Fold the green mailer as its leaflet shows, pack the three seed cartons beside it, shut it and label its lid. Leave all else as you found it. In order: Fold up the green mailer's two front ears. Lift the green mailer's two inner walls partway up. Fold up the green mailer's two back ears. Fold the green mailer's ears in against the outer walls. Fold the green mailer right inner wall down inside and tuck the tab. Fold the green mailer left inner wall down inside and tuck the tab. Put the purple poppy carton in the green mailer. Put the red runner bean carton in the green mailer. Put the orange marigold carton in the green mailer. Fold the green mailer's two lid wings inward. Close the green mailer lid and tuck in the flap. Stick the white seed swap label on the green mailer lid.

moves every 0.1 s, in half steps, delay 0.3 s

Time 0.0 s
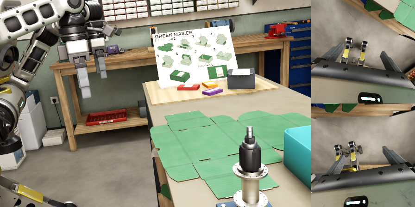C517 R451544429500600500531500405110e398511386 L448548505500600500531500405110e392507548

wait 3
Re501496497 L500502500e502494504
R500502500e500492496 Le501488506
Re501490493 Le501486506
Re501490493 Le503484505
Re501486493 Le503482507
Re502484490 Le503478507
Re502484490 Le502476508
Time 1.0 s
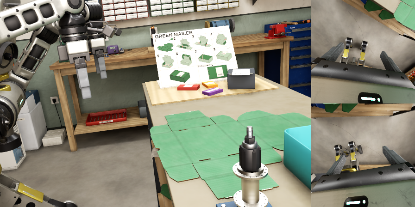C517 R451544429500600500531500405110e398509385 L447548505500600500530500405110e392505549

Re502482490 Le504474509
Re504480489 Le504472509
Re504478489 Le506470508
Re504478489 Le506470508
Re504476489 Le506468508
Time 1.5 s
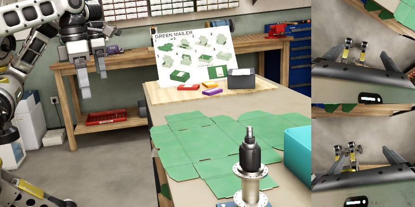C517 R451544429500600500531500405110e398505383 L448548505500600500530500405110e393499551

Re506476489 Le508468507
Re506474489 Le508468507
Re506474489 Le509468505
Re507474490 Le509468505
Re507474490 Le509468505
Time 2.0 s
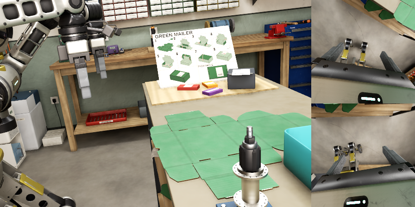C517 R451544429500600500531500405110e399499380 L447548505500600500530500405110e394491553

Re507474490 Le509468505
Re507472492 Le510468502
Re507472492 Le510470502
Re508474494 Le512470501
Re508474494 Le511470499
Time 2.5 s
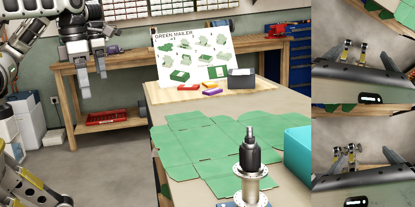C517 R451544429500600500531500405110e401492377 L448548505500600500531500405110e397482555

Re508472494 Le511470499
Re509470496 Le511472499
Re509472496 Le511472499
R502500499e509472496 Le512472497
Re510470498 Le512472497
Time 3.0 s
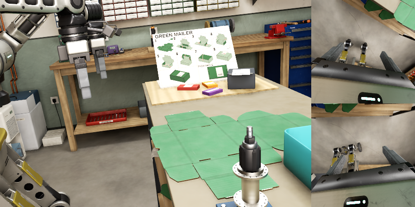C517 R451544429500600500531500405110e403484376 L448548505500600500531500405110e400474555

Re510470498 Le512472497
Re510470498 L500500500e512474497
Re508474498 Le510478498
Re508480498 Le507482497
Re506482499 Le507486497
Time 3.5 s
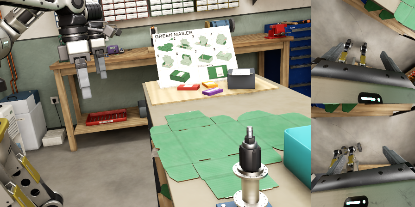C517 R451544429500600500531500405110e406476375 L447548505500600500531500405110e403466554

R500498500e506484499 L500498500e505486497
Re504486500 Le504488498
L500498500
Re503492501 Le502494499
R500498500
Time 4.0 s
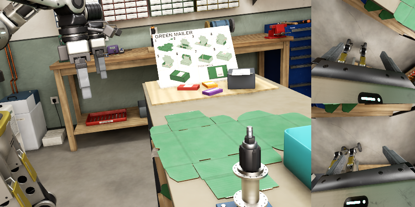C517 R451544429500600500531500405110e408470374 L448548505500600500531500405110e405462554

hold
hold
hold
B501500498
B509500491
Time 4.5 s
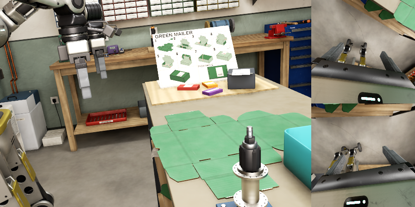C517 R451544429500600500531500405110e408469375 L448548505500600500530500405110e406460553

B521500479
B534499465
R504502500 B546498453
R501502497 B555497444
L503500497 B560497438
B562496435
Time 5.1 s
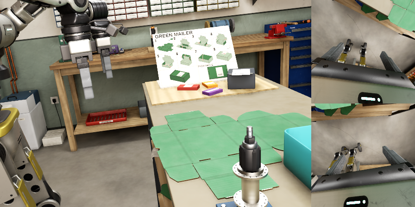C517 R455543425500600500525500403110e409469374 L456548501500600500525500403110e417460552

L499500498 B562496436
B559496439
B553497445
B545498453
B534499464
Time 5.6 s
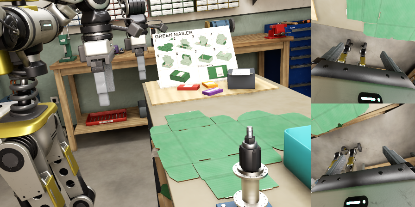C517 R471544408500600500502500400110e414469369 L489548482500600500502500400110e462460541

R498498501 B521500477
L497498503 B508500491
R497498503
R499498503
hold
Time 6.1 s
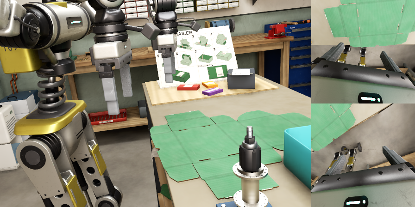C517 R479544396500600500487500401110e416469365 L508548466499600500487500401110e492460527

hold
hold
L500500500
hold
hold
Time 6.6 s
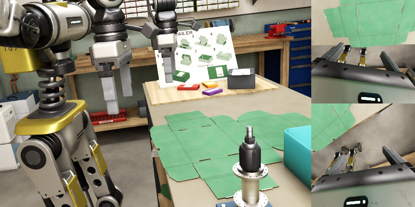C517 R479544395500600500486500401110e416469365 L508548465500600500486500401110e491460527

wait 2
L497500499498498501500
L492502493495494504500
L485504483492488506500
L479506474487482510500
L472506467483476515500
L466504459479470521500
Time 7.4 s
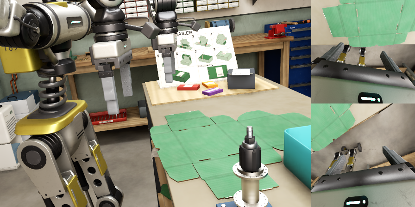C517 R479544395500600500486500401110e416468365 L507548465498600499488498401110e492461528

L460500450477462526500
L454494444475456531500
L451488437473450537500
L454480433472442544500
L459472431473436552500
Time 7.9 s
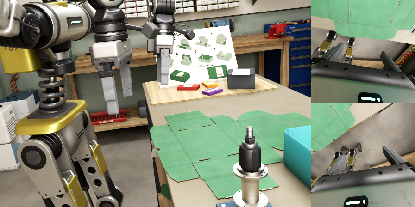C517 R479544395500600500486500401110e416468365 L499549455486597480515482403110e495464529

L466462430474432558500
L472454429475428566500
L485448434480424575500
L501444440481422583500
L518442448484420591500
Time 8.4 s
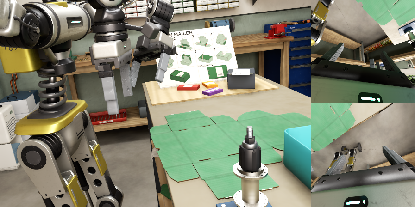C517 R479544395500600500486500401110e416469365 L488543436469577444572480433110e499472533

L534446458485418597500
L548454469486418603500
L562466482486420610500
L572480498487420611500e510550526
L578496512488420613500e506546523
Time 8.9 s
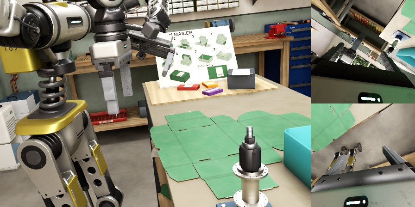C517 R479544395500600500486500401110e416468365 L489530422475544414592537492110e502481537

L578514526487420616500e505552526
L576534540487422616500e502554523
L569552554488422613500e500550524
L555566563488420609500e498550525
L541574571490420603500e496546526
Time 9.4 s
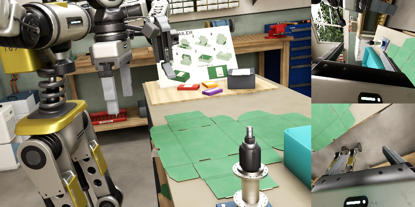C517 R479544395500600500486500401110e416468365 L507524421514525404503597526110e505495544

L525584579493420600500e495542522
L510586584496420592500e494538525
L492586587500422586500e492538521
L479582589503424578500
L468576589507428572500
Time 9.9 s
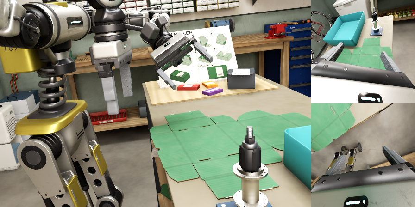C517 R479544395500600500486500401110e416469365 L522541437544548424414548480110e504508551

L460566586511432563500
L454556583514436555500
L450548578516440550500
L449538572517446543500
L451530566519454536500
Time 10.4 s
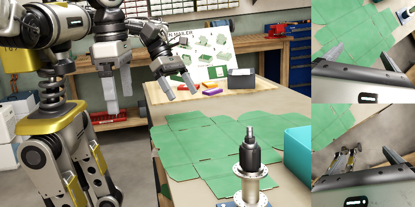C517 R479544395500600500486500401110e416469365 L515564463536584460444485419110e501519557

L455522560518460529500
L460516551516464526500e490520511
L465512544516470521500e491520509
L473508537514476516500e492514506
L478504528510484513500
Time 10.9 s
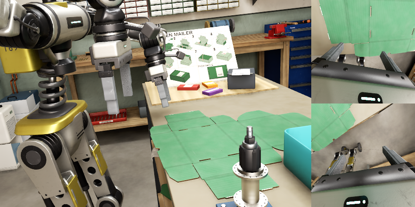C517 R479544395500600500486500401110e416469365 L502574482514598487495487401110e498524562

L484502518508488507500
L492502510504494505500
hold
hold
hold
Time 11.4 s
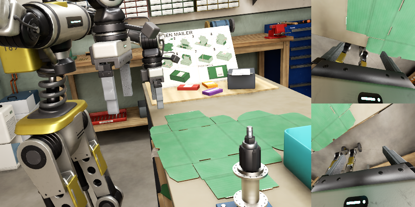C517 R479544395500600500486500401110e416468365 L495576491501600498515498401110e496528564

hold
R501500493
R504502480501504497500
R507506468502506495500e479530488
R509510458503506492500e475548483
R511514451503508492500e474560481
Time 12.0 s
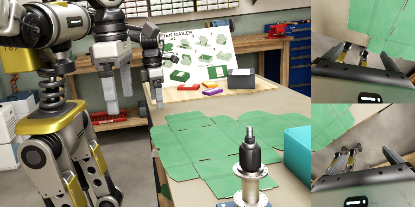C517 R479544394500600500486500401110e416469365 L494576492500600500517500401110e496528564

R511522447503508492500e474570481
R512534448504506494500e481582482
R515546456505502496500e493592485
R523556468505498497500e508594490
R529562482504494500500e522598494
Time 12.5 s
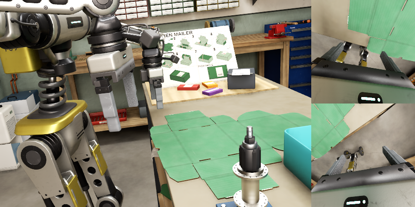C517 R482548382507600503480505402110e410482361 L494576492500600500517500401110e496528564

R534564498505492502500e537600503
R546562514503486503500e553590509
R550560528500480504500e564578515
R556548536497476503500e571566520
R557538542495476504500e575554525
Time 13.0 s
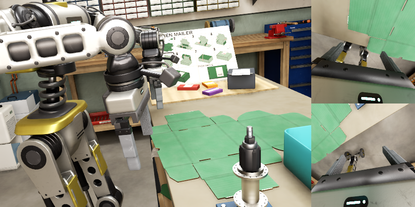C517 R488562376508599509483510402110e413508359 L494576492500600500517500401110e496528564

R555528543493476503500e574540528
R552520542490478502500e567528526
R545512536490480502500e559516523
R536504530492484502500
R524500520494488501500
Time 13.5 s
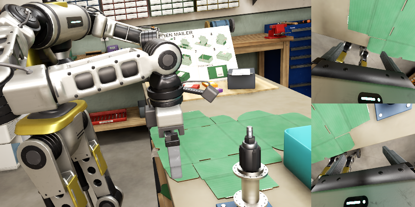C517 R504575387501600506506506400110e432525365 L494576492500600500517500401110e496528564

R514500511496494500500
hold
hold
hold
hold
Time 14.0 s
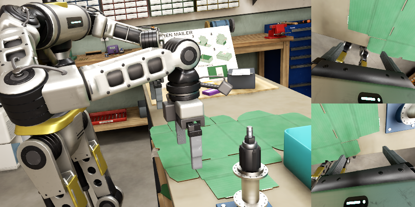C517 R512576393500600500517500401110e444528370 L494576492500600500517500401110e496528564

R500500500500500500460 L500500500500500500460
R500500500500500500460 L500500500500500500460
R500500500500500500460 L500500500500500500460
R500500500500500500460 L500500500500500500460
R500500500500500500460 L500500500500500500460
R500500500500500500469 L500500500500500500463
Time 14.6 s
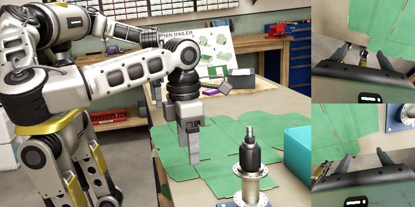C517 R512576393500600500517500401077e444528370 L494576492500600500517500401086e496528564

hold
hold
R500502500 L500502500
R498514501500498500500 L500512500
R498526501 L499524498502500499500
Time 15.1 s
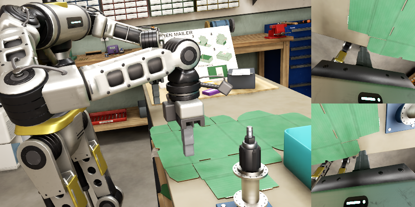C517 R512576393500600500517500401000e444528370 L494576492500600500517500401000e496528564

R500540500 L499538498
R500548500 L500546500
R499540503 L501540502
R501524502 L500526500
L500512500
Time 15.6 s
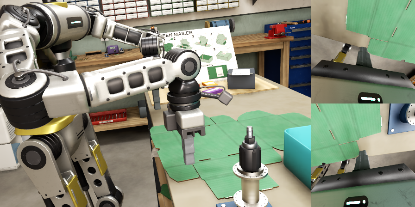C517 R511582393500600500518500402000e443529370 L494582491500600501517501401000e496530563

R499504498
hold
hold
R504526500 L505526496500498500500
R509548500 L507550492
R507544501 L506544493
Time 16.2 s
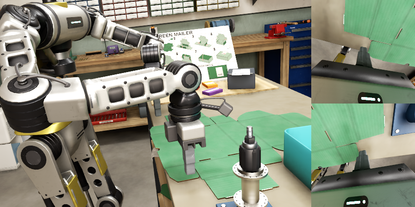C517 R511587393500600500518500402000e443531371 L494587492500600500517500401000e494533564

R503524501 L503524497
R498510505 L499508494
R497506508 L500504491
R495504518 L502502481
R496502524 L504500474
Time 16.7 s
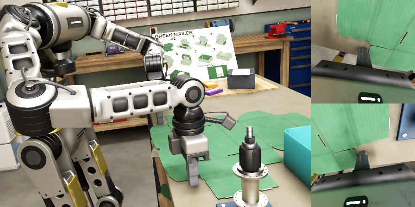C517 R513595393500600500518500402000e444534373 L495595490500600501518501402000e493536562

R498490519 L502488481
R498474514 L502472486
R498456519504498500500 L503454483
R498456519 L501452484e513476494
R501488502 L498484501
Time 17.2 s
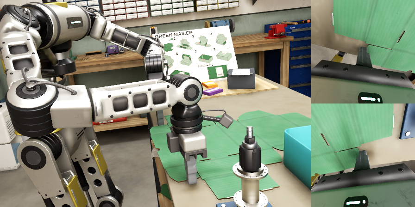C517 R512594395500600498517498402000e444534373 L496594488500600502518502402000e494536559

R503522483 L498522519
R502538481 L497540521
R500536491 L500536509
R500522509504500500500 L502522490496500500500
R497500523507500501500 L504500476491500500500
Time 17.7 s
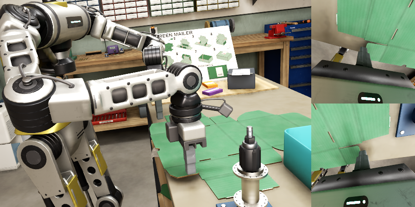C517 R512588396500600500518500402000e444532372 L496588488500600501518501402000e494534560

R496466526509500500500 L504466474490500498500
R494440529512500501500 L505438472488500497500
R493442538521500503500 L506438464479500497500
R494460545528500505500 L507458457472500495500
R492480559529500506500e501514506 L510478445472500495500
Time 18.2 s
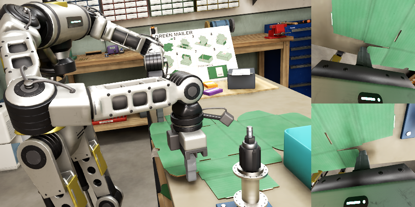C517 R512591397500600504518504402000e444533372 L496592487500600497518497402000e493535561

R489494571524500504500 L512494431476500496500e503508477
R488508574514500502500 L512508426486500498500
R487518568 L512518431
R488538560 L508536441500500500500
R493550547496500500500 L507548453504500500500
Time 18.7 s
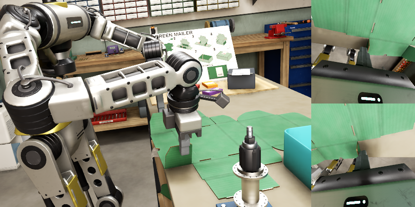C517 R510582410496597525517525405000e444533373 L498582474504597475517475405000e494535559

R495542528490500498500 L505542472509500500500
R499526512486500498500 L503526488513500500500
R500514504488500499500 L500514496512500501500
R500510504493500499500 L500510500507500501500
R498508514497504499500 L503506512503504501500
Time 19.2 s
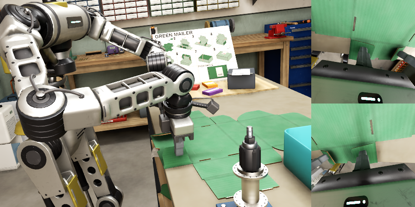C517 R507591424496597523517524404000e446539377 L501591460504597477517477404000e494538544

R494508529500508500500 L505506526501508502500
R488508552503514501500 L509506549500514500500
R484508567503518501500 L511506563500518500500e504490562
R483508574501520502500 L512506569500520500500e502486567
R482508576501522502500 L512506569500522500500
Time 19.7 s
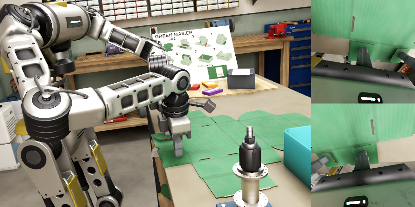C517 R507593426498599517515517403000e447540379 L501593460503598483515483403000e495538543

R482508576503522501500 L512506569500522500500
R482508576504520500500e508532541 L512506569500522500500
R482508576503520503500 L512506569500522500500
R483508574503520503500 L511506567500520500500
R485508559503516501500 L509506553500516500500
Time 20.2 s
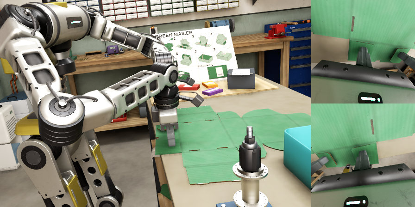C517 R503593444502599516496516401000e450546386 L504593479500598483496483402000e494534560

R489508543503512501500 L506506537500512500500
R493508523 L503506521
R496508511
R498508505501500502500
hold
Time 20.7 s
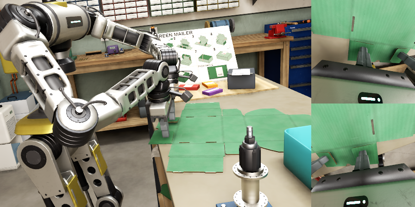C517 R500593459504599516481517403000e453552395 L506593493497598483480482404000e491531573

R496504502 L501502506503500501500
R493486485496500502500 L504484522506500499500
R491466460491500504500 L509464544510500498500
R492460431490500502500 L522458567512500497500
R494470410490500502500e478472448 L533468582512500497500
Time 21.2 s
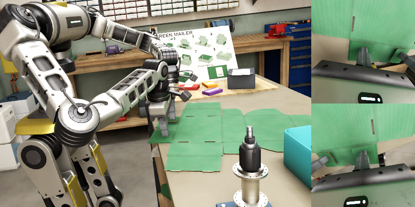C517 R499593460504599516479517404000e453552396 L507593494497598483479482404000e491531574

R505482401490500502500e472472449 L548482586510500498500
R515492398491500504500e474470453 L556492584509500500500
R523496397493500503500e476466456 L564498583506500499500
R526500398492500502500e476470463 L568500581506500499500
R527502400494500501500 L569502578508500498500
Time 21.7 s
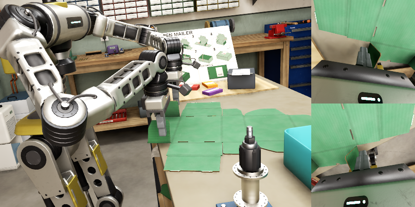C517 R498585442502600508479508403000e450545385 L514585513499600493479493403000e488523584

R528506403494500501500 L566506573
R533514414 L566514562504500498500
R534520430496500502500 L561520551504500498500
R528518450 L546518534e510498489
R519514469 L530514517
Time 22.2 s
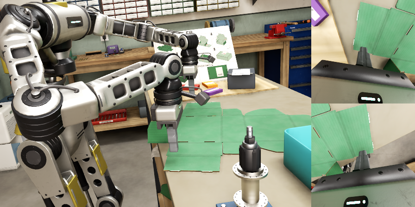C517 R505585415501600502479502402000e444537375 L531585534499600498478498402000e485519589

R511508486499500498500 L516506506
hold
hold
R498500501
R498504501 L500504500
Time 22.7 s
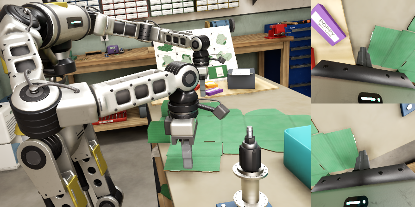C517 R511589403500600500479500402000e445536375 L542589542500600500478500402000e487519587

R502518499 L500520500
R504534498 L499534498500498500500
R502532499 L498532496
R501520502 L498520496
R501510506 L497508495
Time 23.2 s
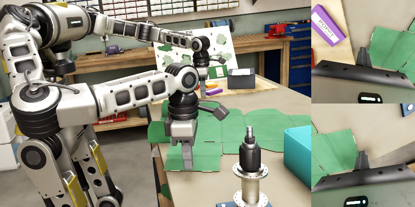C517 R512590403500600500479500402000e445536375 L542590543500600500479500402000e487520587

R502504510 L498504492
R504504518 L497502484
R505502524 L496498478
R503488521 L497486484
R503472516 L497470488
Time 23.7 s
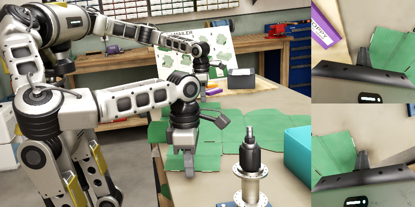C517 R512595403500600499479500402000e445538376 L542595542500600500480500402000e488522585

R504456518510498498500 L497456484492502502500
R504450522516498497500 L496450478484502503500
R507452534520498495500 L493452466479502503500
R510458546523500494500 L490456454478500504500
R514466564522500494500e513510514 L487466438480500505500e507492492
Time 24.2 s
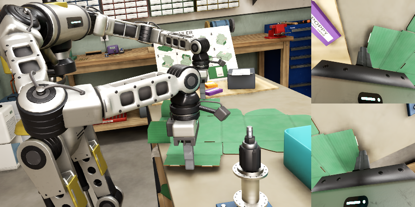C517 R513590405500600500479500402000e447536376 L541590539500600500479500402000e488521586

R516480574516498497500e522518525 L485480428485502505500
R516492559510498498500 L489494441490502502500
R507496530 L493496470494500501500
R494502478496500500500 L504502522504498498500
R487508433486500504500 L517508565514500498500
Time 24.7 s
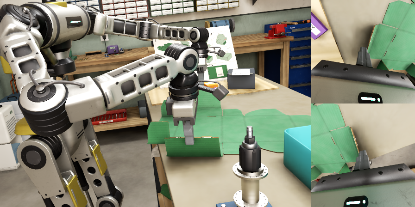C517 R515580417503599516479516404000e449537378 L539579527497599485479484403000e489518585

R494512419478500506500 L530512574521500497500
R512512431476500505500 L542512558523500494500
R544508447482500504500 L563506531518500496500
R572498460 L581500505510500498500
R587496480 L587496480
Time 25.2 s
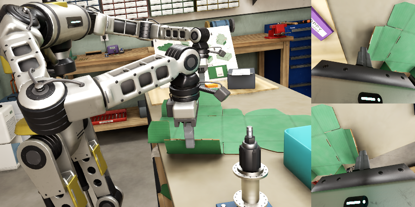C517 R514580410502600508480509402000e448535376 L541580534498600491479491403000e489518586

R587498498 L580498463
R570508523 L554508449
R548518546 L524518438
R527528564 L497528431e511508451
R514530568 L483530433
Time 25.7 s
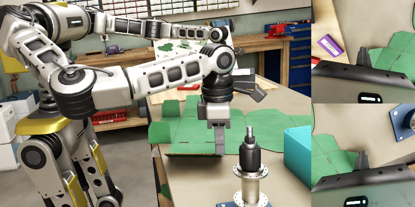C517 R530581401500600501480501402000e463531384 L559581536500600500479500402000e498517568

R505526555e512520532 L482524447
R501516537 L489516466
R502508519 L494508483
hold
R500500500
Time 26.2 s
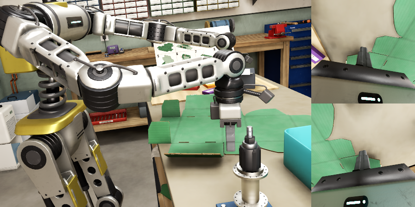C517 R540587416500600500480500402000e470534396 L562587518500600501479501402000e501520555

hold
R500504500 L500502500
R502520499 L500520496
R504536498498500501500 L502538490
R504534498 L500536491
R502522499 L500520496
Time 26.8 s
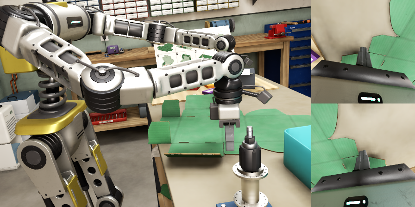C517 R540589418500600501479501402000e471534397 L561588516500600500479500402000e501520554

R502510504 L498508496
R502504508 L498504492
R504504518 L498502486
R505502526 L496498478
R504488522 L496486482
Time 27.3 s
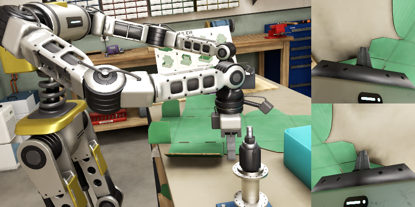C517 R541595418500600500479500402000e471536399 L561595514500600500479500402000e501523550

R503472516 L499470487
R504456518 L496456482
R503456516 L496454482
R500484500 L499484498
R496520482 L504522518
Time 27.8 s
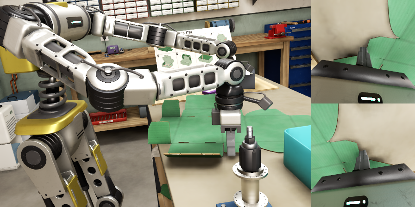C517 R541592421500600498479498402000e472535400 L561592512500600502479502402000e501522550

R495540480 L506540522
R498538492502500499500 L502538510
R502522510504500498500 L498522490496500500500
R505500524508500498500 L495500476492500502500
R506464528510500498500e502500504 L495466474490500502500e505482506
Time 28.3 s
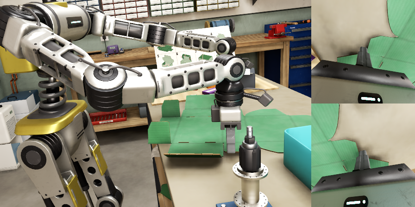C517 R541592419500600500479500402000e472534398 L561592514500600501479501402000e501522551

R507438530512500497500 L493438470488500503500
R509440538522498494500 L491440462480500505500
R509458544528498494500 L491460456472500506500
R512480556528500494500 L488478444470500507500
R516494569524500495500 L484494431476500505500
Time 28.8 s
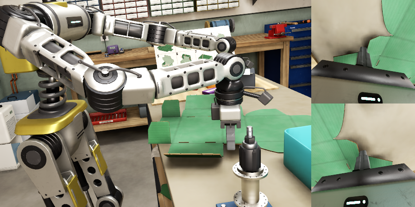C517 R541590422501600504479505402000e472535399 L560590511499600496479496402000e501521552

R515508572514500498500 L484508426486500502500
R516520568 L486520432
R513538558 L489536441500500500500
R510548546496500500500 L490550454504500500500
R506542528490500502500 L494544472511500499500
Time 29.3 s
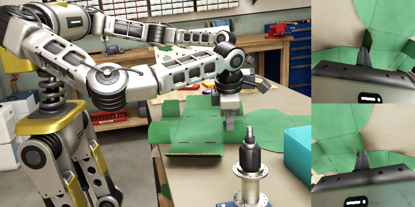C517 R545583439505596527480527406000e473536402 L557583494495596474480473406000e501522550

R503524512484500503500 L498524490516500497500
R498494492484500503500 L502490510515500495500
R494470472486500502500 L508466532515500495500
R491454447486502502500e496488471 L511450559515500495500e512466545
R487448433486500504500 L510444570514500498500
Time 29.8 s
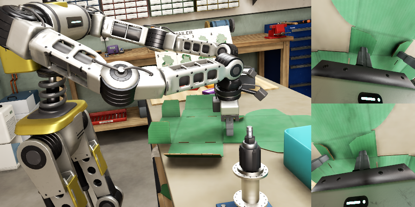C517 R547592449504598520480521404000e477536413 L555592484495598480480480404000e500525537

R492442440486500504500 L503432560514500498500
R499438459486500504500 L495426537514500498500
R503448479488500503500 L492438521512500497500
R505464491490500502500 L494458511508500498500
R504482498 L497480503
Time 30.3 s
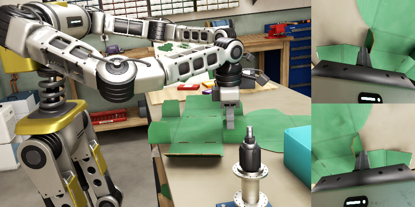C517 R545580436502600507480507402000e477532406 L556579497499600494479494402000e503517548

hold
hold
hold
R503502503500500500528 L489500494
R506504508 L478498486
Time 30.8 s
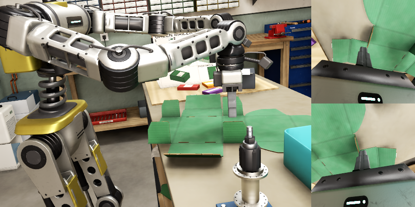C517 R546572433500600500479500402000e479526406 L555569500500600500479500402000e503512551

R508504514 L476496482
R510508517 L479496483
R510520513 L487498491
R507532510 L495500498
R503544505
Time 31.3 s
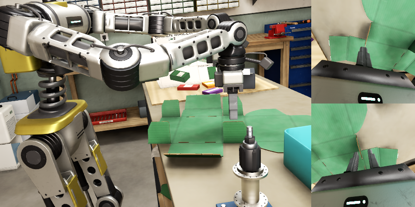C517 R547572435500600500479500402028e480526408 L552568498500600500479500402000e503513551

R501546502
R500536500
R500522500
R500510500
hold
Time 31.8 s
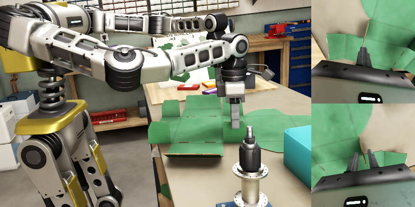C517 R548581437500600500479500402028e481528412 L550568497500600500479500402000e503513552

hold
hold
R500500500500500500472
hold
hold
R499500498
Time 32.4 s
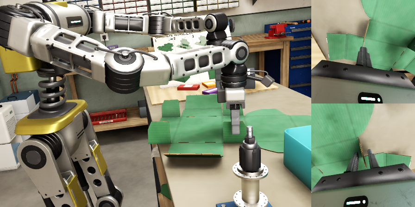C517 R548584437500600500479500402028e481529412 L550568497500600500479500402000e503513552

R499500503499500498500
R500498509499500494500 L501500502
R499498512498500486500
R495496509494500478500e475528470 L501500502
R491496504494500472500e466534460
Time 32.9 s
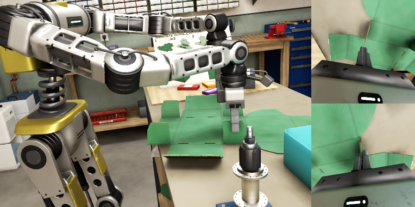C517 R548584438501600500479500402002e480529412 L550568497500600500479500402000e503513552

R488496503494500468500
R486498502493500466500
R486498502493500466500
R486498502491500467500
R484500503491500467500
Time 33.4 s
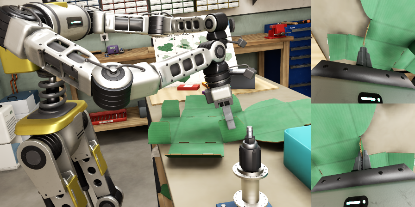C517 R546582439524597495479500402002e474536404 L550568497500600500479500402000e503513552

R484500503493500466500
R484502503493500466500
R486502502494500472500 L500506500
R490502502494500478500 L500518500e500500500
R494504501496500486500 L500526500
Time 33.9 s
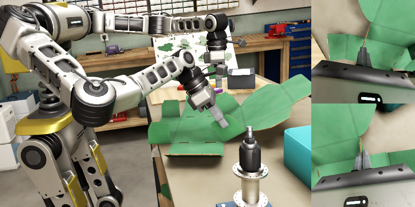C517 R542581440553584489479500402002e465541395 L550568497500600500479500402000e503513552

L502526499
R500504500 L503522501
L501514502
hold
L500514500
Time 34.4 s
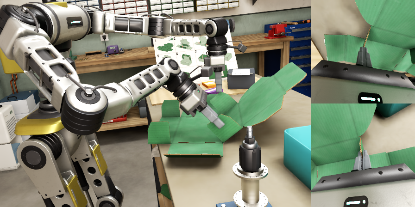C517 R540581441564576486479500402002e460543392 L550572497500600500479500402000e503514552

hold
R502504499499500498522
hold
hold
hold
R495492503
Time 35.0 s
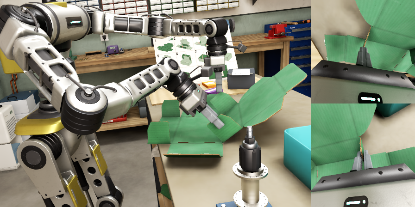C517 R540581441564576486479500402022e460544392 L550572497501600500479500402000e503514552

R482480504
R462468509 L492514502
R439464515499500498500e491488480 L485514500
R422468522499500494500e500468471 L480514500
R414474524498500492500e516444468 L476514500
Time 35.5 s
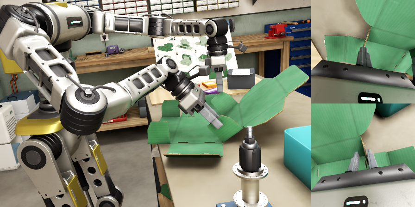C517 R538579441565575486479500402024e459543391 L551572497502600500479500402000e503514552

R414486524498500492500e533426476 L477514502
R420500521498500492500e548416494 L477514502
R427514518497502495500e562412515 L476516500
R437524516497502495500e573410539 L476516500
R442532513498500492500e576416564 L477516502
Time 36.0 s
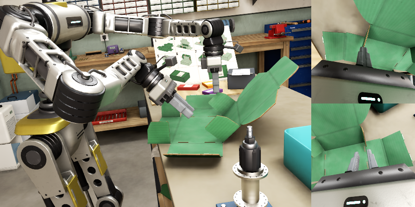C517 R520572446568572486480500402024e462533385 L547572496502600500479500402000e503515554

R445536510498500492500e568438581 L478516501
R453530508497502495500e553466581 L482516499
R468522506498502496500e533488562 L485514500
R482514504e517496536 L489512501
R492506502 L494510501
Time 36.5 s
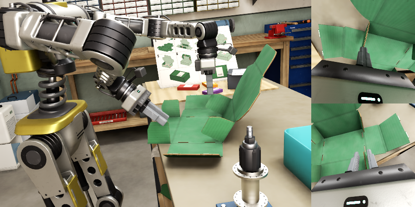C517 R499578451574566485480500402024e479512397 L541574496501600500479500402000e502516557

hold
hold
hold
R500502500500500500476
hold
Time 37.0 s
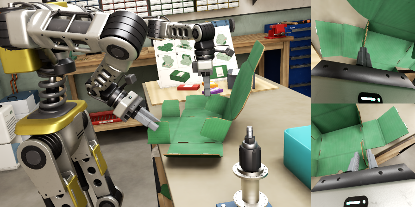C517 R494581451575564484479500402024e484510406 L539575496501600500479500402000e502516557

hold
hold
R503500501501498502500
R503500497503498505500
R506498493504500514500
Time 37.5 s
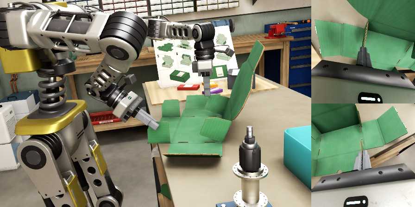C517 R494581451575564483478500402002e484510406 L539575496501600500479500402000e502516557

R510498493505500524500
R515498493505500531500
R516498492507500534500
R518500492508500536500
R521500493508500536500
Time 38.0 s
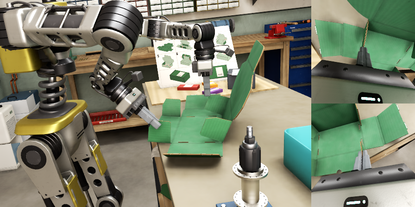C517 R496580450566573486479500402002e483505401 L539575496501600500479500402000e502516557

R521502493508502536500
R522502494509502538500
R522504494508502536500
R523506494508502536500
R523508492507502534500
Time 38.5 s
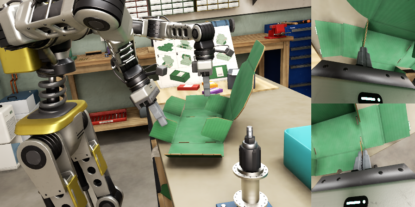C517 R500579449540591491479500402002e477493392 L539575496501600500479500402000e502516557

R523510492509500533500
R522514494507500534500
R522520494506500532500
R523528494504502522500
R527536492502502508500
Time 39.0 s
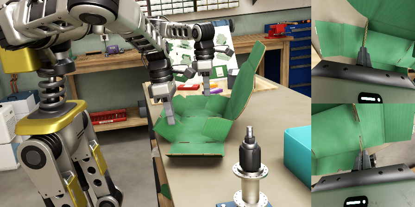C517 R506579448507600499479501402002e475491390 L539574496501600500479500402000e502516557

R532544492 L498510501
R532550492 L496510502
R530550493 L493512503
R522550494 L489514505
R514546496 L485518505
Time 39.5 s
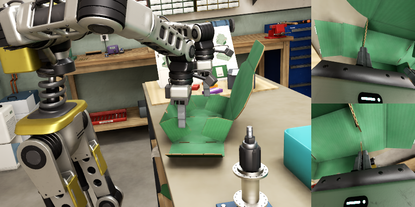C517 R513582446493600502479500402003e478495393 L539575496501600500479500402000e502516557

R505538497e508514512 L485520505
R500530500500500500500 L485520505
R496524500 L483522506
L485524505
L491526504
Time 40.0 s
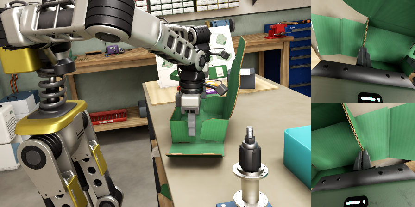C517 R519588445493600502479500402003e480500396 L535577496501600500479500402000e501518559

L499522503
hold
hold
R492518502500500500510
hold
R497514499
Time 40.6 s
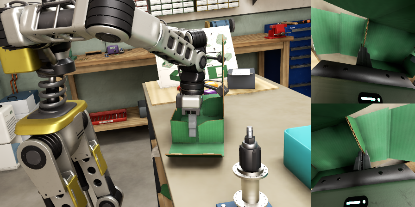C517 R519588445493600502478500402002e480500397 L532580497501600500479500402000e500520561

hold
R502490499499498498500
R502466499498498496500
R502440495497500493500
R502420490497500488500
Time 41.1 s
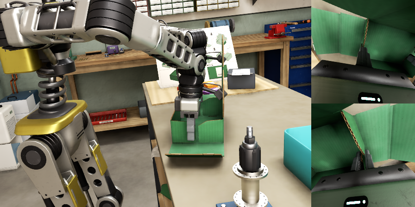C517 R518591445493600502478501402012e480501396 L532580497500600500479500402000e500520561

R505432472495498480500
R508466441494498472500
R510494421491500467500 L502518504
R510506416492500464500
R510506416492500464500
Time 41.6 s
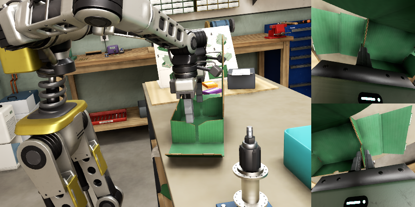C517 R518575442504600499480500402012e476491390 L532580497500600500479500402000e500520561

R509506414492500464500e433524440
R506510413491500467500e422540437
R502518409495500474500e420544445
R496530414496500482500
R491544427
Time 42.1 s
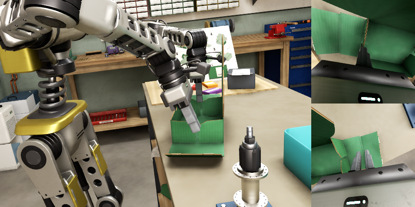C517 R520575420537593493480500402012e460491374 L532580497500600500479500402000e500520561

R494554454e475532489 Le498506501
R500554487e501538502
R505530515
R509488533
R514454544
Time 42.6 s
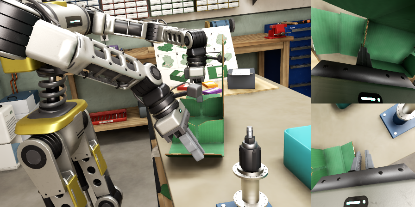C517 R519584400549586490480500402012e445500364 L532580497501600500479500402000e500519561

R515440552
R516440563
R518444573
R520450583
R522458591e566476547
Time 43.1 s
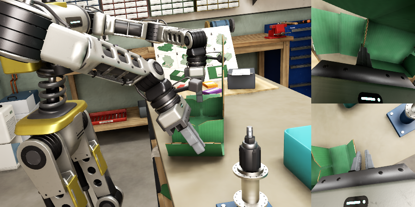C517 R521579409549586490480500402012e450501367 L532580497501600500479500402000e500520561

R522468587
R519482575
R514492551
R508500523
hold
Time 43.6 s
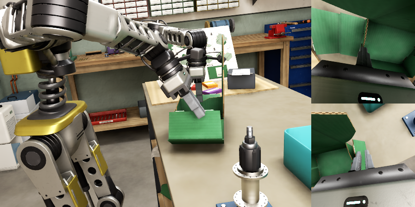C517 R525567429549587490480500402012e465495377 L532580497501600500479500402000e500520561

hold
R504504509500500500540
R506506522500500500540
R507514525500500500540
R506522523500500500525
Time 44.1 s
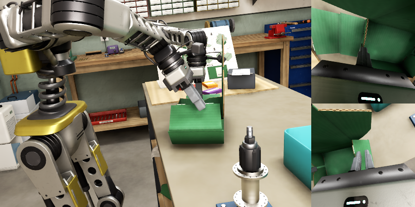C517 R527565437549587490480500402012e469495382 L532580497501600500479500402000e500520561

R506532523
R508542527
R507554521
R505562511
R502564499
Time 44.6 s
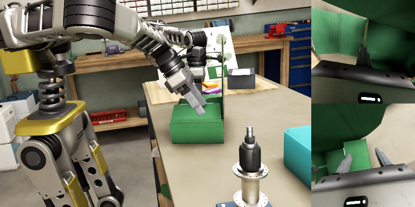C517 R528568443550586490480500402070e474498387 L532580497501600500479500402000e500520561

R499562489
R498554486
R500544485
R501532493
R501524497
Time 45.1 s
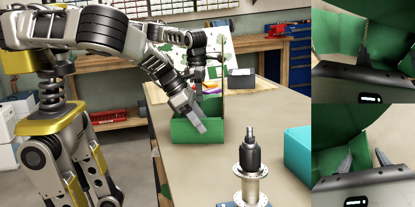C517 R528584446550586490480500402070e476506391 L532580497501600500479500402000e500520561

R501526497
R501530497
hold
R502528495
hold
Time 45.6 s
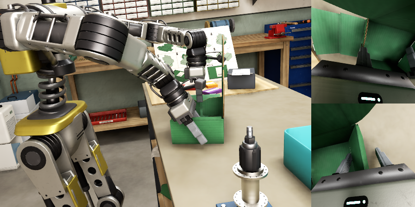C517 R528590444549587491480501402070e476510390 L532580497501600499479500402000e500520561

hold
R503514492498502496460
R503502492498502496460
R504498494497500495460
R505496491497500495465
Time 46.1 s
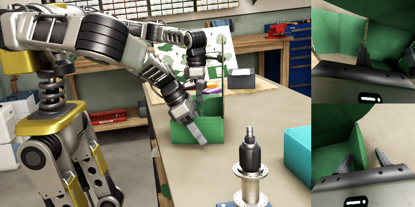C517 R528590444547588491480501402070e476510391 L532580497501600499479500402000e500520561

hold
hold
R505498502498500496500
hold
hold
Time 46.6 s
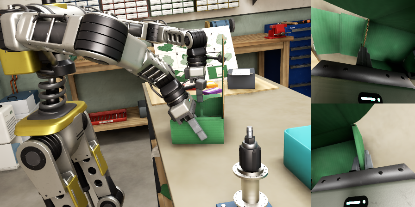C517 R527590443548587491480500402009e476509390 L533580497501600500479500402000e500520561

hold
R505508502499500498508
R503516503
R503524501
R501534502500500500508
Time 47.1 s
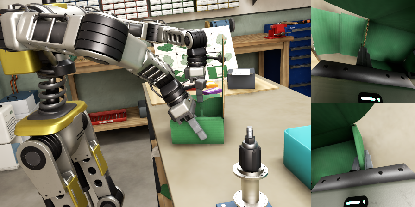C517 R528590443548587490480500402008e476509390 L533580497501600500479500402000e500520561

R501540502
R503544501
R503546501
R503546501 L499518503
R503546501 L499518503502502504500
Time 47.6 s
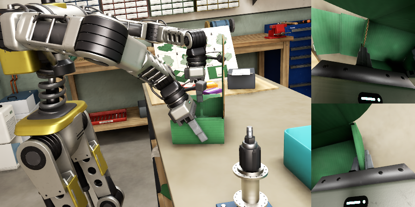C517 R528591443548587490480500402010e476510390 L533580497501600500479500402000e500520561

R504544500
R504530500
R504514500
R504512500
hold
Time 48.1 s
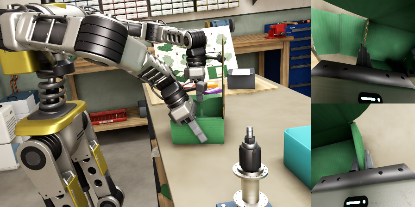C517 R527592443547588490480500402010e476510391 L533580497502600500479500402000e500520561

R505512502
hold
R504510500499500494490
R504502500
R504494500
R505490502
R505488502
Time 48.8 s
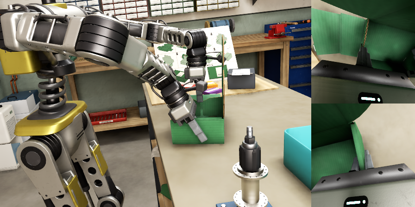C517 R527591443547588490479500402010e476510390 L533580497501600500478500402000e500520561

hold
R505494502
hold
hold
R504506500501500493505
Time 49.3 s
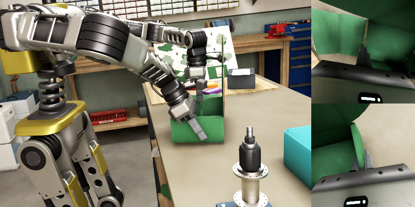C517 R527590443547588489479499402009e476509391 L533580497501600500478500402000e500520561

R504514500
R503520501e499510503
R503520501e503506505
R500520500e503508507
Re498516501
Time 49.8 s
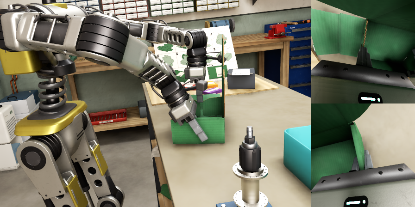C517 R528591443547588490480500402009e476510390 L533580496501600500478500402000e500520561

hold
hold
R501526502498500496509
R501530502
R500536500
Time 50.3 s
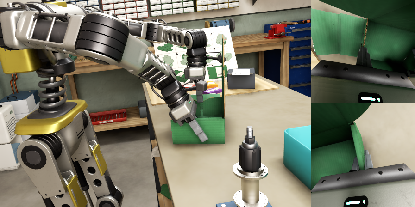C517 R528591443547587490480500402009e476510391 L533580497501600500478500402000e500519561

R500544500
R500546500
R500546500
hold
hold
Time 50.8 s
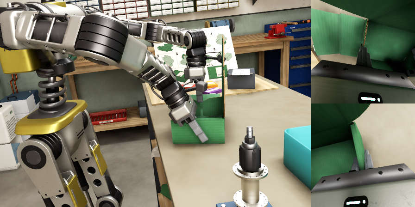C517 R528592443548587490480500402010e476510391 L533580497502600500478500402000e500520561

R502546499
R502544499
R502528499
R500514500
R503510501
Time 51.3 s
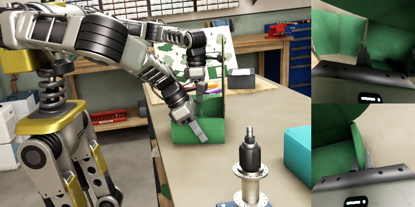C517 R528592444547588490480500402010e476510391 L533580497502600500478500402000e500520561

hold
R501512502
hold
L500512504
L502490510500498500500
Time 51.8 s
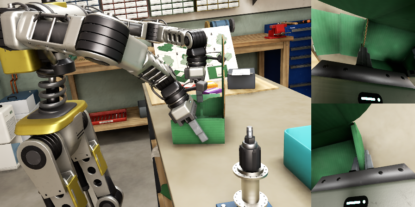C517 R528591443548587490480500402010e476510391 L533580497501600500478500402000e500520561

L505466520500496496500
L515464537498498486500
L526482556495498474500
L533500566492498468500
L534506570491500467500
L534508570493500466500e456498577
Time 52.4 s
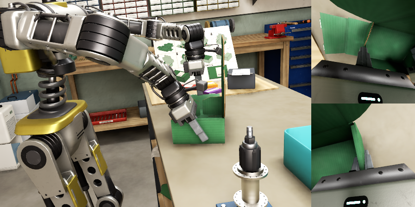C517 R528591444548587490481500402010e476510391 L535574503508600499480501402000e499517566

L533508571493500466500e454494572
L532510574494500468500
L529516577495500474500
L525528579497500484500
L521538574498500492500
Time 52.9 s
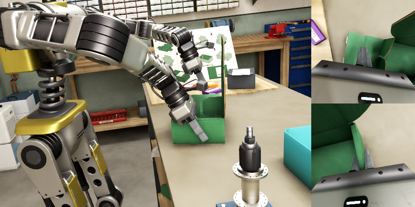C517 R528591444548587490481500402010e476510391 L543575522539592492481500402000e488516587

L514550551
L506554522
L498538492500500500500
L496512473
L493478466
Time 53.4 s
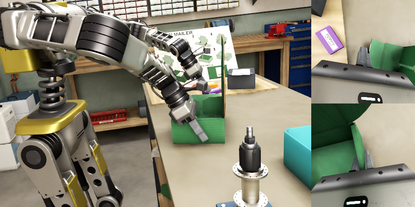C517 R528591444548587490481500402010e476510391 L548583539549587490480500402000e477518598

L492452464e517484490
L491442451
L489442441
L486446432
L485450423
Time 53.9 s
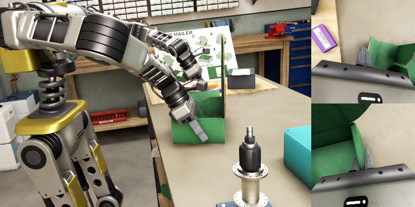C517 R528591444548587490481500402010e476510391 L547583533549586490481500402000e480519596

L484458417
L484466413e543496441
L485480423
R499514498499502498500 L489490441
L494498468
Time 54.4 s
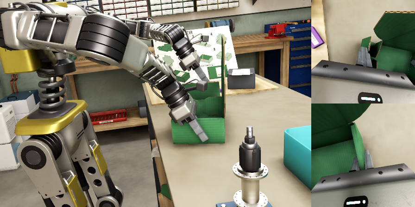C517 R528591444548587490481500402010e476510391 L543567512549587490481500402000e489517586

hold
L502502499
hold
L500502500500500500540
L499502498500500500540
L497506497500498500540
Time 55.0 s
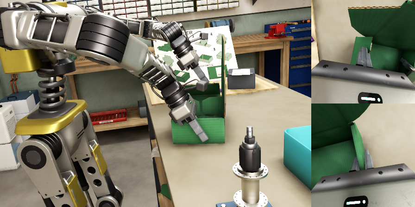C517 R528591444548587491481500402010e476510391 L540565502549586491481500402000e495517576

L495512489500498500536
L494522483
L495532476
L495542474
L496552478
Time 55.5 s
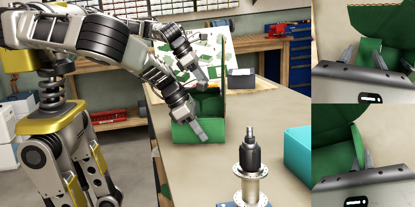C517 R528591444548587491481500402010e476510391 L540565501550586491482500402057e495518575

L499562487
L501564502e494522496
L503562512e491518504
L505554515e490518507
L505546515
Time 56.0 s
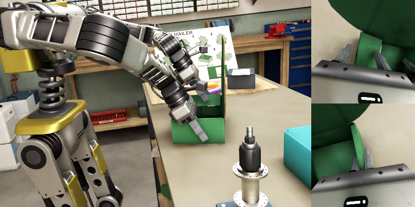C517 R528591444548587491481500402010e476510391 L539576495550586491482500402070e495524570

L503532507
L503522503
L503524503
L503528503
L503528503
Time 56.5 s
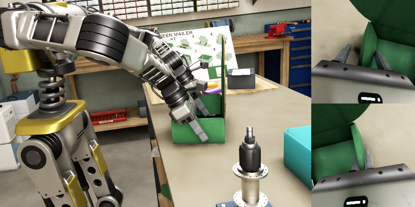C517 R528591444548587491480500402010e476510391 L539590497550586491481500402070e493529571

hold
L504526505
hold
L506524504501500497460
L506512504501500497460
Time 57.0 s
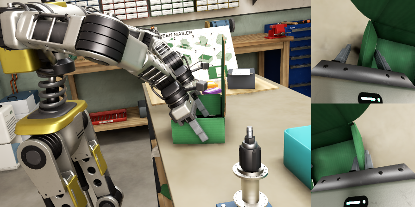C517 R528591444548587491480500402010e476510391 L539590497548587491481500402070e493529570

L507500506500500496460
L510494507499498494470
L510494507
hold
hold
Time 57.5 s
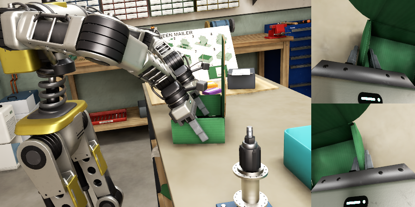C517 R528591444548587491480500402010e476510391 L538590497547588491481500402030e494529570

L504496498
hold
hold
hold
hold
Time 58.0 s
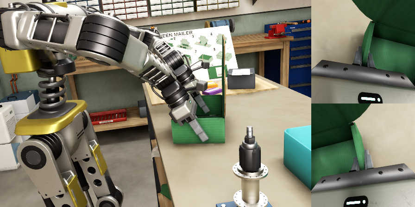C517 R528591444548587490480500402010e476510391 L539590498548587491481500402009e493529571

L503508497499500498508
L501516497
L500524500499498498500
L500532500500498500508
R497514499 L498540501
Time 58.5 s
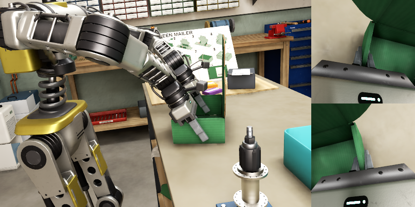C517 R528591444548587491480501402010e476510391 L539590498548587491481501402009e493529571

R497514499499500498500 L498544501
L500546500
L500544500501500497508
L500544500
L500540500
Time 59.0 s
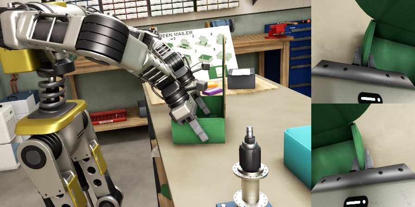C517 R528591444548587490480500402010e476510391 L539591497548587491481500402011e493530570

L500526500e499504498
L500512500
L502508499
hold
hold
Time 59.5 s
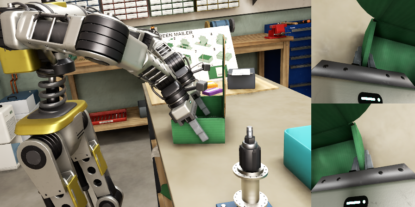C517 R528591444548587490480500402010e476510391 L539592498547588491481500402011e493529570

hold
L499512498500500500508
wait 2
R497514499499500498520 L500512500499500498540
L500512500499500498540
R497514497 L498512501502500499540
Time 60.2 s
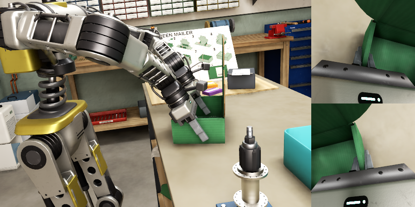C517 R528591444548587490479500402010e476510391 L539591498549587491482500402010e493529570

L498514501502500499524
hold
hold
R497512497
R497494497 L498510501
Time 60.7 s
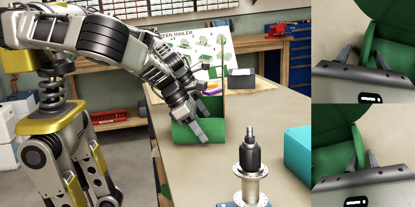C517 R528591444549587490480501402030e476510391 L540591497549587491481500402070e493529571

R497470497 L498504501
R498434496 L498480501
R498408496500502500500 L496448502
R495410489503510503500 L497418503
R492428482509518505500 L499408507501498502500e510456513
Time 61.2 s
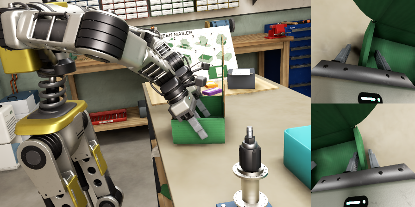C517 R528588444549587490480500402030e476508390 L539591497549587490481500402070e493529571

R489446472512526508500 L502426523499492507500e505460520
R487458466514530511500 L507452543498484510500e496470526
R487462466516532510500 L514482564498476514500e487484534
R487462466516534510500 L518504578495470518500e482492537
R486464465516534510500 L520516587494468520500e477496541
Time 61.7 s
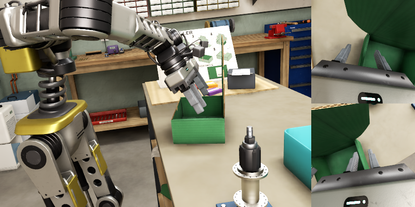C517 R526566439544589489465506407030e471497384 L539571501547588492485499401070e495520574

R487462466516532510500 L521518589497468521500e479494536
R487462466516532510500 L522518591497468521500
R487462466516534510500 L524520590496468520500
R485464467516532510500e475486483 L524520590496468520500
R487466471513530509500e475484483 L524520590496468520500
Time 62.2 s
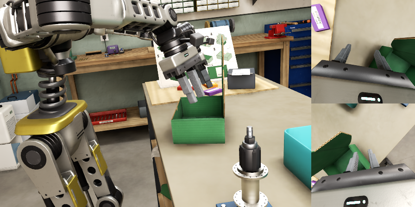C517 R522555430531595491437514423030e464493377 L544572523532595500514495401070e490517584

R491474476510522508500 L525520592496468520500
R493484485507514506500 L525520592496468520500
R497492493503508503500 L526520589496470520500
R499498498 L524518581496472520500
L517514561498478514500
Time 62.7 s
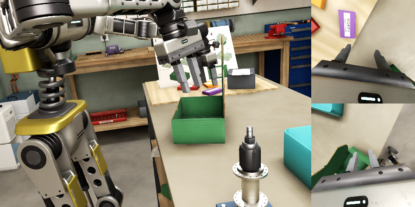C517 R519547422522598497419516444030e458490372 L551577548513599502544496410070e486517590

L511508539499486507500
L505504520499494503500
hold
hold
hold
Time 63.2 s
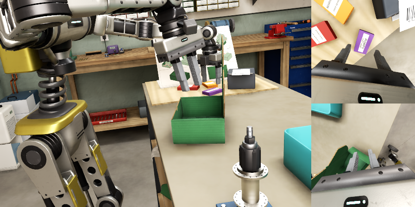C517 R519546422521598497417516446030e457490372 L555581564500600500561500421070e487518588

L500514500502506499497
L497530499500512500500
L497544499500512500497
L498546501500508500500e503510492
L498536501500504500497
L502520499500500500500
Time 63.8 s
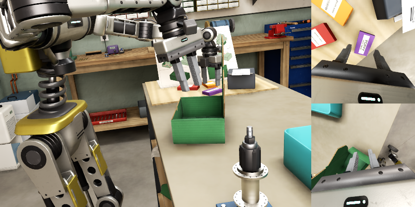C517 R519546421521598497417516446030e457490372 L555584565500600500558500418067e487519587

L501510497500500500497
hold
L498500501500500500497
hold
L500500500500500500497
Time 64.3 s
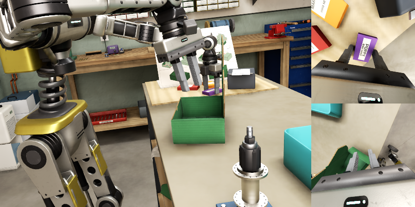C517 R519546422521598497417516446030e457490372 L555592565500600500555500416058e488521586

hold
L500500500500500500497
hold
L500498500500500500497
hold
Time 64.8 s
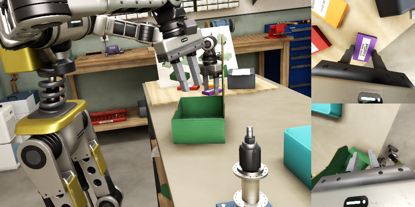C517 R519546422521598497417516446030e457490372 L555592565500600500555500416052e488521586

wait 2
L500496500
L499484498
L496464491500498500500
L489452472500496500500
L476452443500492500500
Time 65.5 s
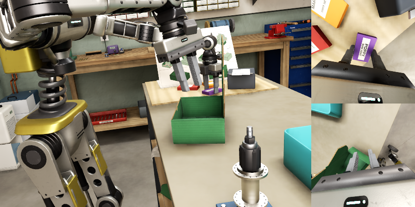C517 R519546422521598497417516446030e457490372 L555591565500600500555500416049e487521586

L464460417497488499500
L461466406497486499500
L459468402497484499500
L459468400497482499500e516494482
L459470400497480499500
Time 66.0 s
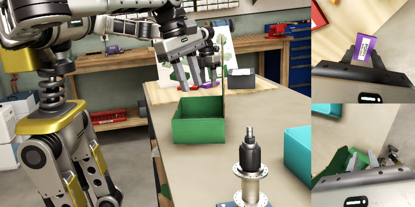C517 R519546421521598497417516446030e457490372 L549580551501600499561499420049e487518588

L460472399497480499500
L462474399497482499500
L466478397497482499500
L469482395498482501500
L473488394500478500500e532500426
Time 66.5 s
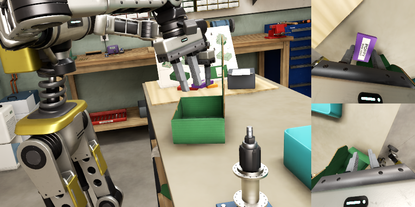C517 R519546422521598497417516446030e457490372 L538571524503600498573496432049e491518582

L478494394501474502500
L479500393501470502500
L479504393503470503500
L481506392503468503500
L486506392501470502500
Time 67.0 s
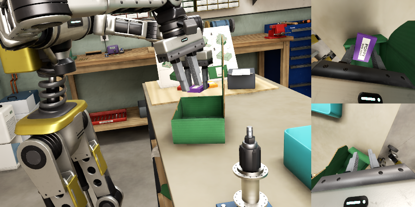C517 R519546422521598497417516446030e457490372 L531568495503600498586497449049e499519564

L486506397499472503500e498494400
L487504409499476503500
L492502435500484500500
L496502462499490498500
L498500486
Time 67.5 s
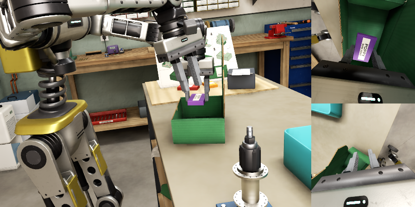C517 R519546422521598497417516446030e457490372 L527570466500600501597501474049e502520536

hold
L500500500
hold
L499510498
L499530498
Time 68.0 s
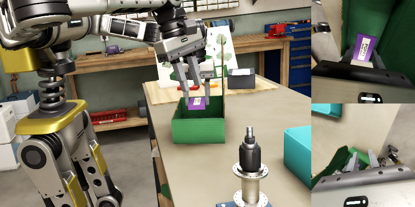C517 R519546422521598497417516446030e457490372 L526570459500600500598500480049e500519526

L501550497
L500566496
L499572494
L499570494
L500556496
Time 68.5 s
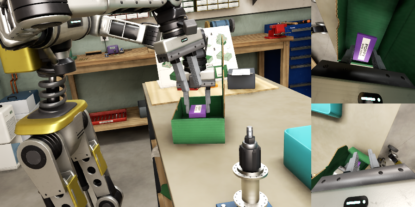C517 R519546422521598497417516446030e457490372 L526576459500600500598500480049e499522525

L499538498
L500520500
L500508500
hold
hold
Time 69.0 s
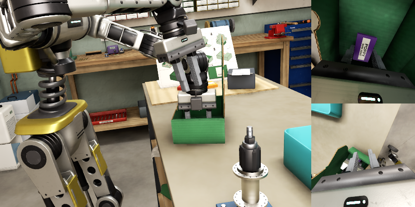C517 R519546422521598497417516446030e457490372 L526592457500600500598500480049e496529522

hold
L500500500500500500526
hold
hold
hold
L500498500
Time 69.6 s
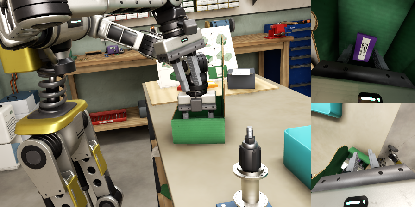C517 R519546422521598497417516446030e457490372 L526593457500600500598500480074e495530522

L500494500
L500482500e509486505
L498456501
L499428503
L498408505
L498410514501506502500
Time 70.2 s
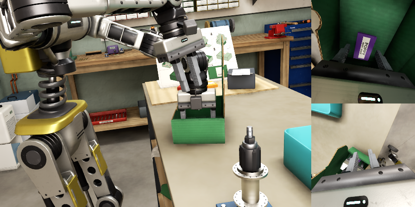C517 R519546422521598497417516446030e457490372 L525590457500600500598500480075e496528523

L500430538501514502500
L502458563500524500500
L504484586500532500500e513492586
L506498599501538502500
L506504605501538502500
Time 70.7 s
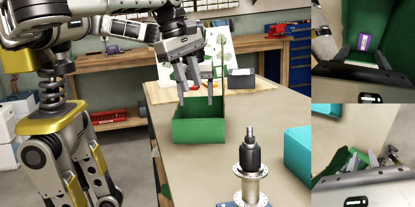C517 R519546421521598497417516446030e457490372 L525569463500600500596500473075e501520529

L505504606501538502500
L505504608500538500500
L505504608500538500500
L505506608501538502500e473488594
L507508607501540502500e468482589
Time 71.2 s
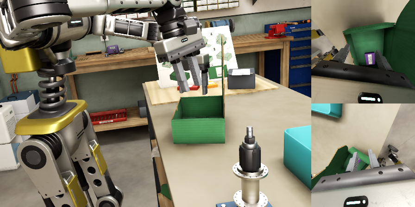C517 R519546422521598497417516446030e457490372 L526569490500600500581500442075e501520555

L507510607500540500500
L505512606500538500500
L505514606502538499500
L504514604502538499500
L504514604501540502500
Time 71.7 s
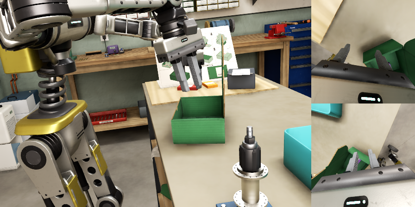C517 R519546422521598497417516446030e457490372 L528571520500600500555500417075e493518580

L506514603500540500500
L507514602500538500500
L508514604500538500500
L508514604502540499500
L507514602502540499500
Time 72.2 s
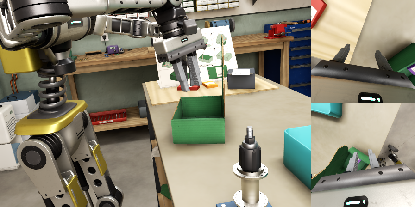C517 R519546422521598497417516446030e457490372 L528575548500600500522500402075e479515598

L507514602501540502500
L507514602501538502500e472484520
L508514600500536500500e476486515
L509512586499534498500e481494511
L505510559502524499500e487498506
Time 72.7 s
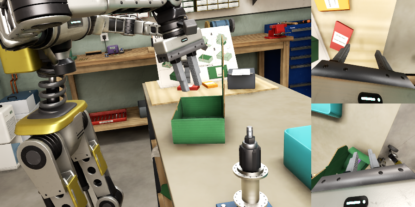C517 R519546422521598497417516446030e457490372 L530578573500600500489500401075e467512607

L501506537502514499500e493500503
Le496498502
hold
hold
L502500499
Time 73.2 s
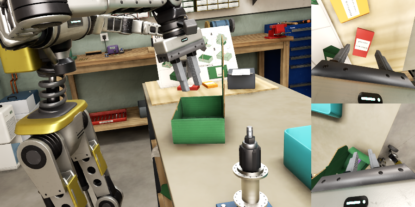C517 R519546421521598497417516446030e457490372 L532581593501600500464500407075e463510609

hold
L500500500
L500506500500502500497
L500524500
L502538499500500500497
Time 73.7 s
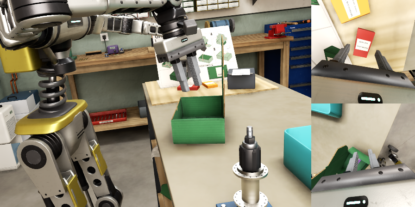C517 R519546422521598497417516446030e457490372 L532581593501600500464500407075e463510609

L502544499500500500500
L500540500500500500497
L500528500
L500516500500500500497
L500506500
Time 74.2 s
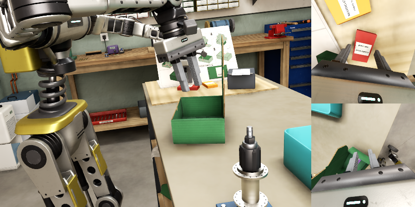C517 R519546422521598497417516446030e457490372 L532588593500600500464500407070e464512608

L500500500500500500497
hold
L500500500500500500497
L500500500
L500500500500500500497
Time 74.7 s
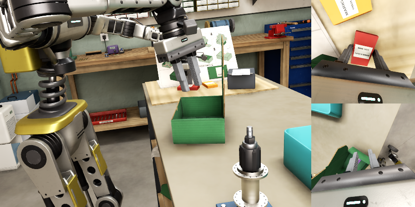C517 R519546422521598497417516446030e457490372 L532592593500600500464500407061e465513607

hold
L500500500500500500497
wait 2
L500496500
L499490498
L500470491
L500454480
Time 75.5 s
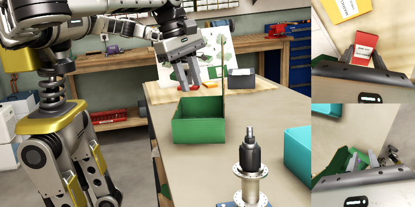C517 R519546422521598497417516446030e457490372 L532592593500600500464500407054e465513607

L499456450500496500500
L498466415500494500500
L498474395501494502500e528498485
L499476393501494502500
L499478393500494500500
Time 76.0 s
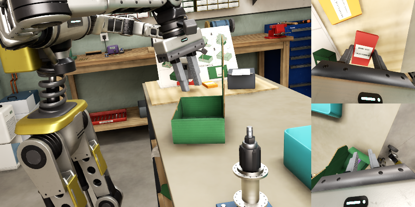C517 R519546422521598497417516446030e457490372 L532583585501600500465500406054e465511608

L496480392500494500500
L496480392500494500500
L498478391498494501500
L498478391498494501500
L498480391
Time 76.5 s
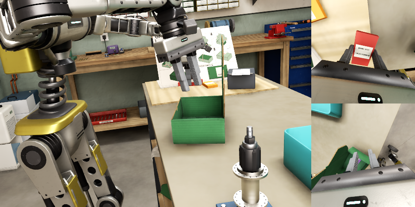C517 R519546422521598497417516446030e457490372 L531577556500600501471501404054e474513602

L496480392499496498500e550504437
L496482392e550500431
L498484391498496501500
L498486391
L498488391500496500500
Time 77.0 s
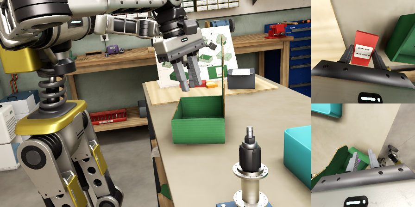C517 R519546422521598497417516446030e457490372 L531571526501600500475500403054e488516587

L498492391
L498500395500496500500
L500506403
L500506428499498498500e512498435
L499504454499498498500e508492459
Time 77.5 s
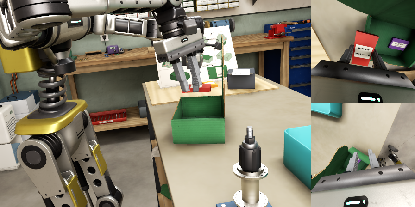C517 R519546422521598497417516446030e457490372 L531569500500600500478500403054e500517564

L500502480e502498481
hold
hold
hold
L500522500
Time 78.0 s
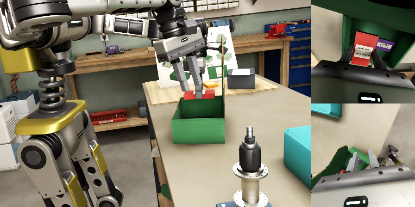C517 R519546422521598497417516446030e457490372 L531570483500600500480500402054e503517549

L500546500
L501566502
L501572502
L500570500
L500562500
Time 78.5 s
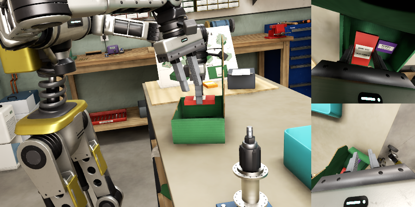C517 R519546422521598497417516446030e457490372 L531576483500600500480500402054e502520549

L500544500
L500526500
hold
hold
hold
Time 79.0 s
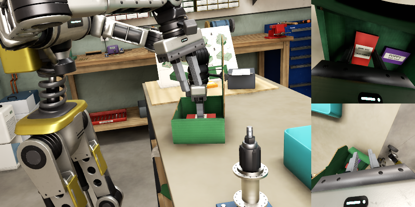C517 R519546422521598497417516446030e457490372 L531592483500600500480500402054e499528547

hold
L500500500500498500518
hold
hold
hold
hold
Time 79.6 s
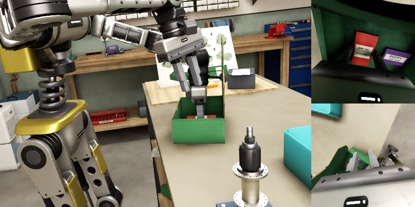C517 R519546422521598497417516446030e457490372 L531593483500600500481500402071e499528547

L500496500
L500490500
L500466500e507482506
L498440501e511468510
L499416503e514460511
L498408510500502500500e513458514
L503422530503508501500
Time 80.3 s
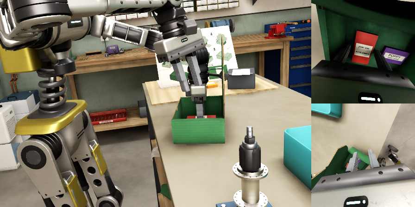C517 R519546422521598497417516446030e457490372 L531590483500600500481500402072e500527548

L509446553503514503500
L514476579503520503500
L521496598503526503500
L522508606504530505500
L523510608506532504500
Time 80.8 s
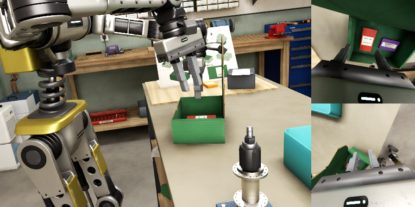C517 R519546421521598497417516446030e457490372 L531570489500600501475501403072e502517554

L523512608506532504500e477486565
L525514607506532504500
L529512606506532504500
L529514606507534506500
L529514606507534506500
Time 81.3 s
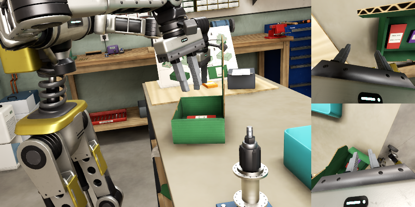C517 R519546422521598497417516446030e457490372 L537571517498600506450504414072e497515573

L529514606507534506500
L529512606507532506500
L529512606507532506500
L531514607507534506500e491490515
L531514607508534507500
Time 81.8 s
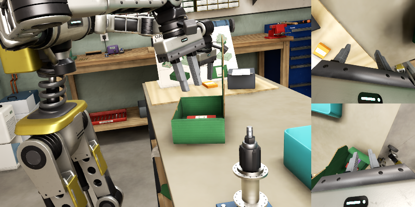C517 R519546422521598497417516446030e457490372 L544574546496599512426505433072e491513585

L531512605507534506500
L528512604507534506500
L527512602507532506500
L526512594507528506500
L520510568503520503500
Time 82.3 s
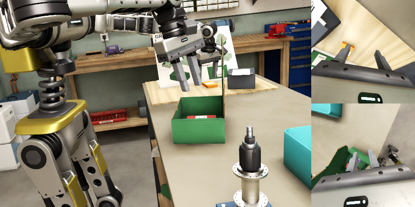C517 R519546422521598497417516446030e457490372 L552577572494598519410503456072e488512588

L513504542503512501500
L507502519
L503500505502502499500
hold
hold
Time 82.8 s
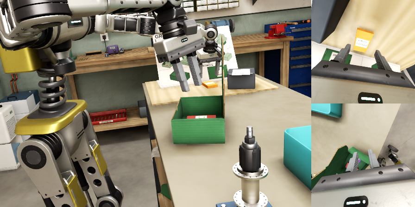C517 R519546422521598497417516446030e457490372 L558580596495597524402500479072e490513586

L503516503500504500497
L505534506500506500500
L503544505500504500497
L502544504500502500500
L500534500500502500497
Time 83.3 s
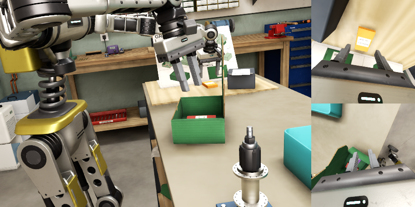C517 R519546422521598497417516446030e457490372 L558581598496597525402501481072e490513585

L500520500
L500508500500500500497
hold
L500500500500500500497
hold
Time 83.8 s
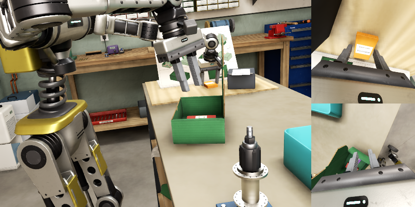C517 R519546422521598497417516446030e457490372 L559591599496597525401500484063e491518582

L500500500500500500497
hold
L500500500500500500497
hold
L500500500500500500497
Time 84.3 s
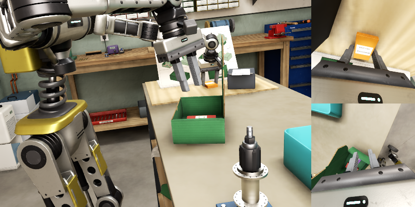C517 R519546422521598497417516446030e457490372 L559591599496597525401500484054e491518581

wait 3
L500496500
L500492500
L497474495
L495458485e488472526
L486456456500504500500
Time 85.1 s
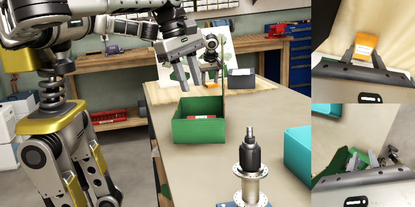C517 R519546422521598497417516446030e457490372 L559591599496597525401500484051e491518581

L476466428500506500500
L469474409500506500500
L468478402500506500500
L469480398499506503500
L469480398499506503500e510492489
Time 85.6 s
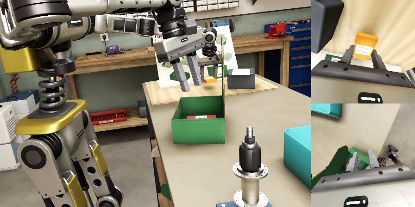C517 R519546422521598497417516446030e457490372 L556582589497597526401501487051e488513588

L469482398500506500500e515488484
L469482398500508500500e515496480
L469482398498514501500e519500474
L467482399498518501500
L467482399498518501500
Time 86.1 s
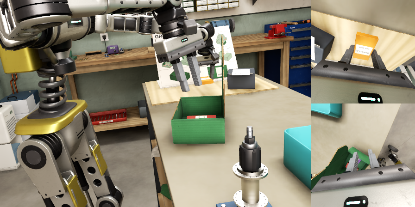C517 R519546422521598497417516446030e457490372 L547577562499597526400501492051e489511588

L469480398497518499500
L471480399500518500500
L474482400500516500500
L477486396500512500500
L480490395501508502500e529496419
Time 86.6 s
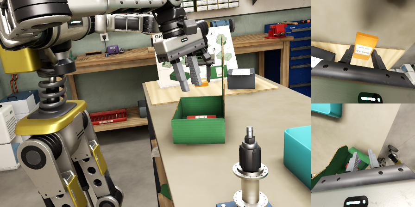C517 R519546422521598497417516446030e457490372 L539572535503597525400501508051e495511579

L487496394
L489502395500502500500
L488506398500504500500
L491508403
L493506426
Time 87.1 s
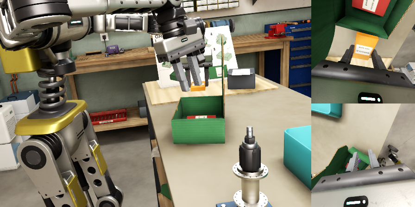C517 R519546422521598497417516446030e457490372 L533568509505597525402500517051e502511559

L496504453
L500502480
L499502494
hold
L500500500
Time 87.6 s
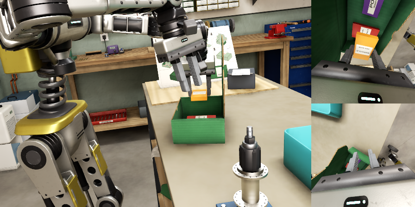C517 R519546421521598497417516446030e457490372 L531570484505597526402500519051e504513538

L501502502
L501524502
L500552500500502500500
L500570500
L500574500e492528493
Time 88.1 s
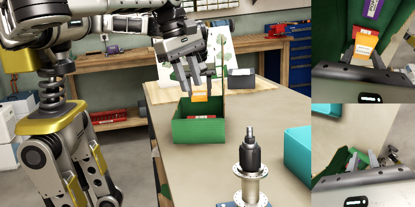C517 R519546422521598497417516446030e457490372 L531571484505597525402500519051e504513537

L501558502
L500536500
L500516500
hold
hold
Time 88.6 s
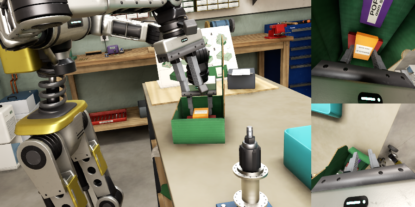C517 R519546421521598497417516446030e457490372 L531587484505597525402500520051e502520536

hold
L500500500500500500514
hold
hold
hold
L500498500
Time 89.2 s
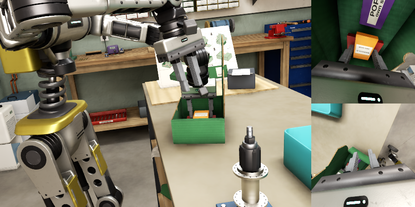C517 R519546422521598497417516446030e457490372 L531588484505597525402500520065e501521536

L500494500
L500478500
L497452499
R502500499503504501500 L497428503498500501500
R504496498506512504500 L498412514494500501500
R504494498510520507500 L497416532488500503500
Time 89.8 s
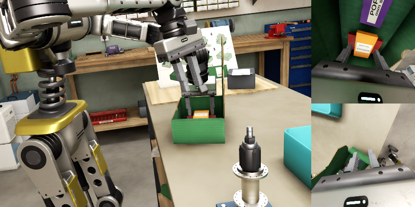C517 R519546422521598497417516446030e457490372 L531586484505597525402500520065e502520536

R504492500515526509500 L497432556478500506500
R507492501516530510500 L503448573468500508500e490484621
R512492501517534512500 L512456583464500508500
R516490501516534510500 L523458584462500509500
R520486500516532510500 L535458581462500509500
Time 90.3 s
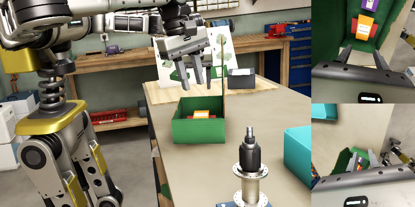C517 R520545421515599503409515462030e457490372 L530565493503599513402501520065e504512550

R529482500516532510500 L546458571462500509500
R541480503516534510500 L559456557463500510500
R548484509516534510500 L569458535463500510500
R551488516515532509500 L573460506464500508500
R549494520512528508500 L567466487469500505500
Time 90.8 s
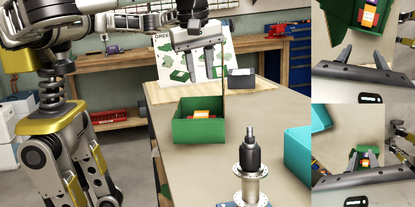C517 R526541422507599514401508494030e460490374 L539553514496597477402501520065e495511579

R536498516507520506500 L549476486479500503500
R520500511503510503500 L529486491488500503500
R506498504502504499500
L503498497
hold
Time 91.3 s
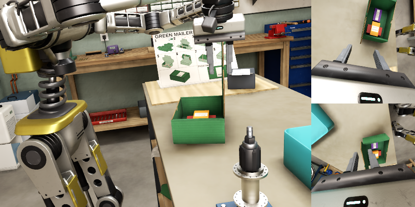C517 R537539426504597523402500519030e469491382 L555544515490587452402500520065e497510574

hold
R503522503501500502500 L499520489500500500465
R505542506e507510506 L498538477
R507556510499500503500 L497550470501500502500
R506554513 L496550471
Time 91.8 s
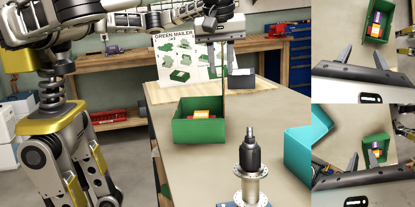C517 R538539426505597524402500520030e470491383 L556544514490586451402500520065e498510572

R502548510 L495542476
R502534508 L496530482e500508496
R500518504 L498516490
L499504498
hold
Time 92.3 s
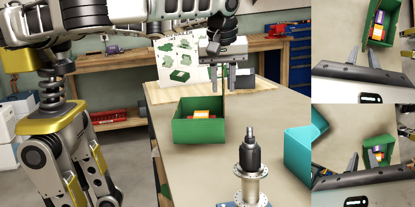C517 R539552428503597523402499520030e472495385 L555556507489586451402499520030e499515569

hold
R500500500500500500470 L500500500501500502470
hold
L500500500500500500500
hold
hold
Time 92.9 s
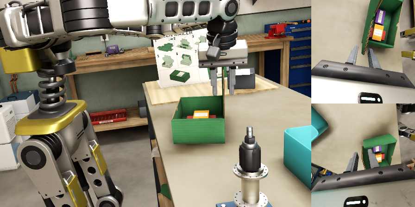C517 R539554429504597523402499520028e472496385 L555557506489587451402498520028e499515568

R498500501500504500500 L497500499500494500500
R495500503500510500500 L494500501500488500500
R489500505502520499500 L489500501500480500500
R485500507502530499500 L485500500499472498500
R482500508499534498500 L480500500499466498500
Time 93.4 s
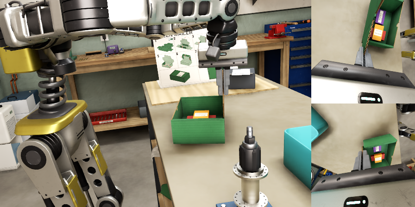C517 R539554429504597523402499521002e472496385 L555557506490587451402499518002e498516569

R483500510499536498500 L479500498499464498500
R484500509500538500500 L480500496500464500500
R485500511500538500500 L482500495500462500500
R486500513500538500500 L483500492500462500500
R487500515500538500500 L483500492500464500500
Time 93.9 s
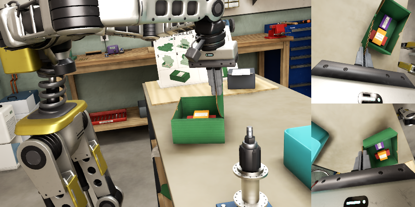C517 R535554430511597521411500546002e468495380 L551557507505586450400500491002e493518579

R487500515500538500500 L483500492500464500500
R489500514500536500500 L482500490500464500500e495494509
R490500516500536500500 L484500490500464500500e498494505
R490500518500538500500e505486506 L485500487500464500500e500498500
R490500518501538497500e506484508 L485500487499462498500
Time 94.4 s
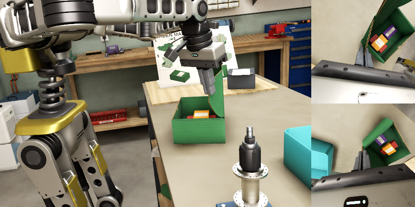C517 R531554433518597516433501574002e466493379 L546557505522586454409501458002e489518586

R490500518501536497500 L485502487499462498500
R491502519501536497500 L485502487499464498500
R493502519500536496500 L487502486498464496500
R493502519500536496500 L487504486497464495500
R493504519501536493500 L486504484497464495500
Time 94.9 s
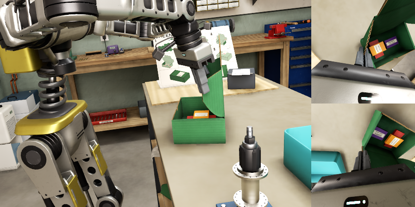C517 R529554437524597509459501591002e467490380 L542557503536586463427501431002e489518586

R493504519501536493500 L486506484495466494500
R493506519502536490500 L487508486494466492500
R492508521501534488500 L487508486493466490500
R491508519502534486500 L487510486492466488500
R490512518501530482500 L487512486493470485500e506522471
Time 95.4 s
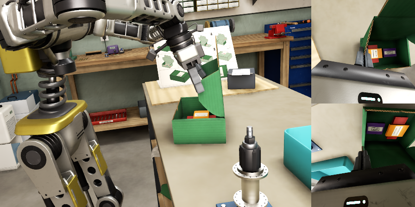C517 R526555442531595500496502600002e470489383 L538558499552583477458502409002e491522580

R490514516499526478500 L486514489492476482500e501522478
R485518511496516473500 L485520496491484476500e490528492
R481524507495508469500 L483524501492492468500e482532504
R479526503491500467500 L483526506493502466500
R482528499489494467500 L486528508496508467500
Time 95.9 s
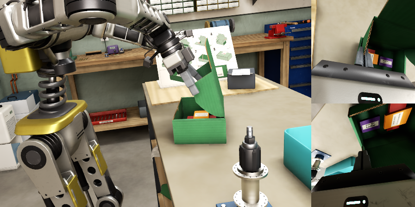C517 R524557447542590491523499597002e474491388 L535560495566575489484499401002e493528573

R486528498488490468500e510526513 L489528509499510465500
R488526497487490471500 L491528509500510467500
R490522498487492477500 L494522507501508473500
R493516499491494484500 L495518504501506482500
R497508499496498491500 L499510503500502491500
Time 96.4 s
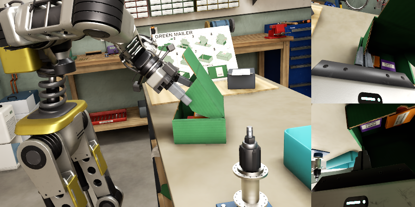C517 R519564448567573485524498597002e476497390 L531566496585551485485497401002e486536577

L498504501501500497500
L500502500
hold
R500500500500500500540
R500500500500500500540
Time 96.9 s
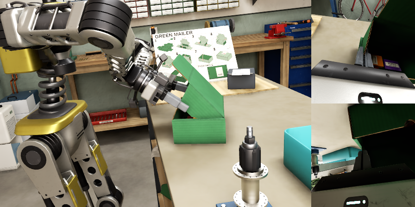C517 R517568447579559484519501598002e478502392 L530570497592534481479501402002e482539579

R500500500500500500540
R500500500498500501537
hold
R500500500500500500500
hold
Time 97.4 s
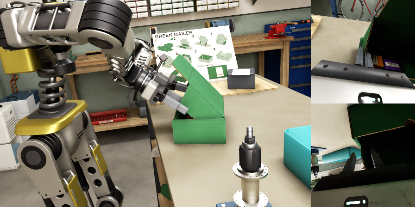C517 R517568447579559484519501598058e478502392 L530570497592534481479501402002e483539579

R497498499501500502500
R492496502503500505500
R480486505504502514500
R467476509506500522500
R462468509504496527500
R464462508502490528500e484448483
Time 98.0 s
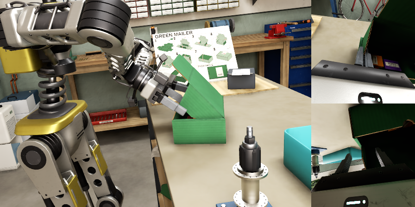C517 R516568448578560484519501598072e478502392 L530570497592534481479501402002e483539579

R476458509498480525500e477446480
R486454508497472521500e470450472
R492454506496468520500e465454472
R491456504495466518500e463456473
R490458502492466517500
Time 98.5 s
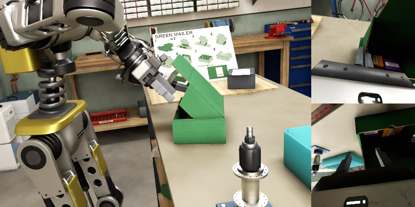C517 R507557450562578492508504600072e474491387 L530570497592534481479501402002e483539579

R494458501492466517500
R498458501495464518500
R503456503495464518500
R513454505495466518500
R522452510492466517500
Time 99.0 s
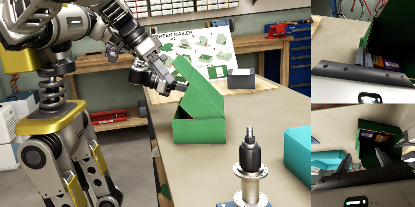C517 R505545451549587505476508597072e464480380 L530570497592534481479501402002e482539579

R533454515492466517500
R543458522493466519500
R552470527495464518500
R556484531495464518500
R556502531494466516500
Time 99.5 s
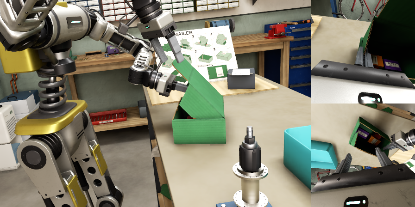C517 R511533454531594513445507583072e462475381 L530570497592534481479501402002e482539579

R554514530494466516500
R547520527492466517500
R539522522492466517500
R528524518494466516500
R522522514494466516500
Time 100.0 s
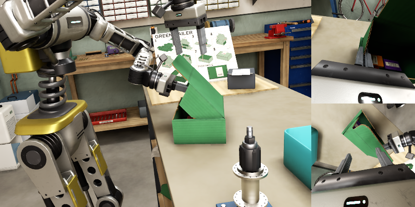C517 R525531462510598514421499561072e475476395 L530570497592534481479501402002e482539579

R514518511494466516500
R504516509493466514500
R490520507493470514500
R478526506495476513500
R466540507500486515500
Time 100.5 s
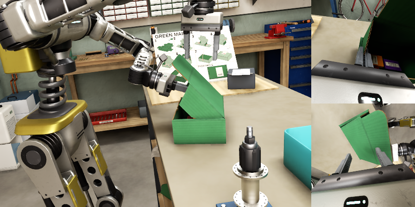C517 R531537466491599508407488533072e484482410 L530570497592534481479501402002e482539579

R456554509503494516500
R464560508501500506500e500522487
R476560505497500493500e496512482
R492548502494500477500e493498479
R507538497493500466500 L503496501
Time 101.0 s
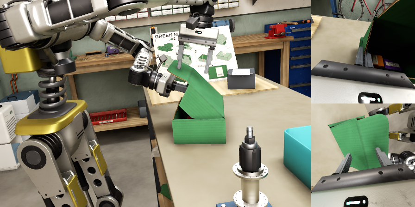C517 R524547468476597505405476519072e486488414 L529571497592533481479501402002e482540579

R518530496491500462500
R522520494492502464500
R520514495494502472500
R515508495495500480500
hold
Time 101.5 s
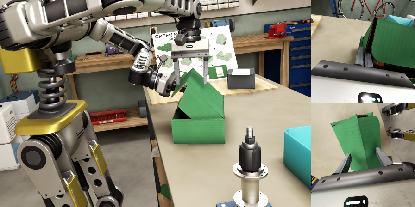C517 R524556468500600499402500519072e485487410 L530571497592534481479501402002e482539579

hold
R497504499498502492470
R492508502498502486500
R492506502
hold
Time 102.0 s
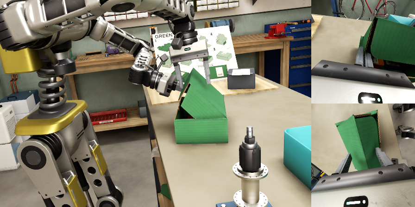C517 R526557468511599497402511519072e484486409 L530571498592535482480502402002e483539579

hold
hold
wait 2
R498504501500500500503 L500500500499500498518
hold
L500502500
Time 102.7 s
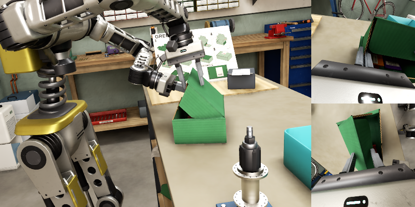C517 R525558468517598496404518520044e484485408 L529570497592534481479501402002e482539579

R501502502500500500497
hold
hold
L498500501
L496498502
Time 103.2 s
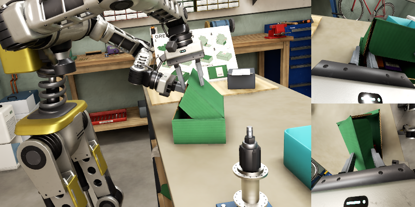C517 R524558468517598496404518520047e484485408 L530570497592534480479501402020e482539579

L483494506
L461486511501500502500e495496509
L452484520507498501500e494496511
L458488533513496500500e492496512
R498504501501500497500 L479498545521492502500
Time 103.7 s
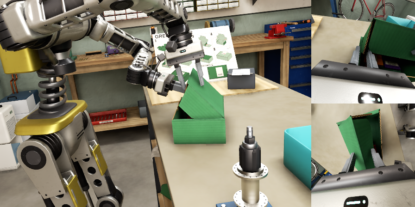C517 R525558468517598495404518520046e484485408 L527569498592534481479501402020e482540580

R496508502500500491500 L503506554528490505500
R492516502496500482500 L523508555535488504500
R488524503495500474500 L536508558537488503500
R486530502493500470500 L546508558535488504500e511474510
R486532502495500469500 L557506557536488506500e514470507
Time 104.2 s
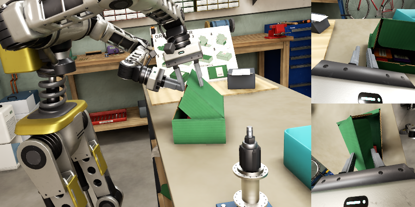C517 R524559468522597495405523519046e484484408 L521568509592539493484519403020e480538583

R487532501495500469500 L568504557536488506500e513472505
R490532502493500470500 L574506556535488504500e513476500
R490530502495500474500 L580508555535488504500
R492526502496500482500 L581510553535488504500
R492516502500500500500 L579510552535488504500
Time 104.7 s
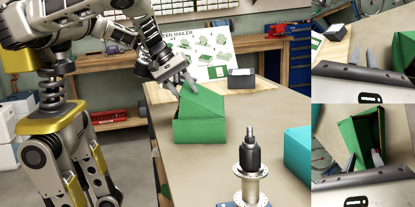C517 R521565469546588490413547518046e485484411 L534569523590541514492547412020e483531586

R492504502506500522500 L574512550535488504500
R495496503509500533500 L565510545535488504500
R495494503509498538500 L555510539535488504500e523496468
R493496503509498538500 L549508535535490504500e524496465
R492500502509500538500 L543504531535490504500
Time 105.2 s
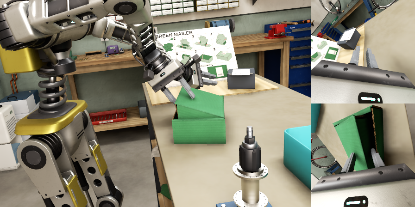C517 R518570469552585489417553517046e486487413 L555572538586535537500573431020e487528582

R490504502509500538500 L537502527535488504500
R490508502507500539500 L532500523535488504500
R490516502507500539500 L532500521535488504500
R490526502508500536500 L532500521535488504500
R492532502506500528500 L532502521535488504500
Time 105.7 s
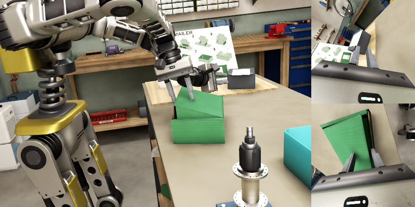C517 R516569470520598496404520519046e485488408 L568574548580523556502591459020e493528573

R496534500503500516500 L531504519533490505500
R497528499501500506500 L525502517526492504500
R497518499499500503500 L518502511519494502500
R499506498 L510502507512496501500
R499490498e502490504 L505502502
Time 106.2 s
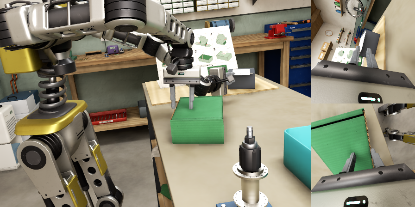C517 R515575470493600502402493520045e486496410 L577574553572506569501600491020e496531560

R517470494500500500500e497476499
R545450488500500496500e499476503
R570442481497500493500e500476509
R586438476498500490500
R579448479498500492500
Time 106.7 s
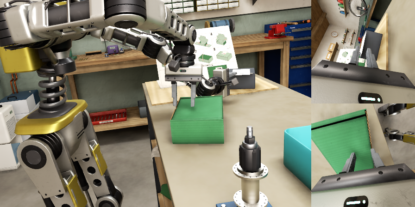C517 R517572469493600502402493519045e486494410 L579574555570500571500600500020e496533554

R562460482499500494500
R539476489497500495500
R516490497
hold
R500500500500500500500
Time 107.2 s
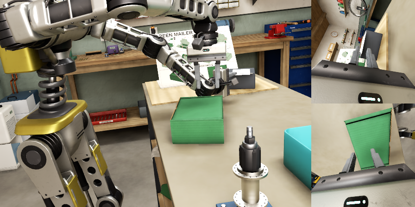C517 R536558464499600500402499520045e487490414 L579574555570500571500600500020e496533555

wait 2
R496500500500502500460 L509500511500500500510
R492502502500502500460 L521500521
R495500503500502500467 L530498532
R498500501 L534500535
L527500530
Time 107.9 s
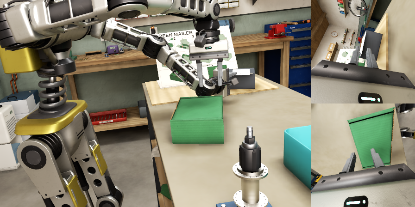C517 R537557464500600500402500520033e487489414 L580574556570500571500600500022e496533555

L517500518
hold
L503500503
hold
hold
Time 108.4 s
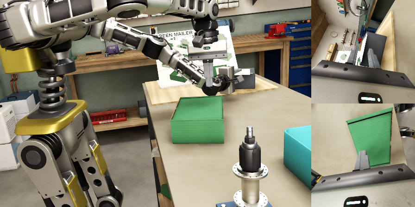C517 R536557464500600500402500521000e487489414 L587574563570500572500600500030e496533553

L499500498500500500470
hold
hold
hold
hold
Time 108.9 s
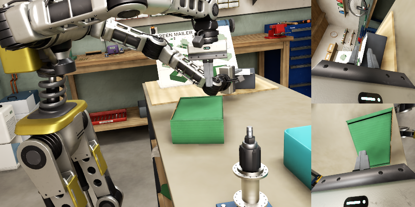C517 R536557464500600500402500521000e487489414 L587574564570500571500600500010e496533553

L500496500
L500490500
L498474496500502500500
L494458487500506500500e507462543
L480456465500518500500
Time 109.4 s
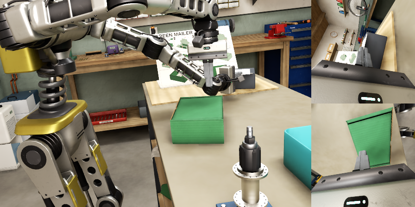C517 R536557465500600500402500521000e487489414 L587574564570500571500600500000e496533553

L465466452500526500500
L455478439499532503500
L447484428499536503500
L440486422501538502500e493480536
L436490419501538502500e495480527
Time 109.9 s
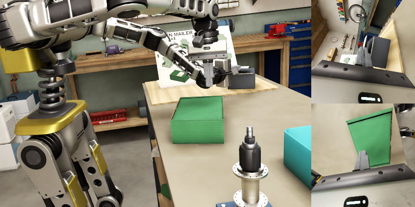C517 R536557464500600500402500521000e487489414 L583565557578500563500600500000e497525565

L435490420501538502500
L432490419501538502500
L431490417500536500500
L431490417500536500500e500494504
L432492419499538503500e503490501
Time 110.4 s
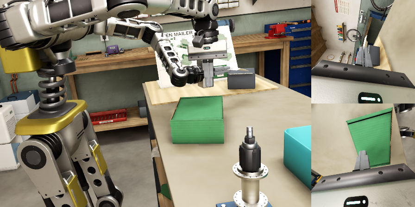C517 R536557464500600500402500521000e487489414 L567561536595503532497600501000e495520575

L435490420499538503500e504490498
L436494419501538502500e504496494
L437496416501538502500e506500489
L438500418501538502500e508500483
L440504417499538503500e511500480
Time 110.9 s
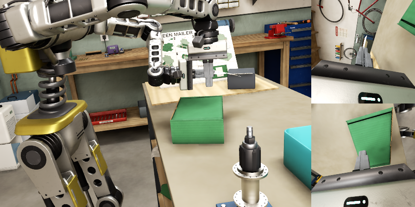C517 R536557464500600500402500521000e487489414 L548559514600505498495600501000e494518577

L441508415499538503500e511504475
L443512414501538502500e510508469
L442514412501538502500e505518473
L440518413499536503500e501530473
L448524425499532503500
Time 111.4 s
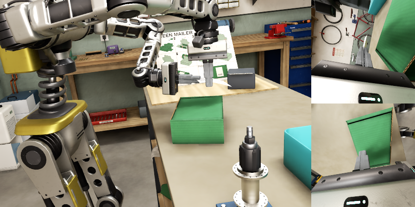C517 R536558465500600500402500521000e487489414 L532559492593507464494600503000e497518572

L459532440501526502500
L475542465500514500500
L492544486500506500500
L499534498
L500518500
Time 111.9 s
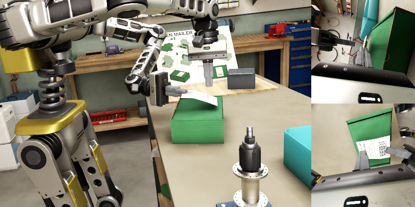C517 R536557464500600500402500521000e487489414 L518565470577509437493600505000e498525564

hold
L501502502
hold
hold
R500524500 L499500503500498500500
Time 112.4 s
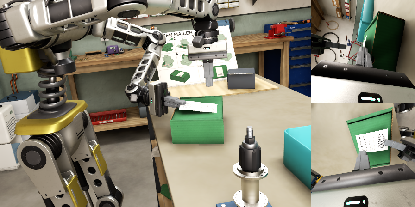C517 R536557465500600500402500521000e487489414 L517572469576509435493600505000e496529562

R500548500 L501500506
R500570500 L500500504500498500500
R500576500
R500560500
R500536500 L500500500
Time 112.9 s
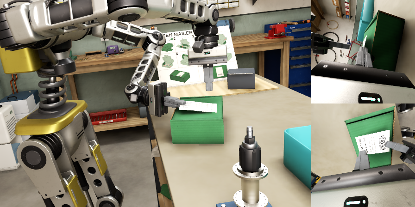C517 R536562465500600500402500521000e487492414 L517572469576509436493600505000e496529562

R500520500
R500512500
R502510499
hold
hold
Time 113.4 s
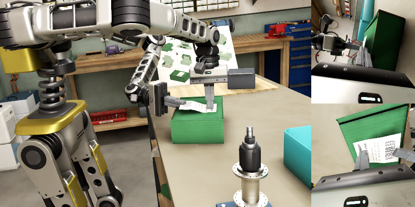C517 R536575465500600500402500521000e488499416 L517572470577508436493600505000e496529562

L500494500500500500514
L496490502
R500510500 L489490509
L482488519
L478486539501500502500e485498544
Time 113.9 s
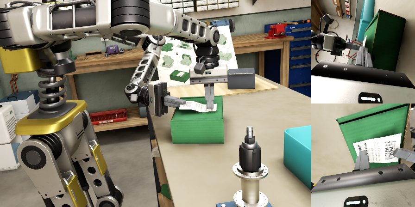C517 R536575465500600500402500521000e488499416 L517572470577508436493600505001e496529562

R500508500 L479482556503500505500e473496572
R496498502 L497476576502500510500e466472595
R486488504 L518470587502500514500e454452611
R462486509 L529468592503500516500e443438612
R446494512 L531470587503500516500e441432597
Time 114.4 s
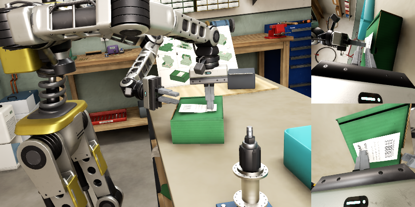C517 R536576465500600500402500521000e488499416 L512568478576510436491599506014e493528572

R459510508 L525478563503500512500
R484520503 L517486541502500508500
R496518500 L509494520
R498508501
R496498502
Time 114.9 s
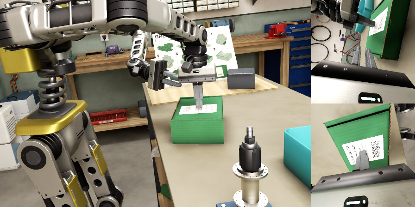C517 R527575467500600500402500521000e487496412 L517560500574522437478597509014e479513598

R490488502
R468486506
R446494512
R456508509
R480518505
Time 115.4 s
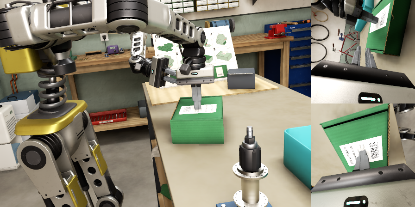C517 R527575467500600500402500521000e487496411 L519559502574524437476597509014e477512600

R495518503
hold
R498500501
R498494501
R498486501
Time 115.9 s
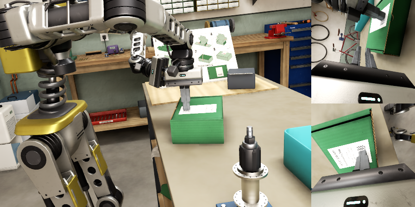C517 R518576468500600500402500521000e486495409 L518559502574524437477597509014e477512600

R500482500e498480501
R500488500e499484503
Re500496500
Le496502502
hold
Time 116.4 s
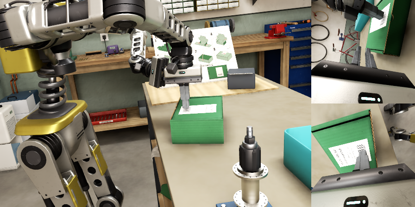C517 R518574468500600500402500521000e486493409 L518559502574524437477597509014e477512600

hold
R504472485500500500540 L500500500500500500540
R505446467500500500540 L500500500500500500540
R503434450500500500540 L500500500500500500540
R501436436500500500520 L500500500500500500540
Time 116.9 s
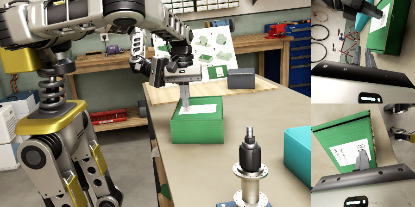C517 R518573469500600500402500521000e486493409 L518559502574524437477597509014e476512600

R499446426 L500500500500500500540
R496460425 L500500500500500500540
R496474443 L500500500500500500525
R498484466
R500492485
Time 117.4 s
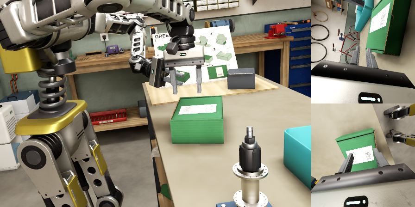C517 R518558454500600500402500521059e479485397 L519559502574524437477597509035e476512600

hold
hold
hold
hold
hold
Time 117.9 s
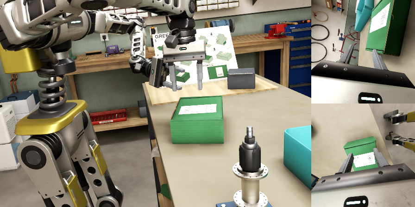C517 R518554446500600500402500521059e474484390 L519559502574524437477597509060e476512600

hold
hold
hold
hold
hold
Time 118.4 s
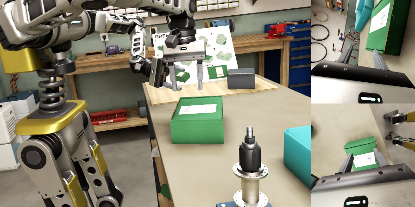C517 R518554446500600500402500521059e474484390 L519559502574524437477597509060e476512600

hold
hold
hold
hold
hold
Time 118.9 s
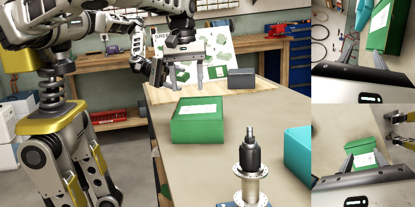C517 R518554446500600500402500521059e474484390 L519559502574524437477597509060e476512600

done
